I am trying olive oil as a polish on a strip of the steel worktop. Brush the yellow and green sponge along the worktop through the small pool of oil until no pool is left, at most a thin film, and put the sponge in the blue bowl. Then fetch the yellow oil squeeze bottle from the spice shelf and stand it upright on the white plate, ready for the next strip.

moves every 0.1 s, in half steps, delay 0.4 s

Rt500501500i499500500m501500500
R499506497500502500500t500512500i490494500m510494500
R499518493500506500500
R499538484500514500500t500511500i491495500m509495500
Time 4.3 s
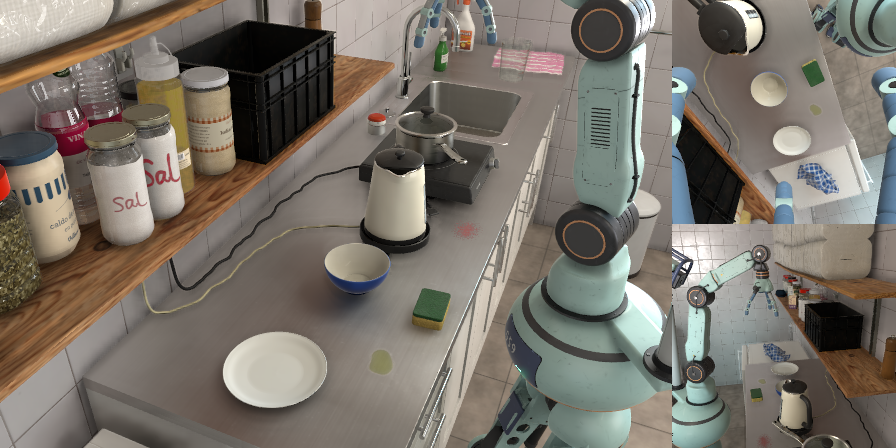C533 R554587554500600500519500402142t500418647i571541647m429541647e611570505

R499560475500524500500t500507499i491495499m509495499
R501576467500530500500t500506500i491495500m509495500
R499590462500536500500t500505500i491495500m509495500
R498598459500538500500t500506500i496498500m504498500
R498598459500538500500i500500499m500500499
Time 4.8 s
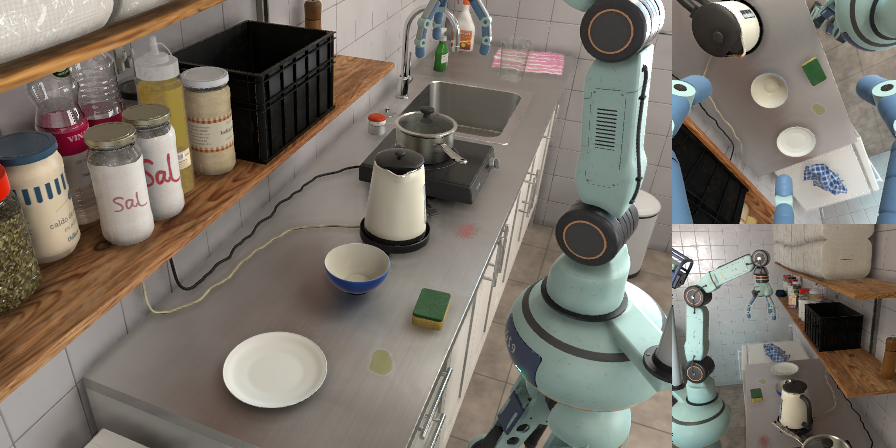C533 R553593551500600500511500401123t500431647i560535647m440535647e613569503

R498598459499538502500t500503501i491495500m509495500
R498598459499538502500t500501500i499499500m501499500
R498596459500538500500i497498500m503498500
R498596459500538500500t500502499i503501500m497501500
R498598459500538500500i502501500m498501500
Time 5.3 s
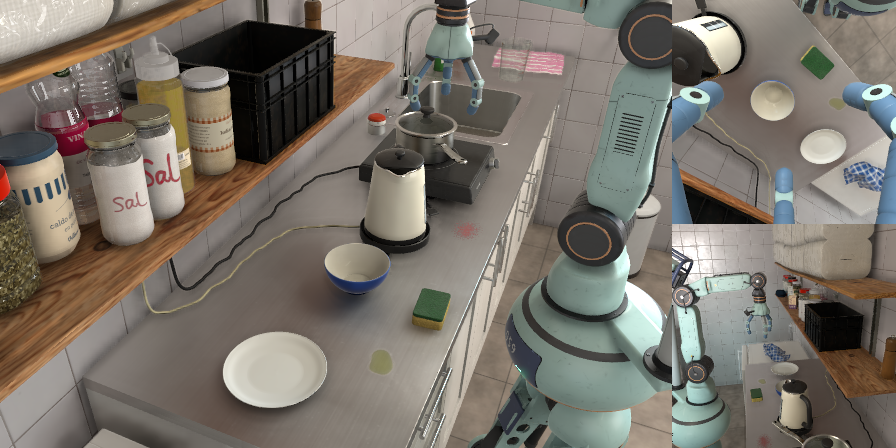C533 R553619541501600501477501403104t500439647i552530647m448530647e624569495

R497596461499538502500
R498596459499538502500
R498598459500538500500
R498600459500538500500
R497598461499538502500
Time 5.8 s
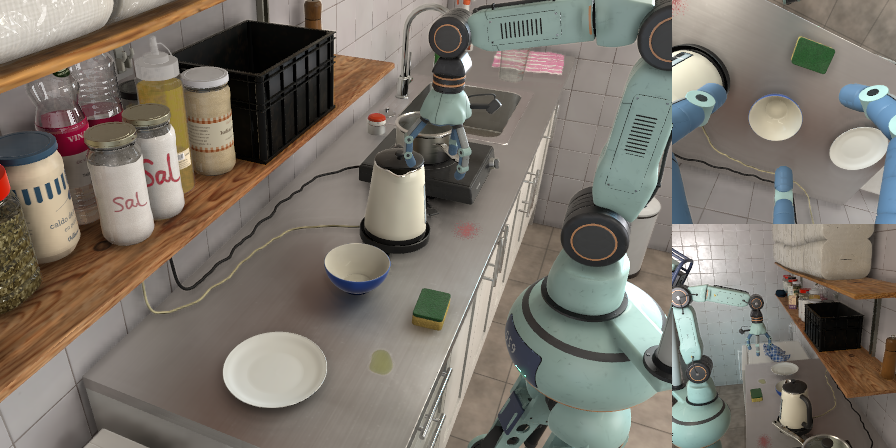C533 R552646529501600501444501417099t500442646i550528647m450528647e630569494

R499596462499538502500
R500598464497538501500
R497598470497538501500
R498600477500538500500
R499596484500534500500
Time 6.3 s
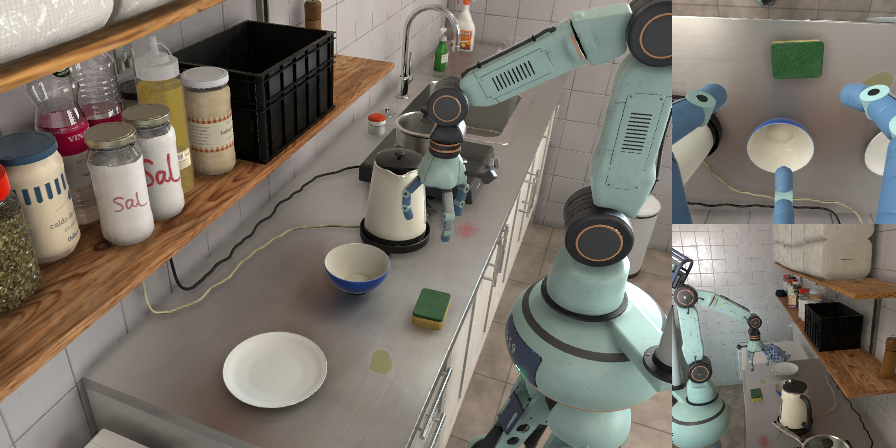C533 R551673518500600501418501442100t500442646i550529647m450529647e626569497

R500586491499530502500
R500566496499524502500
R501542498500516500500
R500522500500508500500
hold
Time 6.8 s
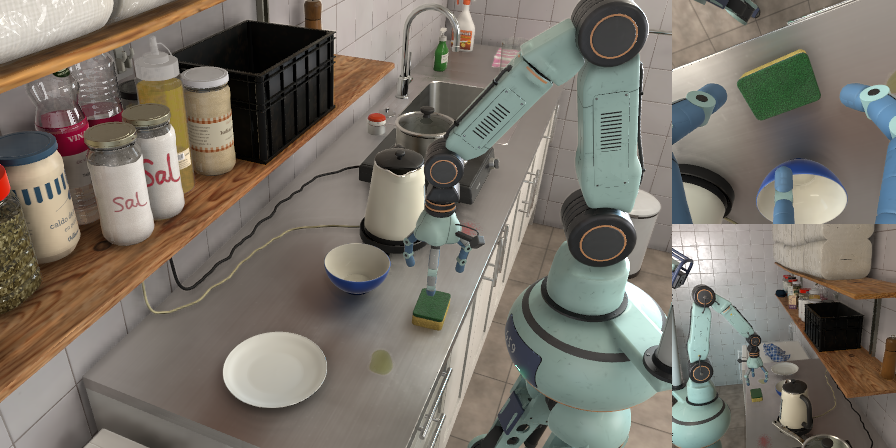C533 R551703511501600500403500476100t500442646i550529647m450529647e603571501

hold
R502500501
R504512497
R503524495
R502540496500498500500
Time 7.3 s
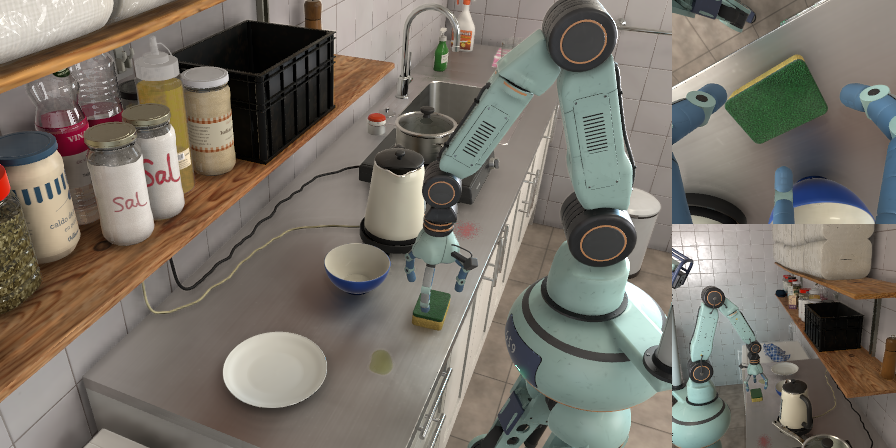C533 R550709511500600500401500484100t500442646i550529647m450529647e596573502

R501552498
R500548500
R500532500
R502516501
hold
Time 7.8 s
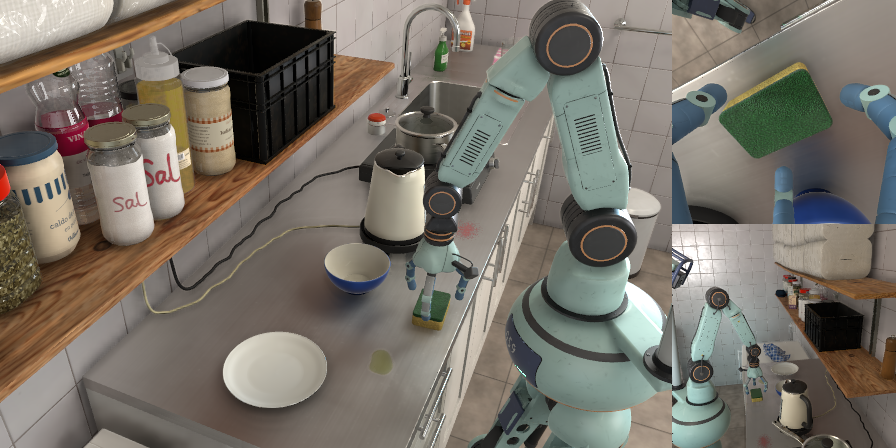C533 R551717510501600500401501483100t500442646i550529647m450529647e588576503

hold
hold
Rt500513500i490494500m510494500
hold
Ri490494500m510494500
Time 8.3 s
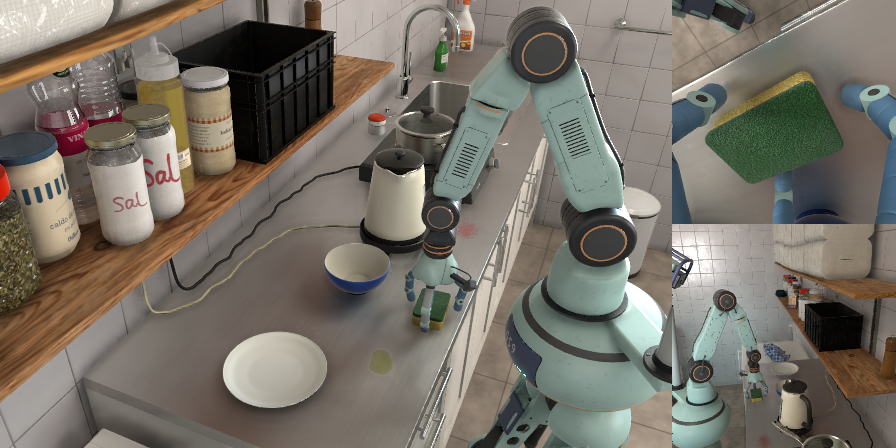C533 R551722510500600500401500483100t500442646i550529647m450529647e583578504

Rt500509500i490494500m510494500
Rt500501500i497499500m503499500
Rt500510498i487493497m513493497
Rt500518496i478487493m523487493
Rt500522495i473485491m527485491
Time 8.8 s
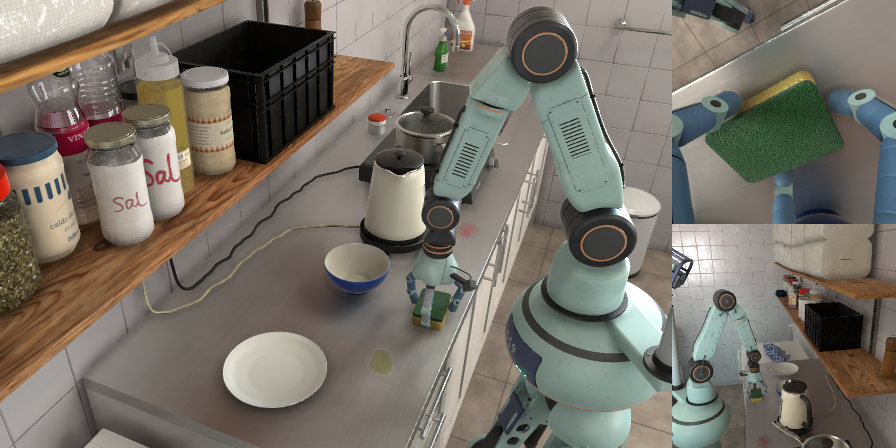C533 R551722510500600500401500483075t500455646i540523647m460523647e583578504

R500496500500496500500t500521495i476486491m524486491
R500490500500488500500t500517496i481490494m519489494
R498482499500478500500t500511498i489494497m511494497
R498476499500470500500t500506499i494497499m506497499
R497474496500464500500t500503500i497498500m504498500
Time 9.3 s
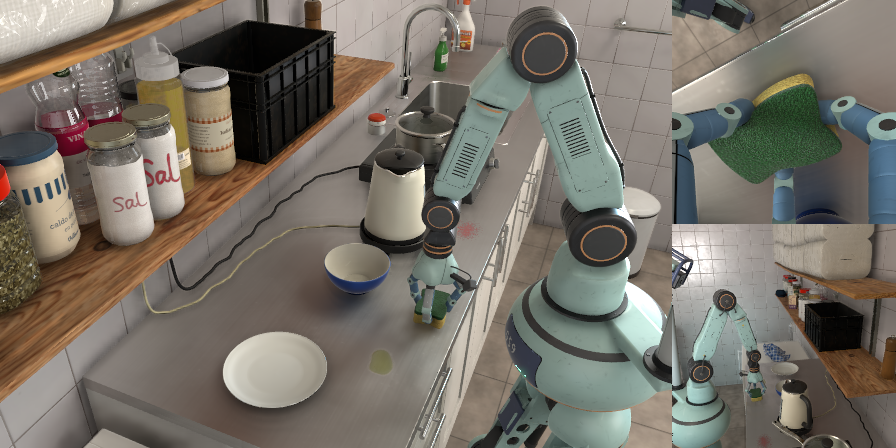C533 R551722510500600500402500483046t500467645i526514644m474515644e583578504

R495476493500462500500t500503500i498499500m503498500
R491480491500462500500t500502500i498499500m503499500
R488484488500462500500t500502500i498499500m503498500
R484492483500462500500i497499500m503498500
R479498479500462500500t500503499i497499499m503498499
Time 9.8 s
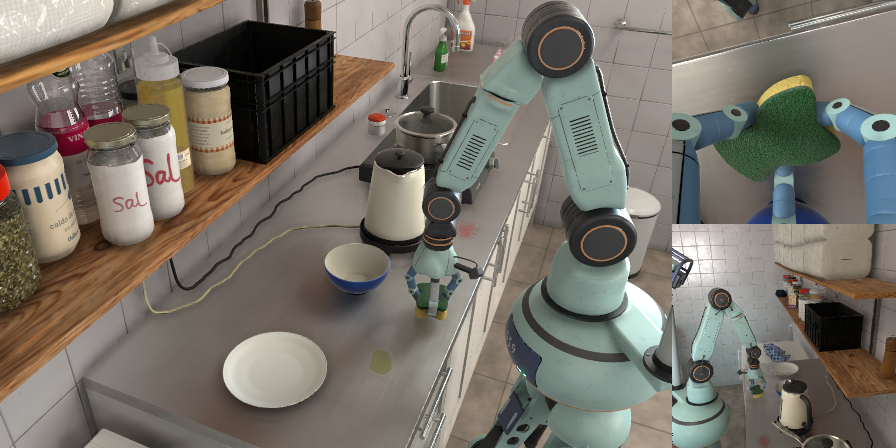C533 R551716510500600500409500458044t500469646i525514645m474515646e588575503

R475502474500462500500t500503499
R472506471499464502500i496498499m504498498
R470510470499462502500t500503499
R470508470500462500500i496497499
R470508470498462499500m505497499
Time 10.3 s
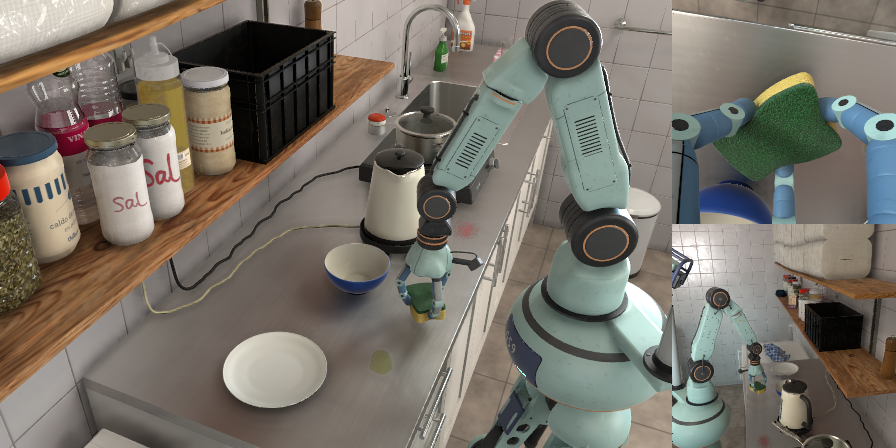C533 R546713505500600500430501428054t500466647i530518647m470518648e590575501

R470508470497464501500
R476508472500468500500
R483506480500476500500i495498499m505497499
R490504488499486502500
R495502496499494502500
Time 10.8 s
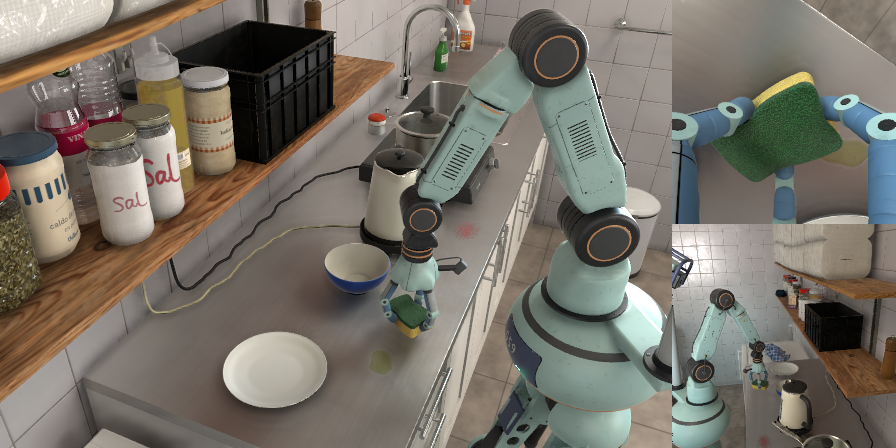C533 R537716496500600500463500407057t500465647i532518647m468519647e582578498

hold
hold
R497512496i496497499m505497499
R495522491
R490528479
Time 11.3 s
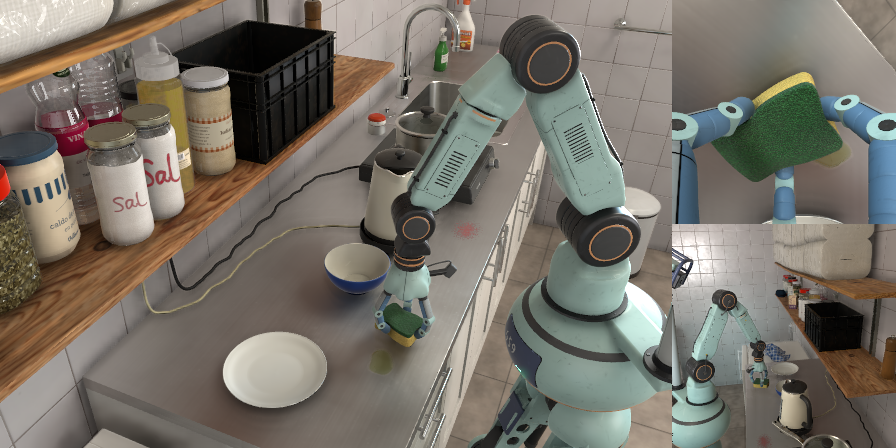C533 R535717493500600500475500403057t500465647i531519647m468519647e580579496

R486524469
R481516457
R478504449500500500500
R476502446
R475502443
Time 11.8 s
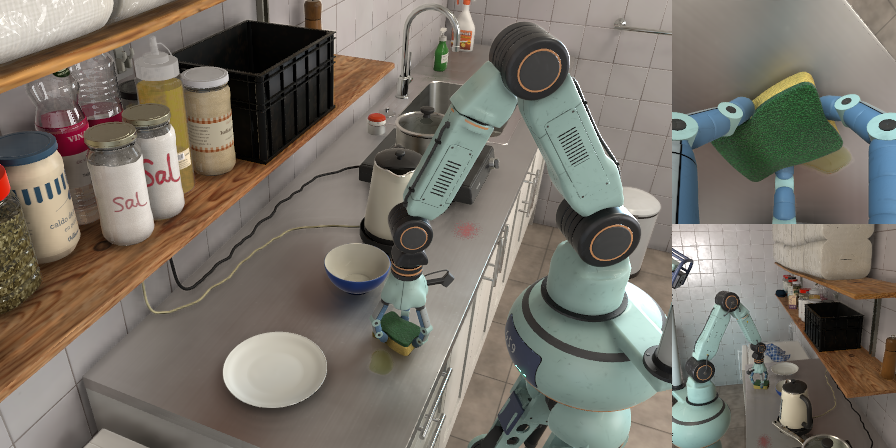C533 R533722489500600500475500403057t500464647i532518647m468519648e574583494

R476502444
R476502444
R476502446
R476502446
R474500445
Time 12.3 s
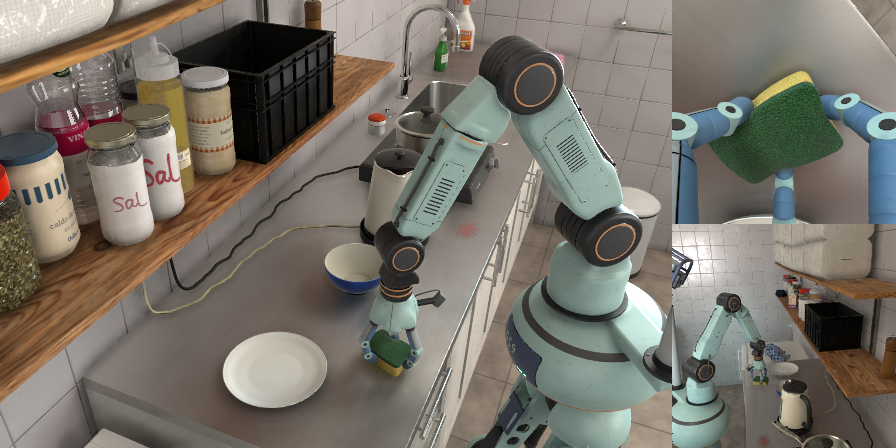C533 R527722476500600500475500403057t500464647i532518647m468519647e572585488

R473500451
R469502473
R470502503
R486500529
R506502547
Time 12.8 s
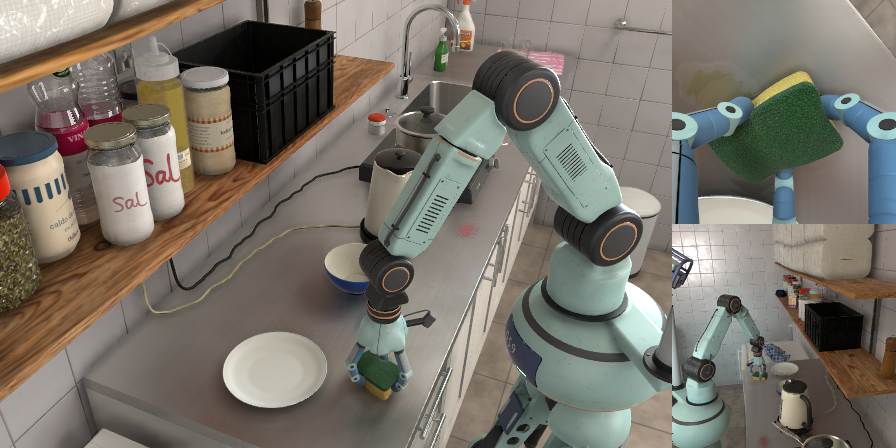C533 R520722462500600500475500403057t500464647i532518647m468519647e568589481

R520502554
R524502556
R525502557
R524500556
R525502557
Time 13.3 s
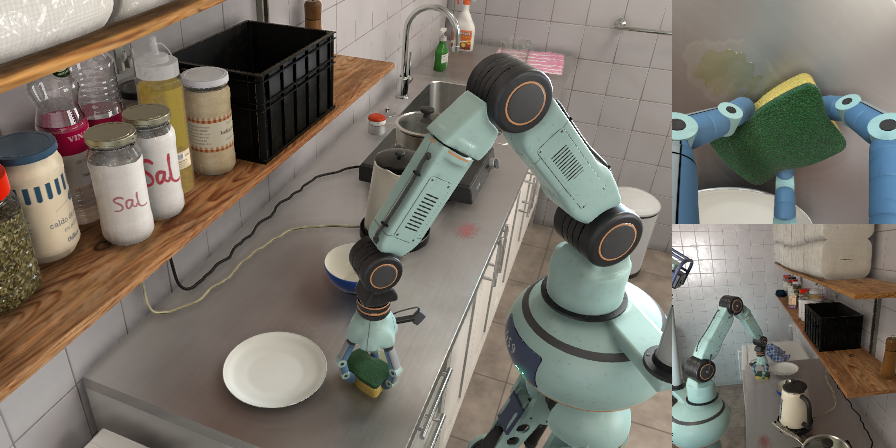C533 R517722467500600500475500403057t500465647i532519647m468520647e566590482

R524502556
R524502554
R525502553
R520500545
R515502534
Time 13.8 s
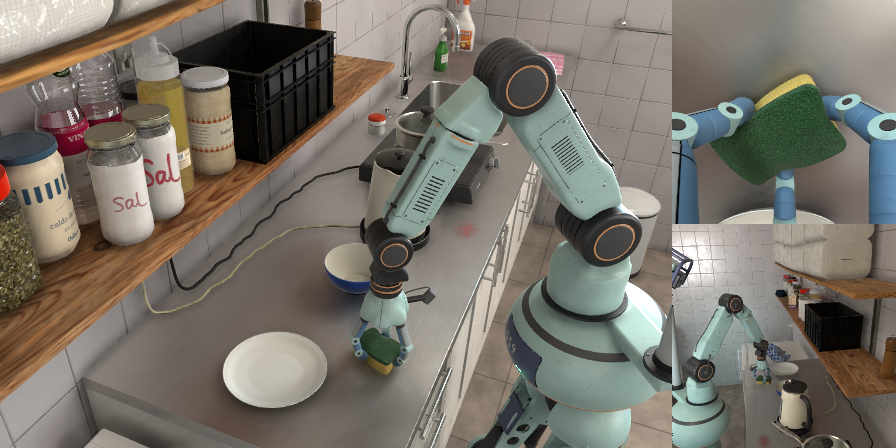C533 R524722482500600499475499403057t500465647i532519647m468520647e570586490

R509502518
hold
hold
hold
R498492504500504500500
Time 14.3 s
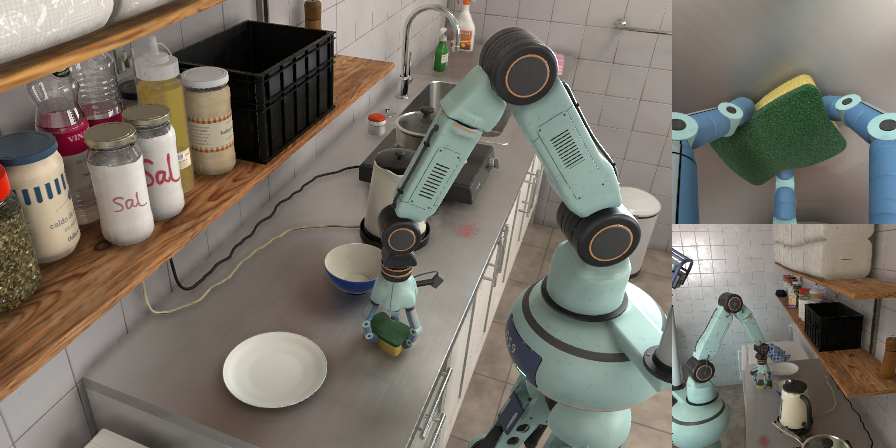C533 R529722493500600500475499403057t500465647i532519647m468520647e572584496

R496482509500510500500
R492462516500520500500
R491446522500528500500
R489436528500532500500
R487434531501534498500
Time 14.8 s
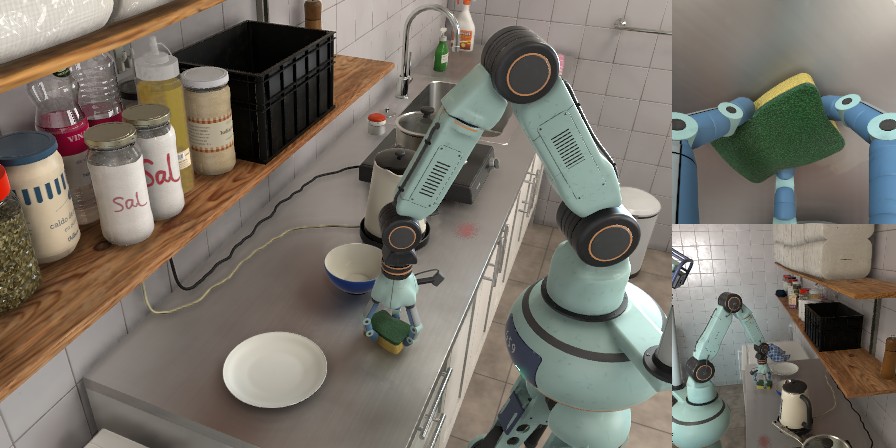C533 R529721494500600500472500404058t500465647i532519647m468519648e574583496

R484440537501534498500
R481450542500536500500
R477464551500536500500
R474478561500536500500
R472490566501536498500
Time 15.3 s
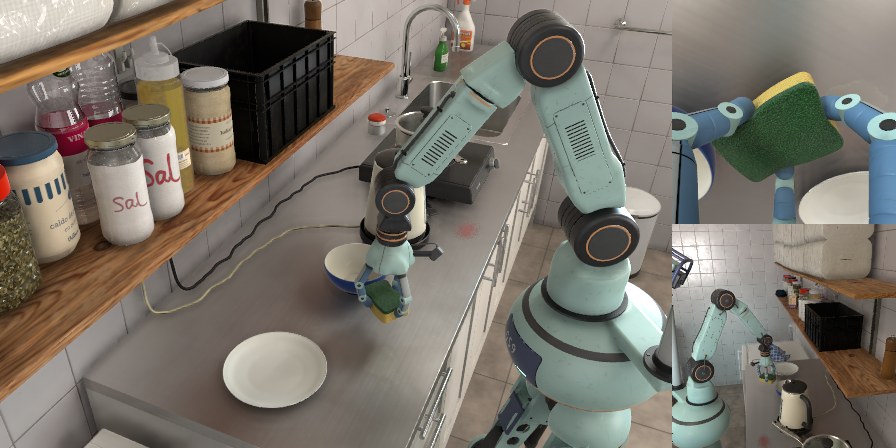C533 R526706501500600500447500415058t500465647i532519647m468519648e583578499

R470496570501534498500
R468498574502534501500
R468498574502536501500
R471504568502536501500
R474514561502536501500
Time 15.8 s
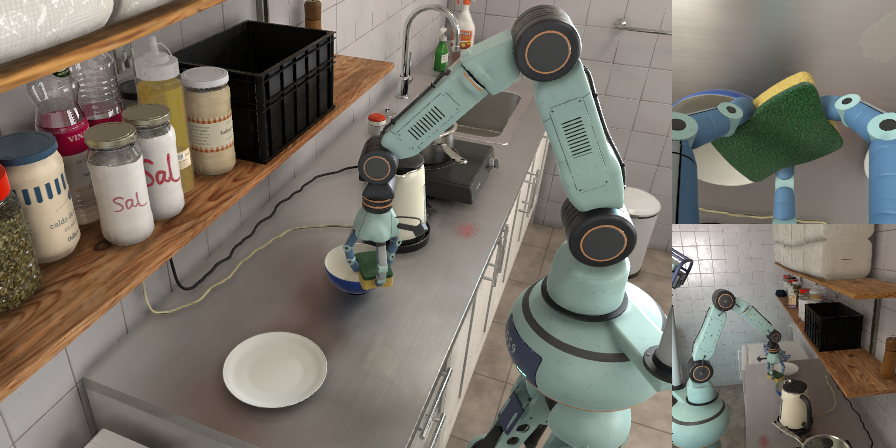C533 R519698519501600499420500440058t500465647i532519647m468519648e583578506

R480532546500534500500
R487548531500532500500
R493552514502524501500
R498550504502514501500
R501540498
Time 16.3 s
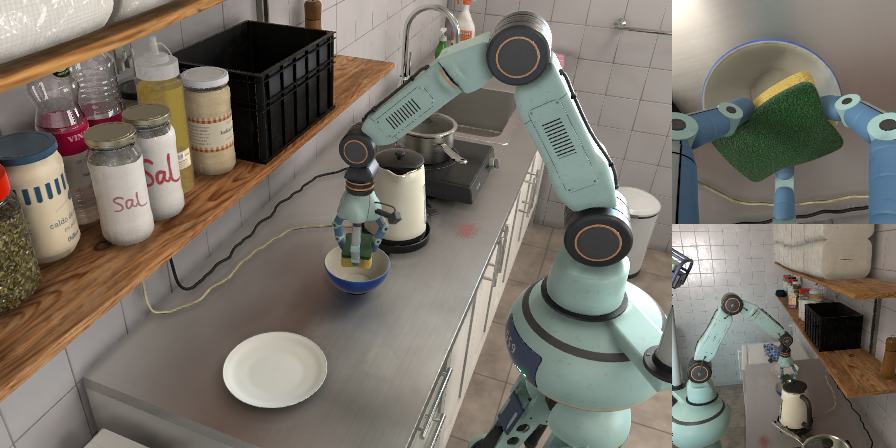C533 R512702536500600499405500470058t500465647i532519647m468519648e575583514

R500528500
R500514500
hold
hold
Rt500503500
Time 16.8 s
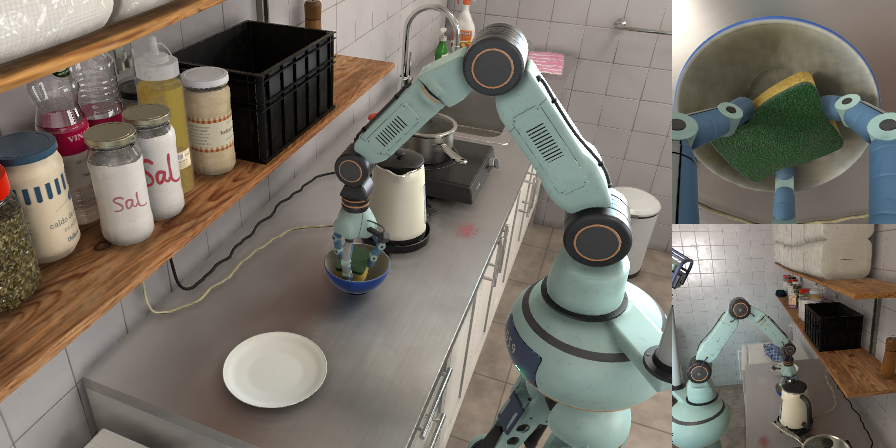C533 R511713538500600500402500482058t500465647i532519647m468519648e568588516

Rt500499500i498499499m501498499
Rt500493500i505503500m495502500
Rt500489499i509505499m491505499
Rt500490499i508505499m492504499
Rt500492499i506504499m493503499
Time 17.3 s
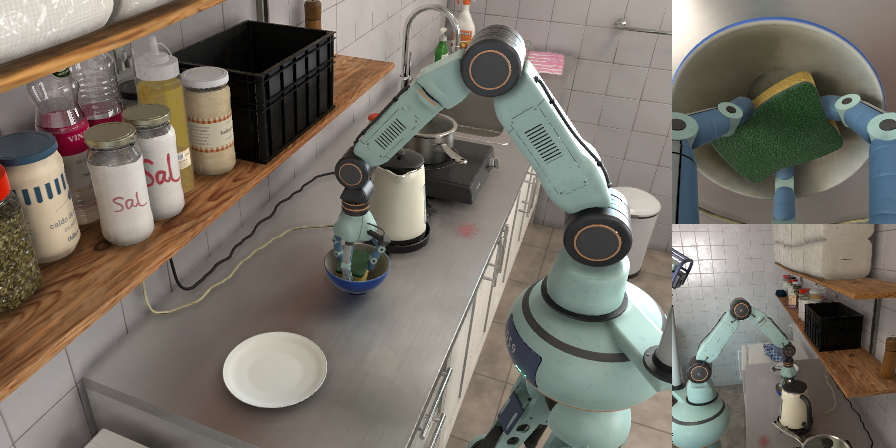C533 R511714538500600500402500482059t500464647i533519647m468519648e568589516

Rt500497500m495502499
Ri503502500
Rt500501500i503501500
Rm498501500
hold
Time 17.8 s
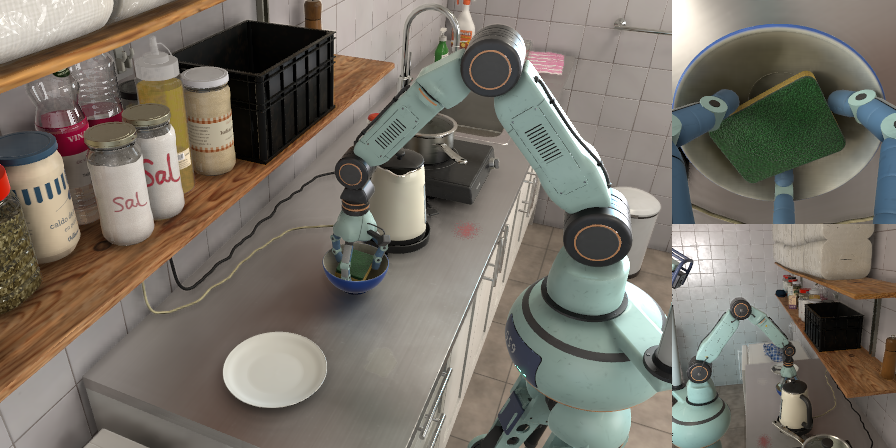C533 R511714538500600500402500482082t500450646i542525646m458524647e568589516

hold
R500488500i501500500m499500500
R500472500
R500450500501502503500i499499500m501499500
R501432498m502499500
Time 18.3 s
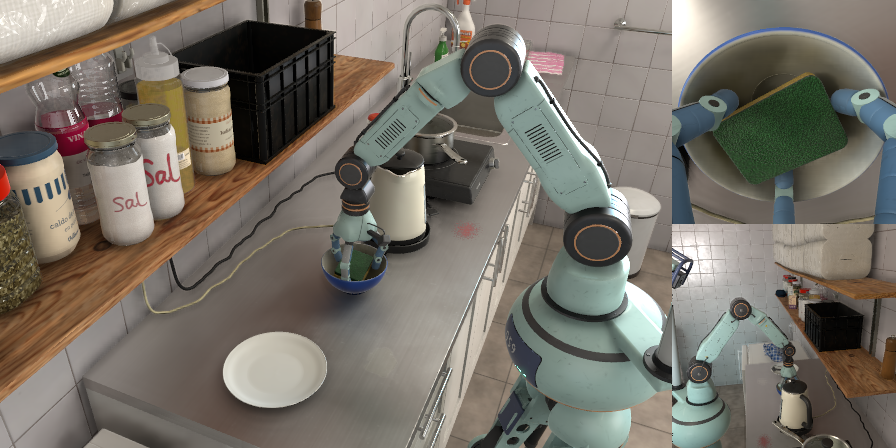C533 R511714538500600500402500482083t500451646i543525646m457525646e568589516

R500418496500502504500i498499500
R495414491501502507500
R486412478500504513500
R479414465500506518500
R476412455500508522500
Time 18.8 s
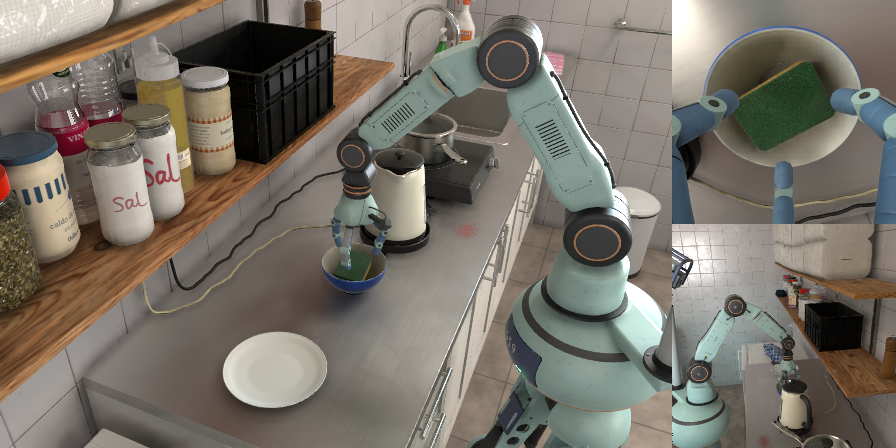C533 R511699538498600500402498483082t500451646i543525646m457524646e577582513

R474416449501510525500
R471416446503510526500
R470416447503508526500
R470416447500508527500
R469418449500510527500
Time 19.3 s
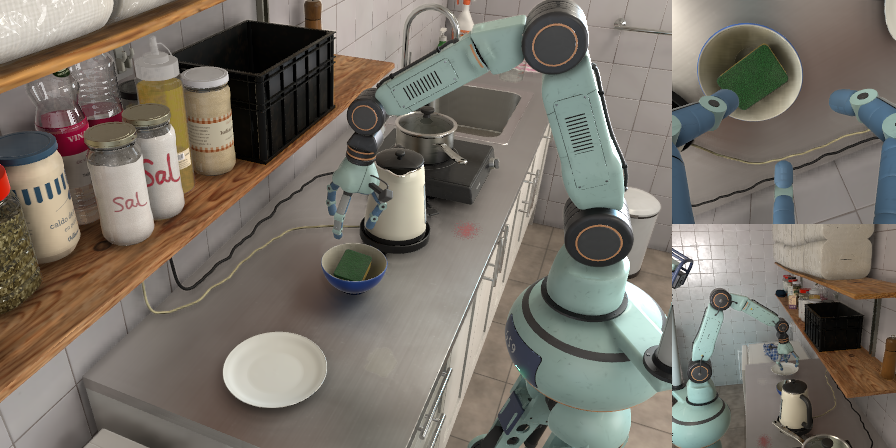C533 R505677529482598502402482488082t500451646i542524646m458524646e589575507

R470416447502510528500
R470418447502508528500
R470418447502508528500
R468416447502510528500
R470418447501510525500
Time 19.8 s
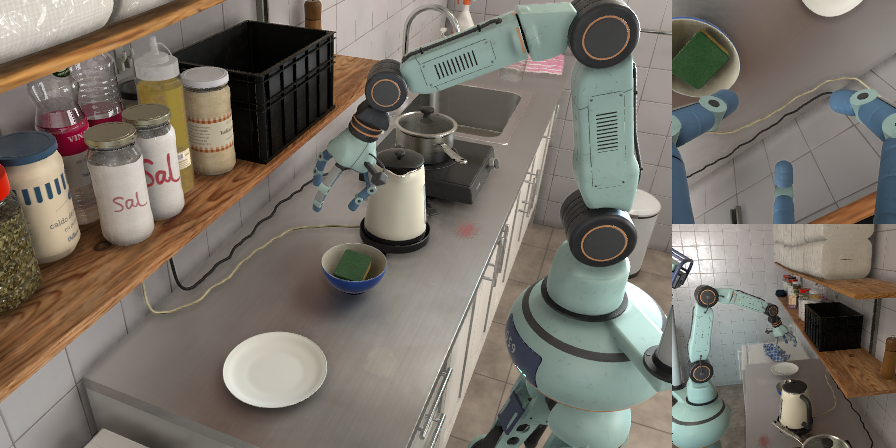C533 R495651514456590508410456497082t500451646i542524646m458524646e606570500

R468416447500510527500
R468418447502508528500
R468418447502508528500
R467416448502510528500
R465418449502510528500
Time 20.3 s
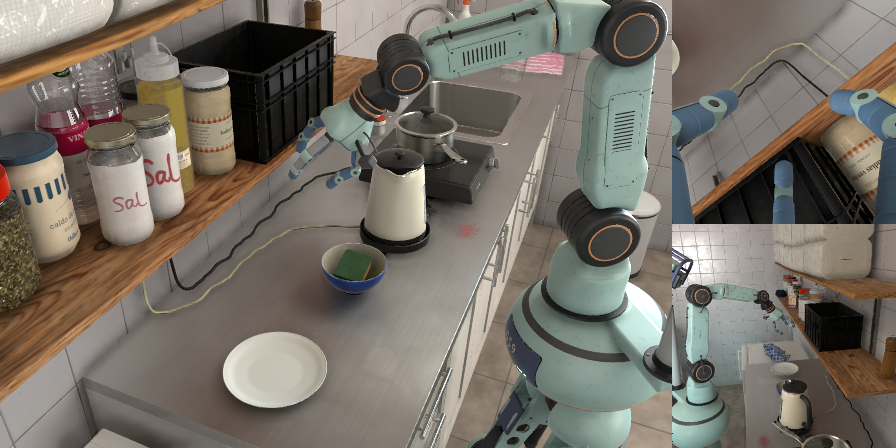C533 R486628499436576515424435503082t500451646i542524646m458524646e612569499

R455422456503510530500
R443426467502510532500
R427436482501512534500
R417452497503512535500
R419468511503510530500
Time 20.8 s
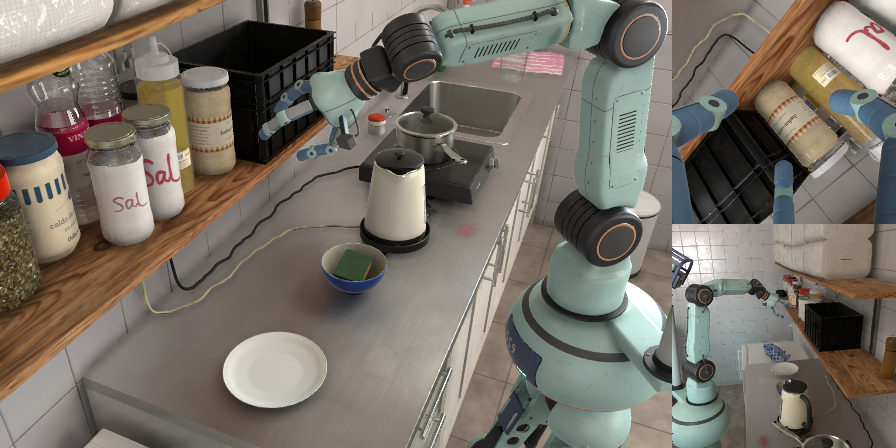C533 R477607487422559522441420507081t500451646i542524646m458524646e611569497

R429480518503508526500
R446490518502504519500
R467498513501502512500
R485500508
R496500503
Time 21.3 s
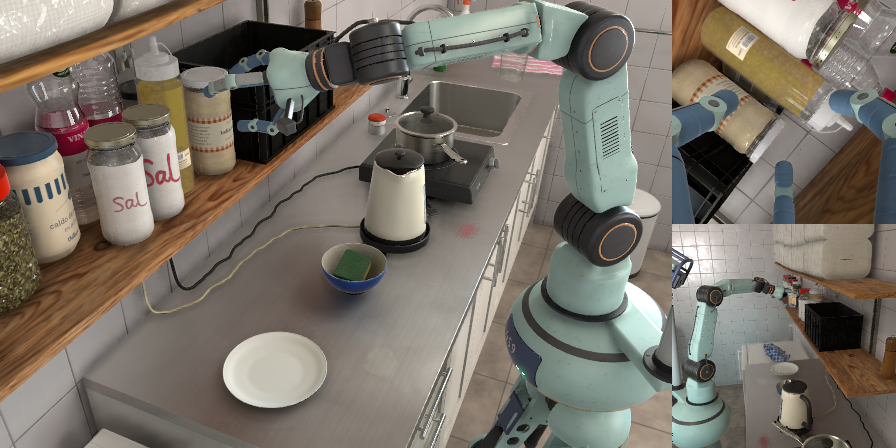C533 R457592485412534532467406510081t500451646i542524646m458524646e597573492

hold
hold
Rt500488500i510506500m490506500
Rt500493502i513507500m488507500
Rt500484499i512507500m488507500
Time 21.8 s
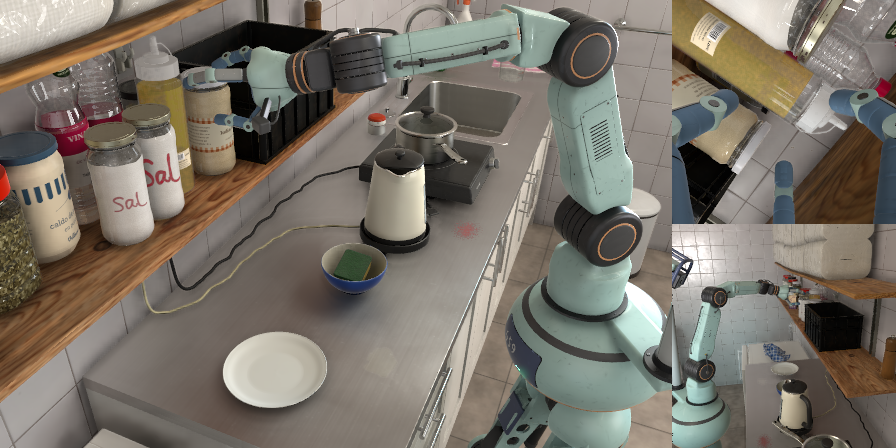C533 R451591487410528534474404510081t500451646i542524646m458524646e591575491

Rt500479496i509505500m491505500
Rt500479495i507504500m493504500
Rt500479494i506504500m494504500
Rt500484495i505503500m495503500
Rt500488496
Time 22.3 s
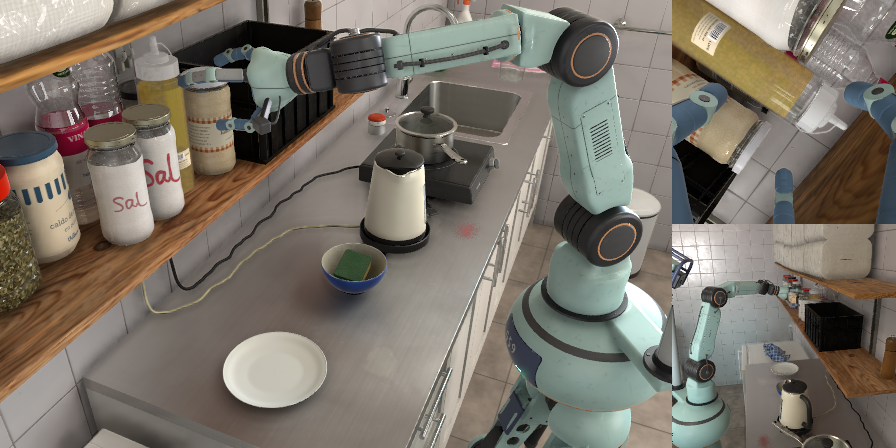C533 R451591487410528534474404510107t500439647i554531647m447531647e591575491

Rt500491497
Rt500492497
Rt500493497
Rt500493496
R497500501t500493496
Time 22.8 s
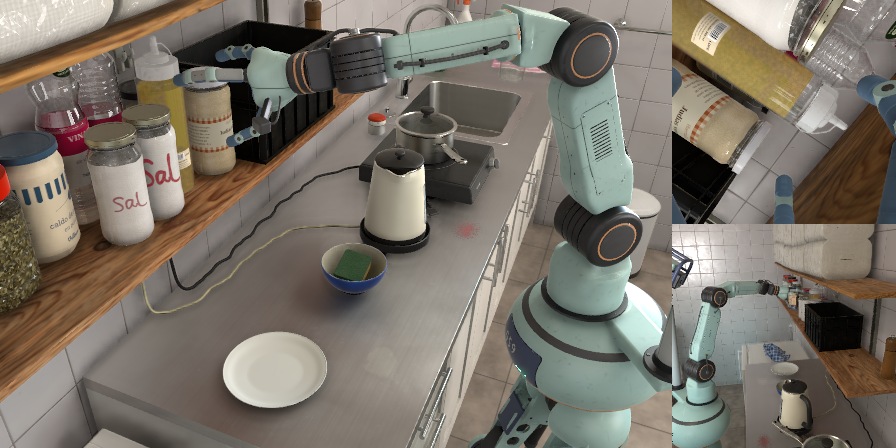C533 R451591487410528534474404510138t500411639i561536647m439535647e591575491

R491500505t500494496
R481500506t500494496
R466500510t500494496
R455498514t500493495
R452500516t500493495
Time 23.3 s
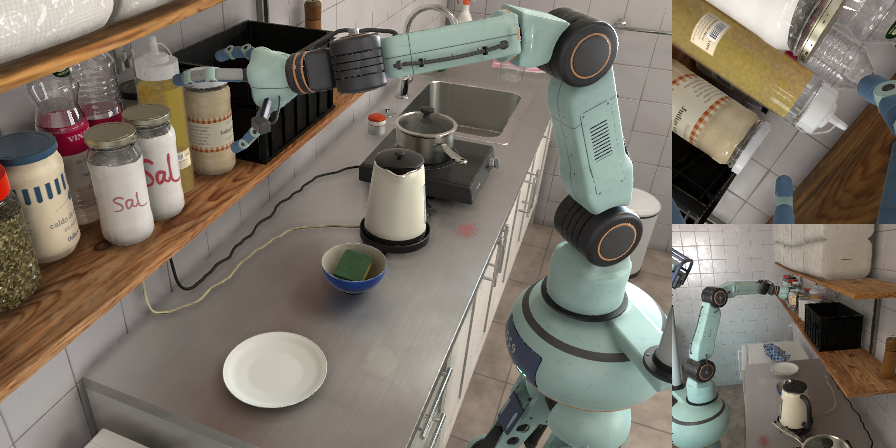C533 R450591488410528534474404510142t500399633i561536647m439535647e590575491

R452500516
R457500515
R462500515
R471498510
R479500507
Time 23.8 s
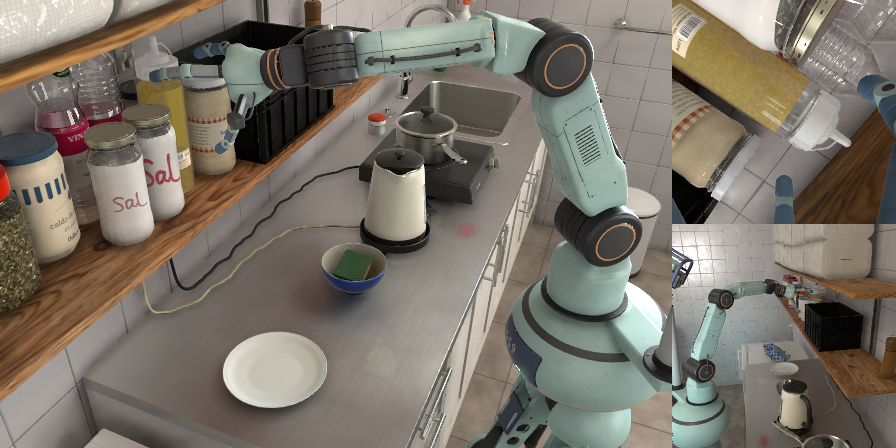C533 R440591491410528534474404510142t500389627i562536647m439535647e582579490

R489500504
R496498503
hold
hold
Ri494497500m507496500
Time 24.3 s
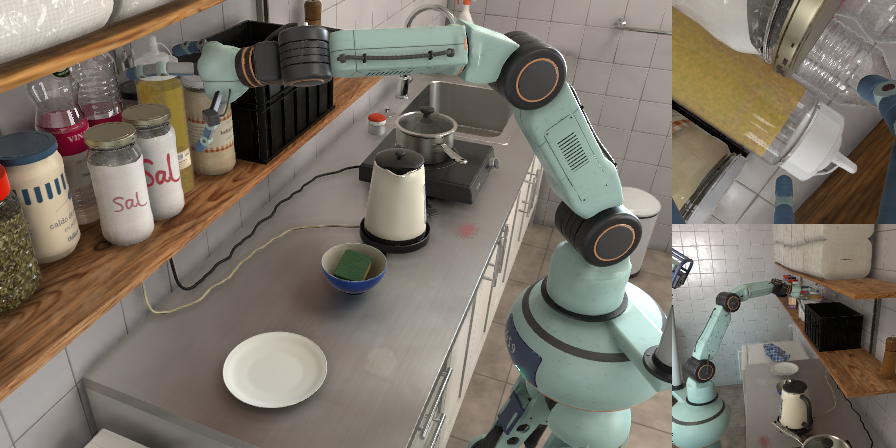C533 R431591494410528534474404510142t500388626i562536647m439535647e573584490

Ri485491502m515491502
Ri485491502m515491502
Ri485491501m515491501
Ri485491500m515492500
Ri485492499m515492499
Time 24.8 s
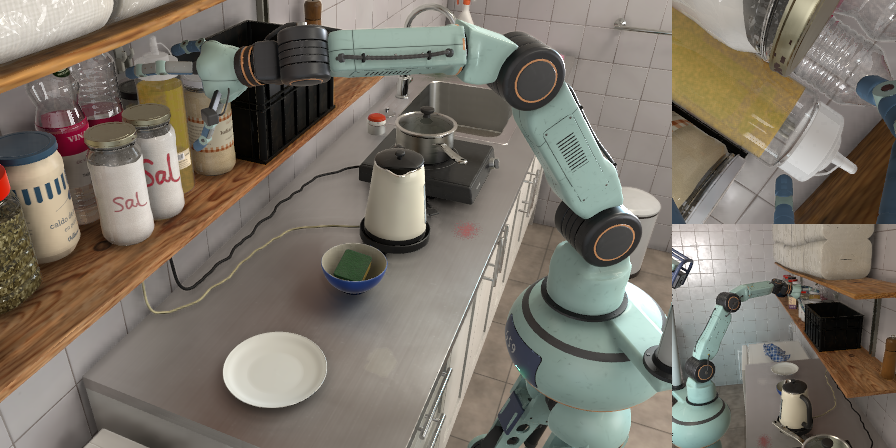C533 R431591494410528534474404510142t500388626i556533647m444532647e573584490

Ri486492498m515492498
Ri485492498m514492498
Rm515492497
Rm515493497
hold
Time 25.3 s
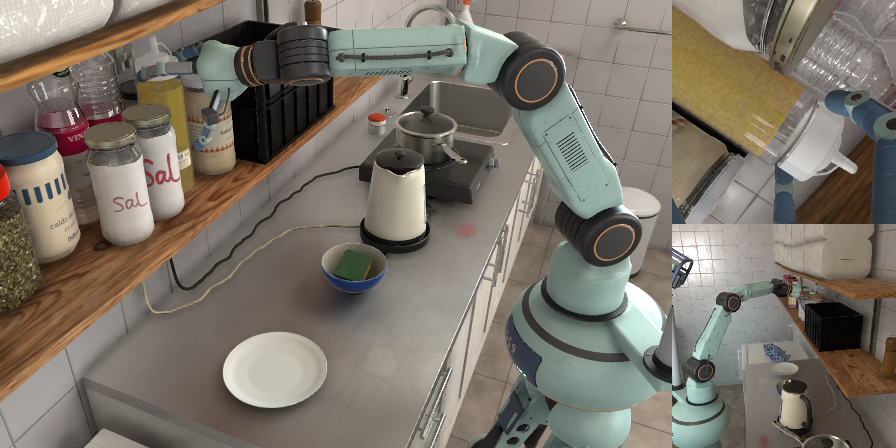C533 R431591495410528534474404510119t500388626i539522648m460523648e573584490

Ri486494497m515495498
hold
R501498498
R500492500
R501486503
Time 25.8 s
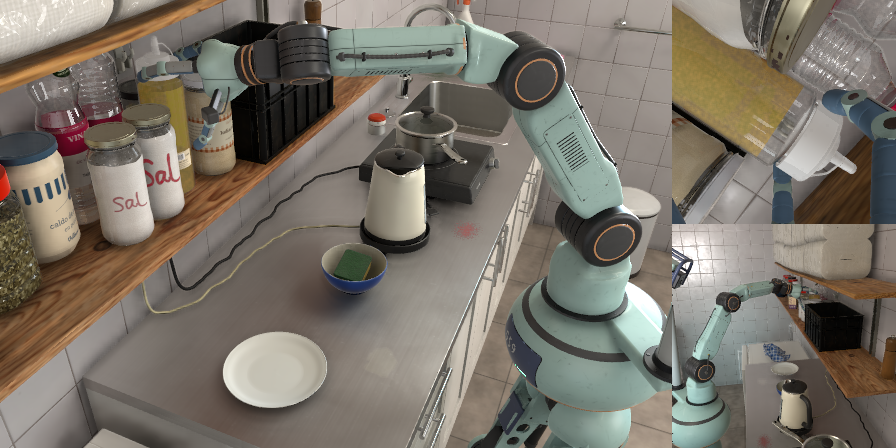C533 R431590495410527534474404510118t500388626i539520649m461521648e573584490

R503480504
R504478502
R504478502
hold
R504490502
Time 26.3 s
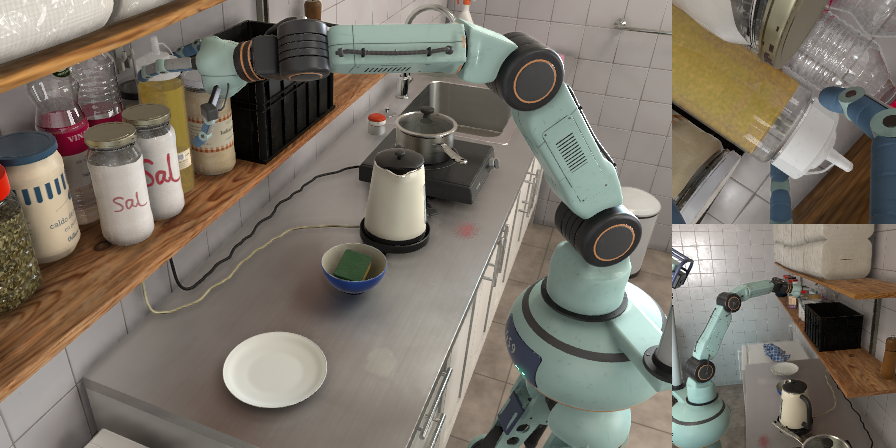C533 R431589495410528534474404510115t500388626i540516648m462516648e573584490

hold
hold
hold
hold
hold
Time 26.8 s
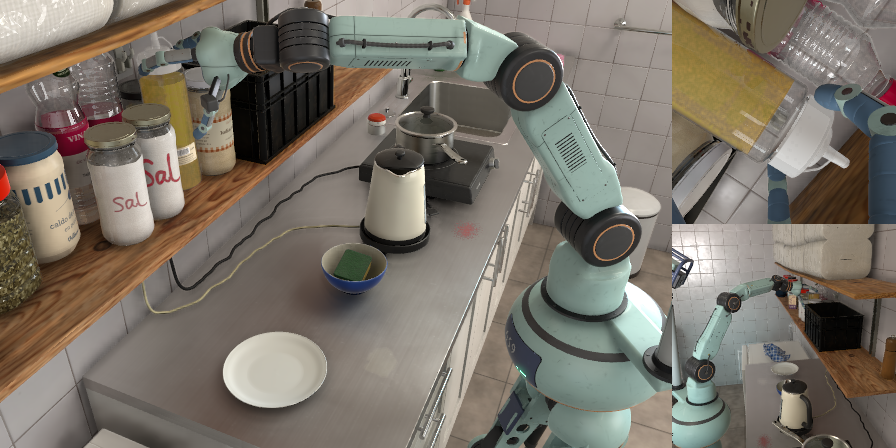C533 R431586495410528534474404510114t500388626i539513648m462514648e572584490

R505496498
hold
hold
hold
hold
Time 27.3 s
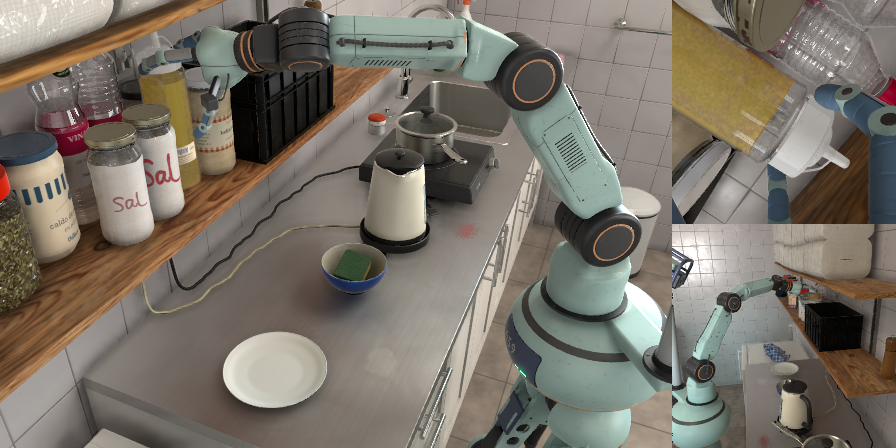C533 R431586495410528534474404510114t500388626i539513648m462514648e572584490

hold
hold
hold
hold
R505496498
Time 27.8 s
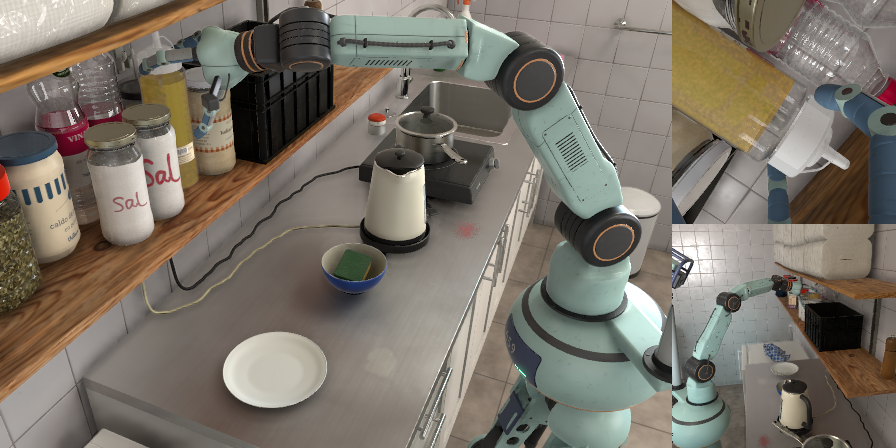C533 R432586495410528534474404510114t500388626i539513648m462514648e573584490

R513496497
R521496495
R526494493
R532496489
R538494485
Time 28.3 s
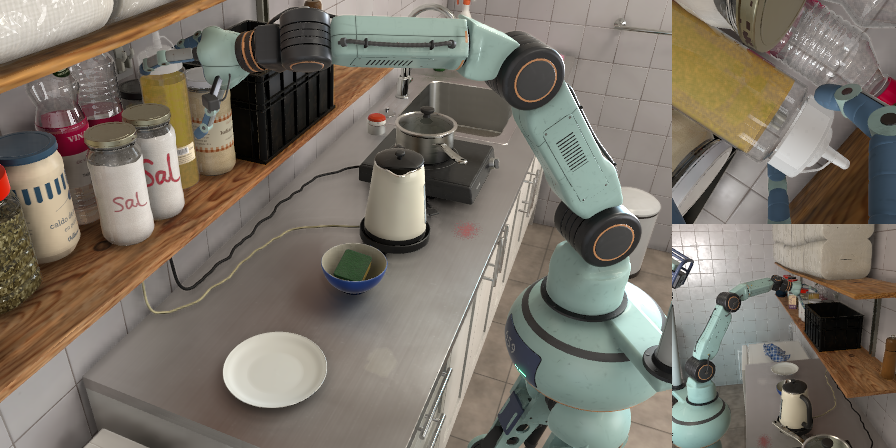C533 R432586495410528534474404510114t500388626i539513648m462514648e573584490

R548496479
R557496475
R564496474
R569494469
R572494466
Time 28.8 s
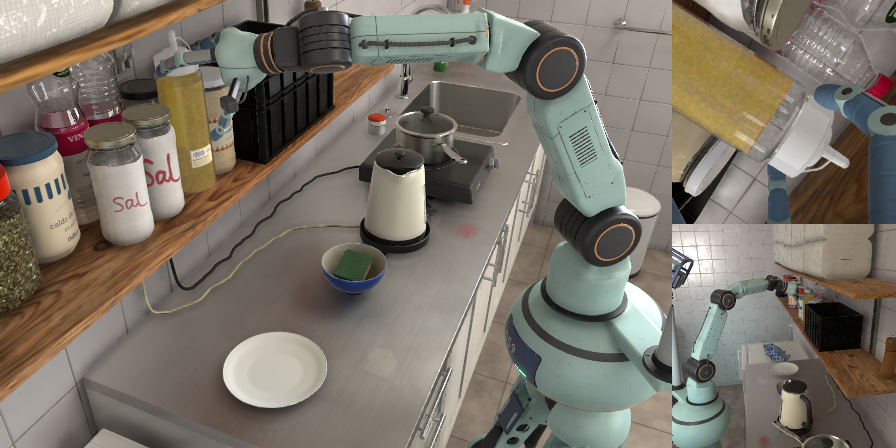C533 R442585491410528534474404510113t500388626i539512648m462514648e583578491

R570494466
R569496465
R563500466
R553518470
R542538474
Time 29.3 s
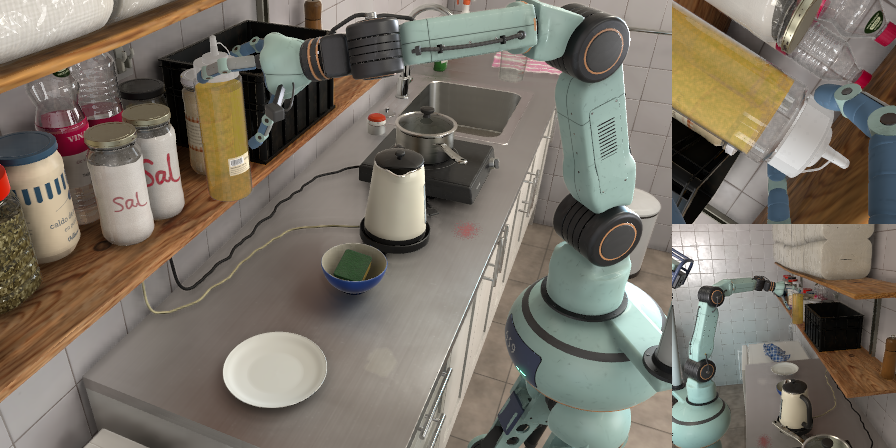C533 R458585483410527534474404510113t500388626i539512648m462514648e595573491

R531560477
R522580482
R512590486
R502590487
R498592490
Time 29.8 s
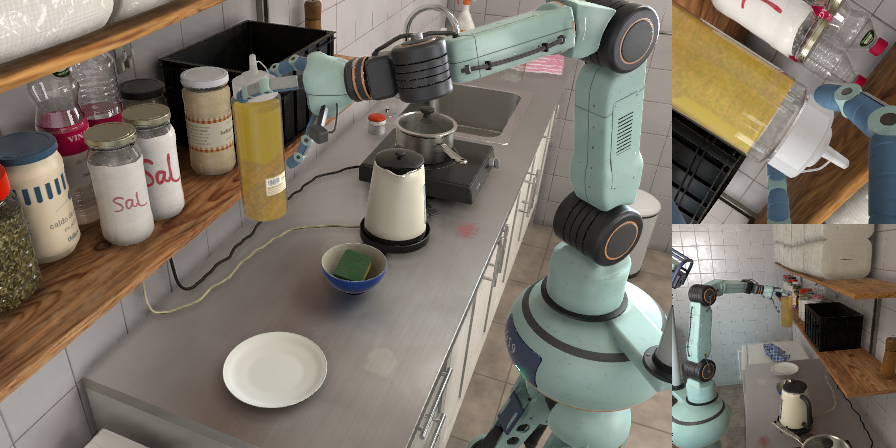C533 R472591475410527534474404510113t500388626i539512648m462514648e606570493

R498592490
R498592490
R498592490
R499590493
R498588495
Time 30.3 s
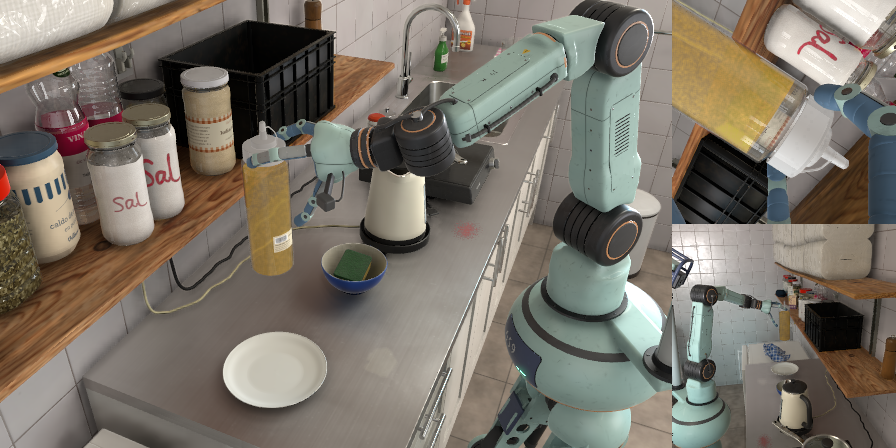C533 R474616471410528534474404510113t500388626i539512648m462514648e603571491

R500584496
R500580496
R500576496
R500574496
R501572498
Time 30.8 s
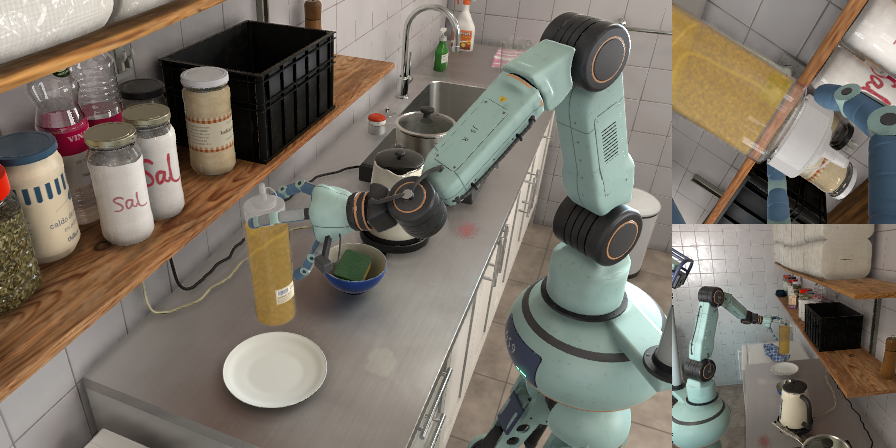C533 R473642469410528533474404510113t500388626i539512647m462513648e593575485

R501568498
R503558499
R503552499
R502536501
R502522501
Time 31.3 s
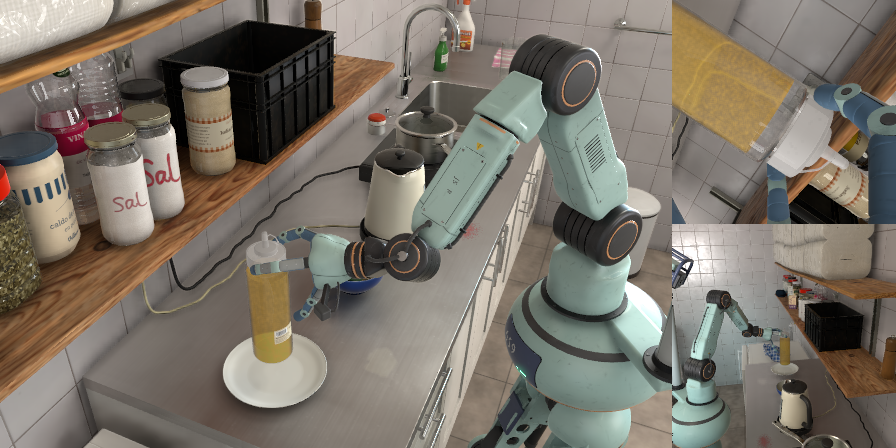C533 R472663468410528534474404510113t500388626i539512647m462513648e581581478

R502512501
R502508501
hold
hold
R500500500
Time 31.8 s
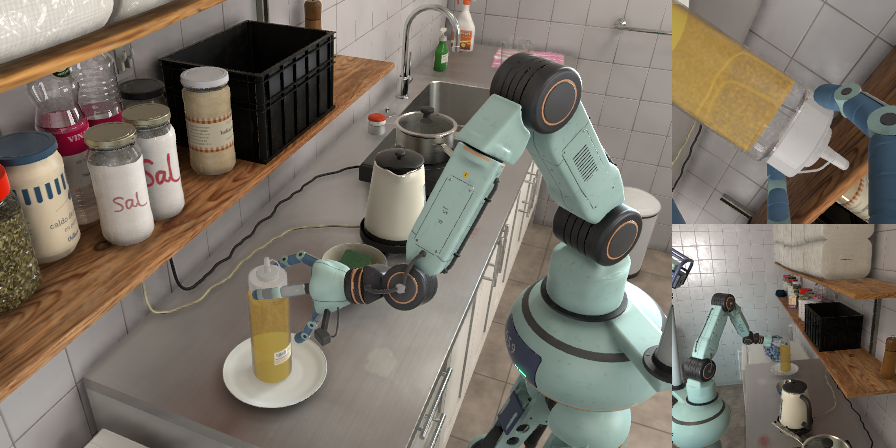C533 R472675468410528534474404510113t500388626i539512647m462513648e574587474

hold
Ri510506500m490506500
Ri515508500m485508500
Ri515508500m485508500
R500502500i514510499m486510499
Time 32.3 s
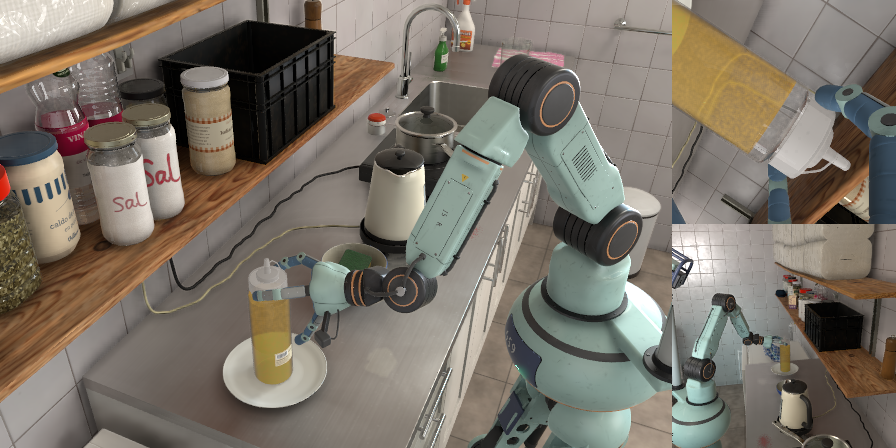C533 R472676468410528533474404510114t500388626i539513648m462515648e573588474

Ri510511499m490511499
R500502500i506511499m493510499
Ri504509500m495508500
Ri503506500m496505500
Ri504504500m496504500
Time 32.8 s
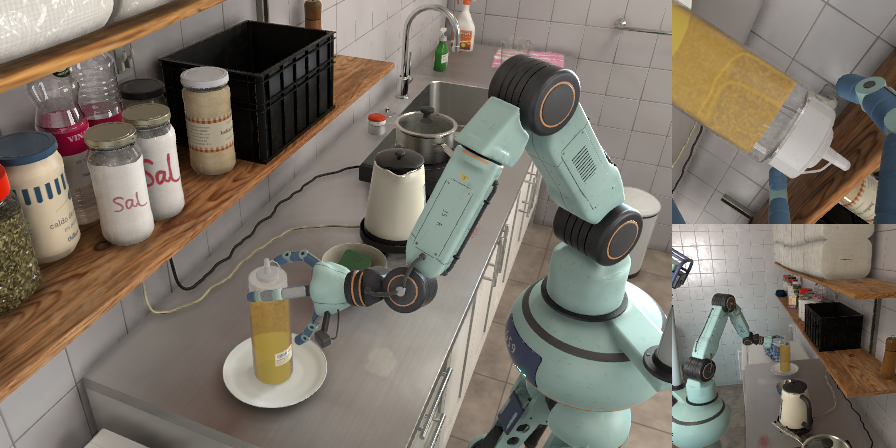C533 R472676468410528534474404510142t500388626i557525647m444527648e573588474

Ri504503500m496504500
Ri504503500m495503500
Ri504503499m495503499
Ri503503499
Ri502502500
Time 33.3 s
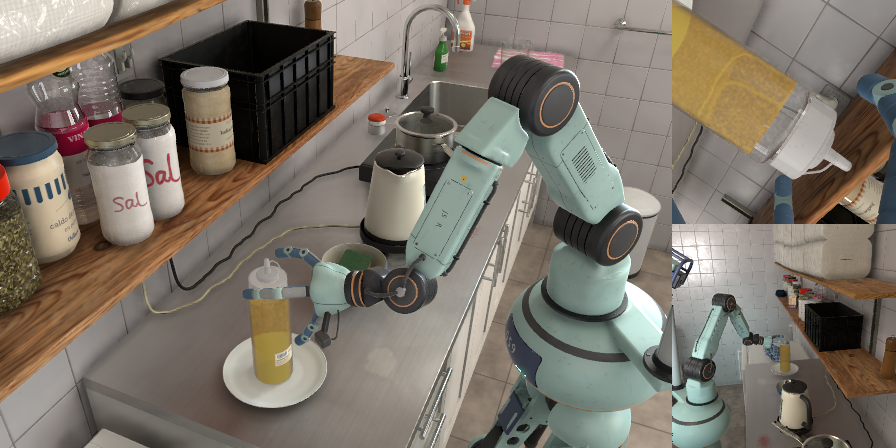C533 R472676468410528534474404510142t500388626i562535647m437535647e573588474

hold
hold
R498500499
hold
hold
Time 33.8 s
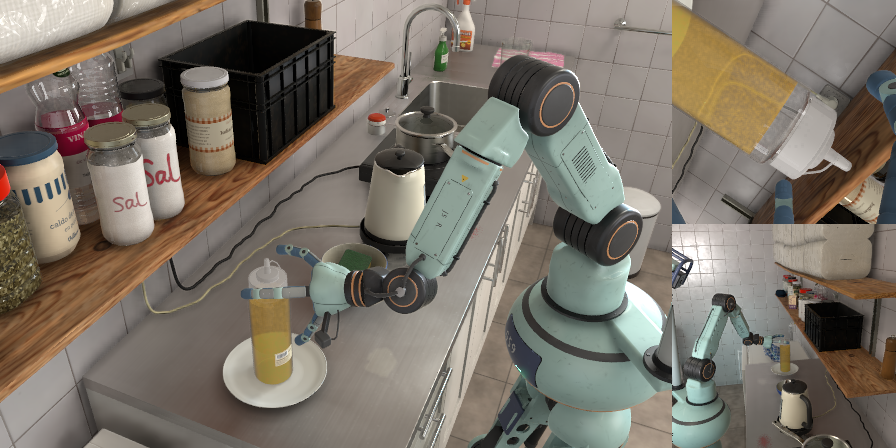C533 R472676468410528533474404510142t500388626i568539647m432539646e573588474

hold
R508498497
R521496495
R540492486
R554490480
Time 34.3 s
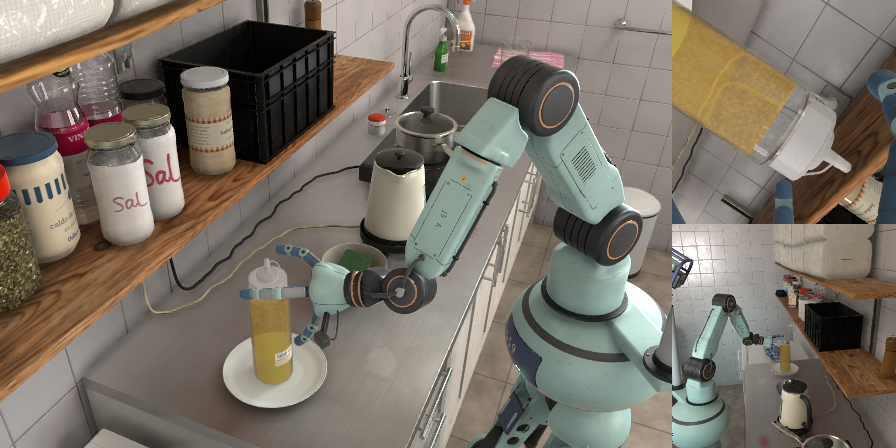C533 R472676468410528534474404510142t500388626i568539647m432539646e573588473

R565486476
R568486475
R565486476
R557490479
R543492485
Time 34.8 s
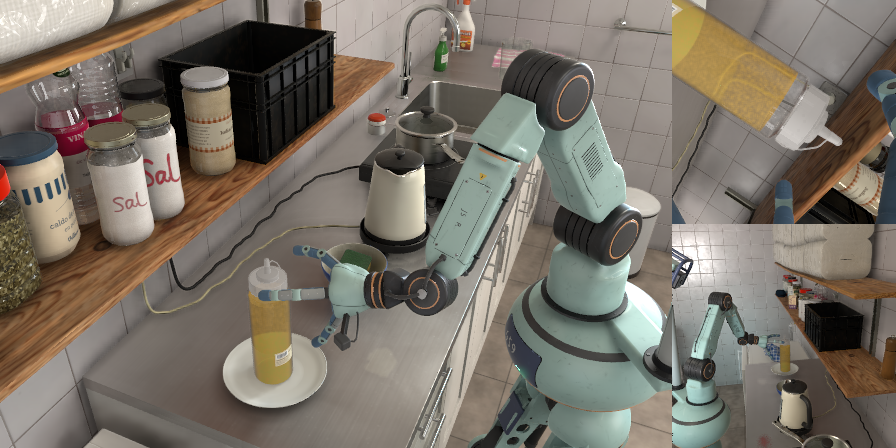C533 R482674464410528533474404510142t500388626i568539647m432539646e578585473

R527494491
R512498495
hold
hold
hold
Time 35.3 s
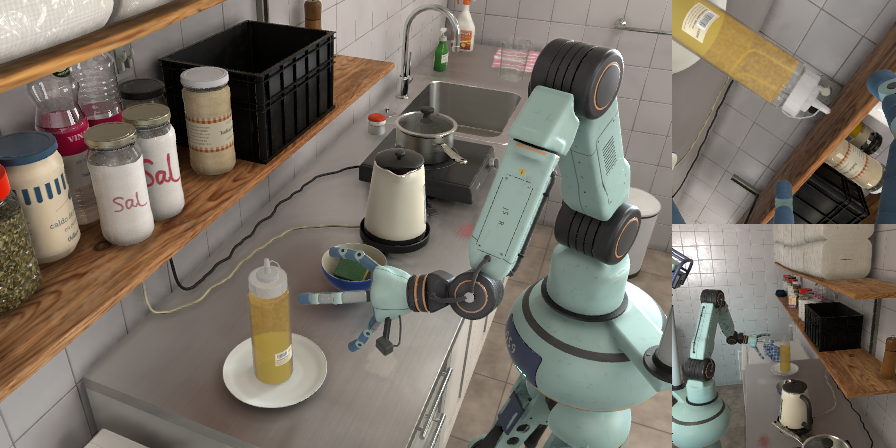C533 R497671459410528533474404510142t500388626i568539647m432539646e587581472

hold
hold
hold
hold
hold
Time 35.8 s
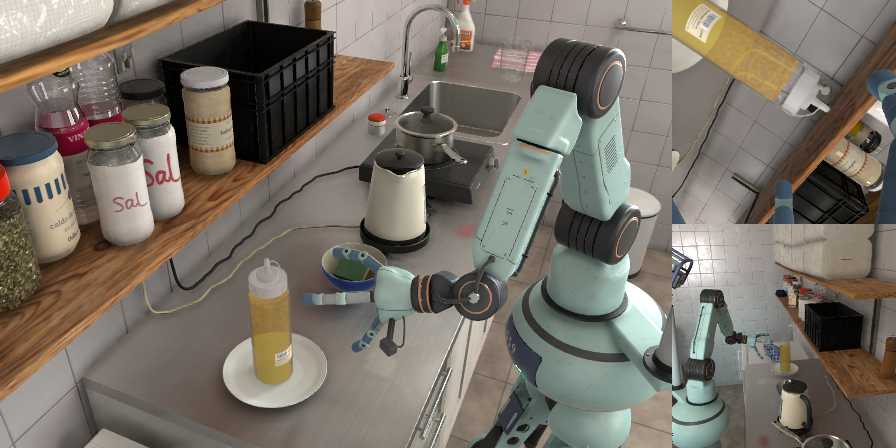C533 R498671458410528534474404510142t500388626i568539647m432539646e588580472

hold
hold
hold
hold
hold
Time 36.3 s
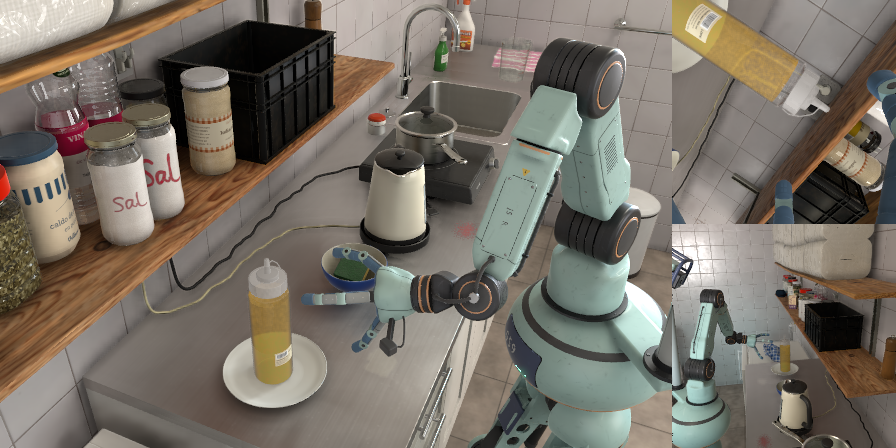C533 R498671458410528533474404510142t500388626i568539647m432539646e588580472

hold
hold
hold
hold
hold
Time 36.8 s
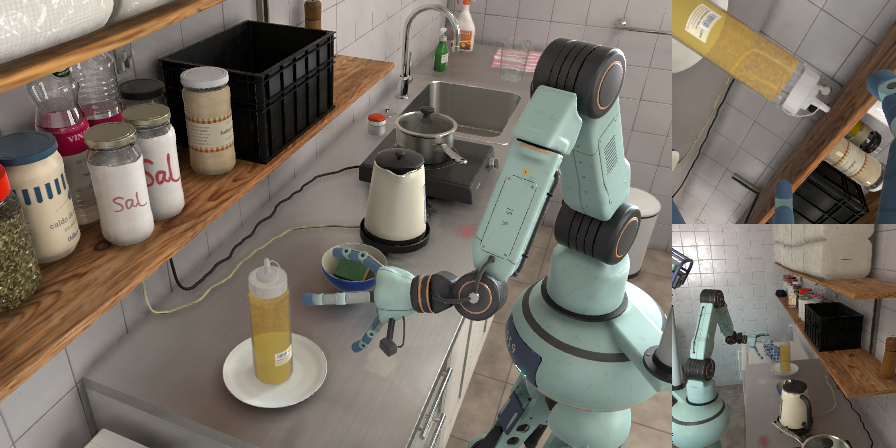C533 R498671458410528533474404510142t500388626i568539647m432539646e588580472

done
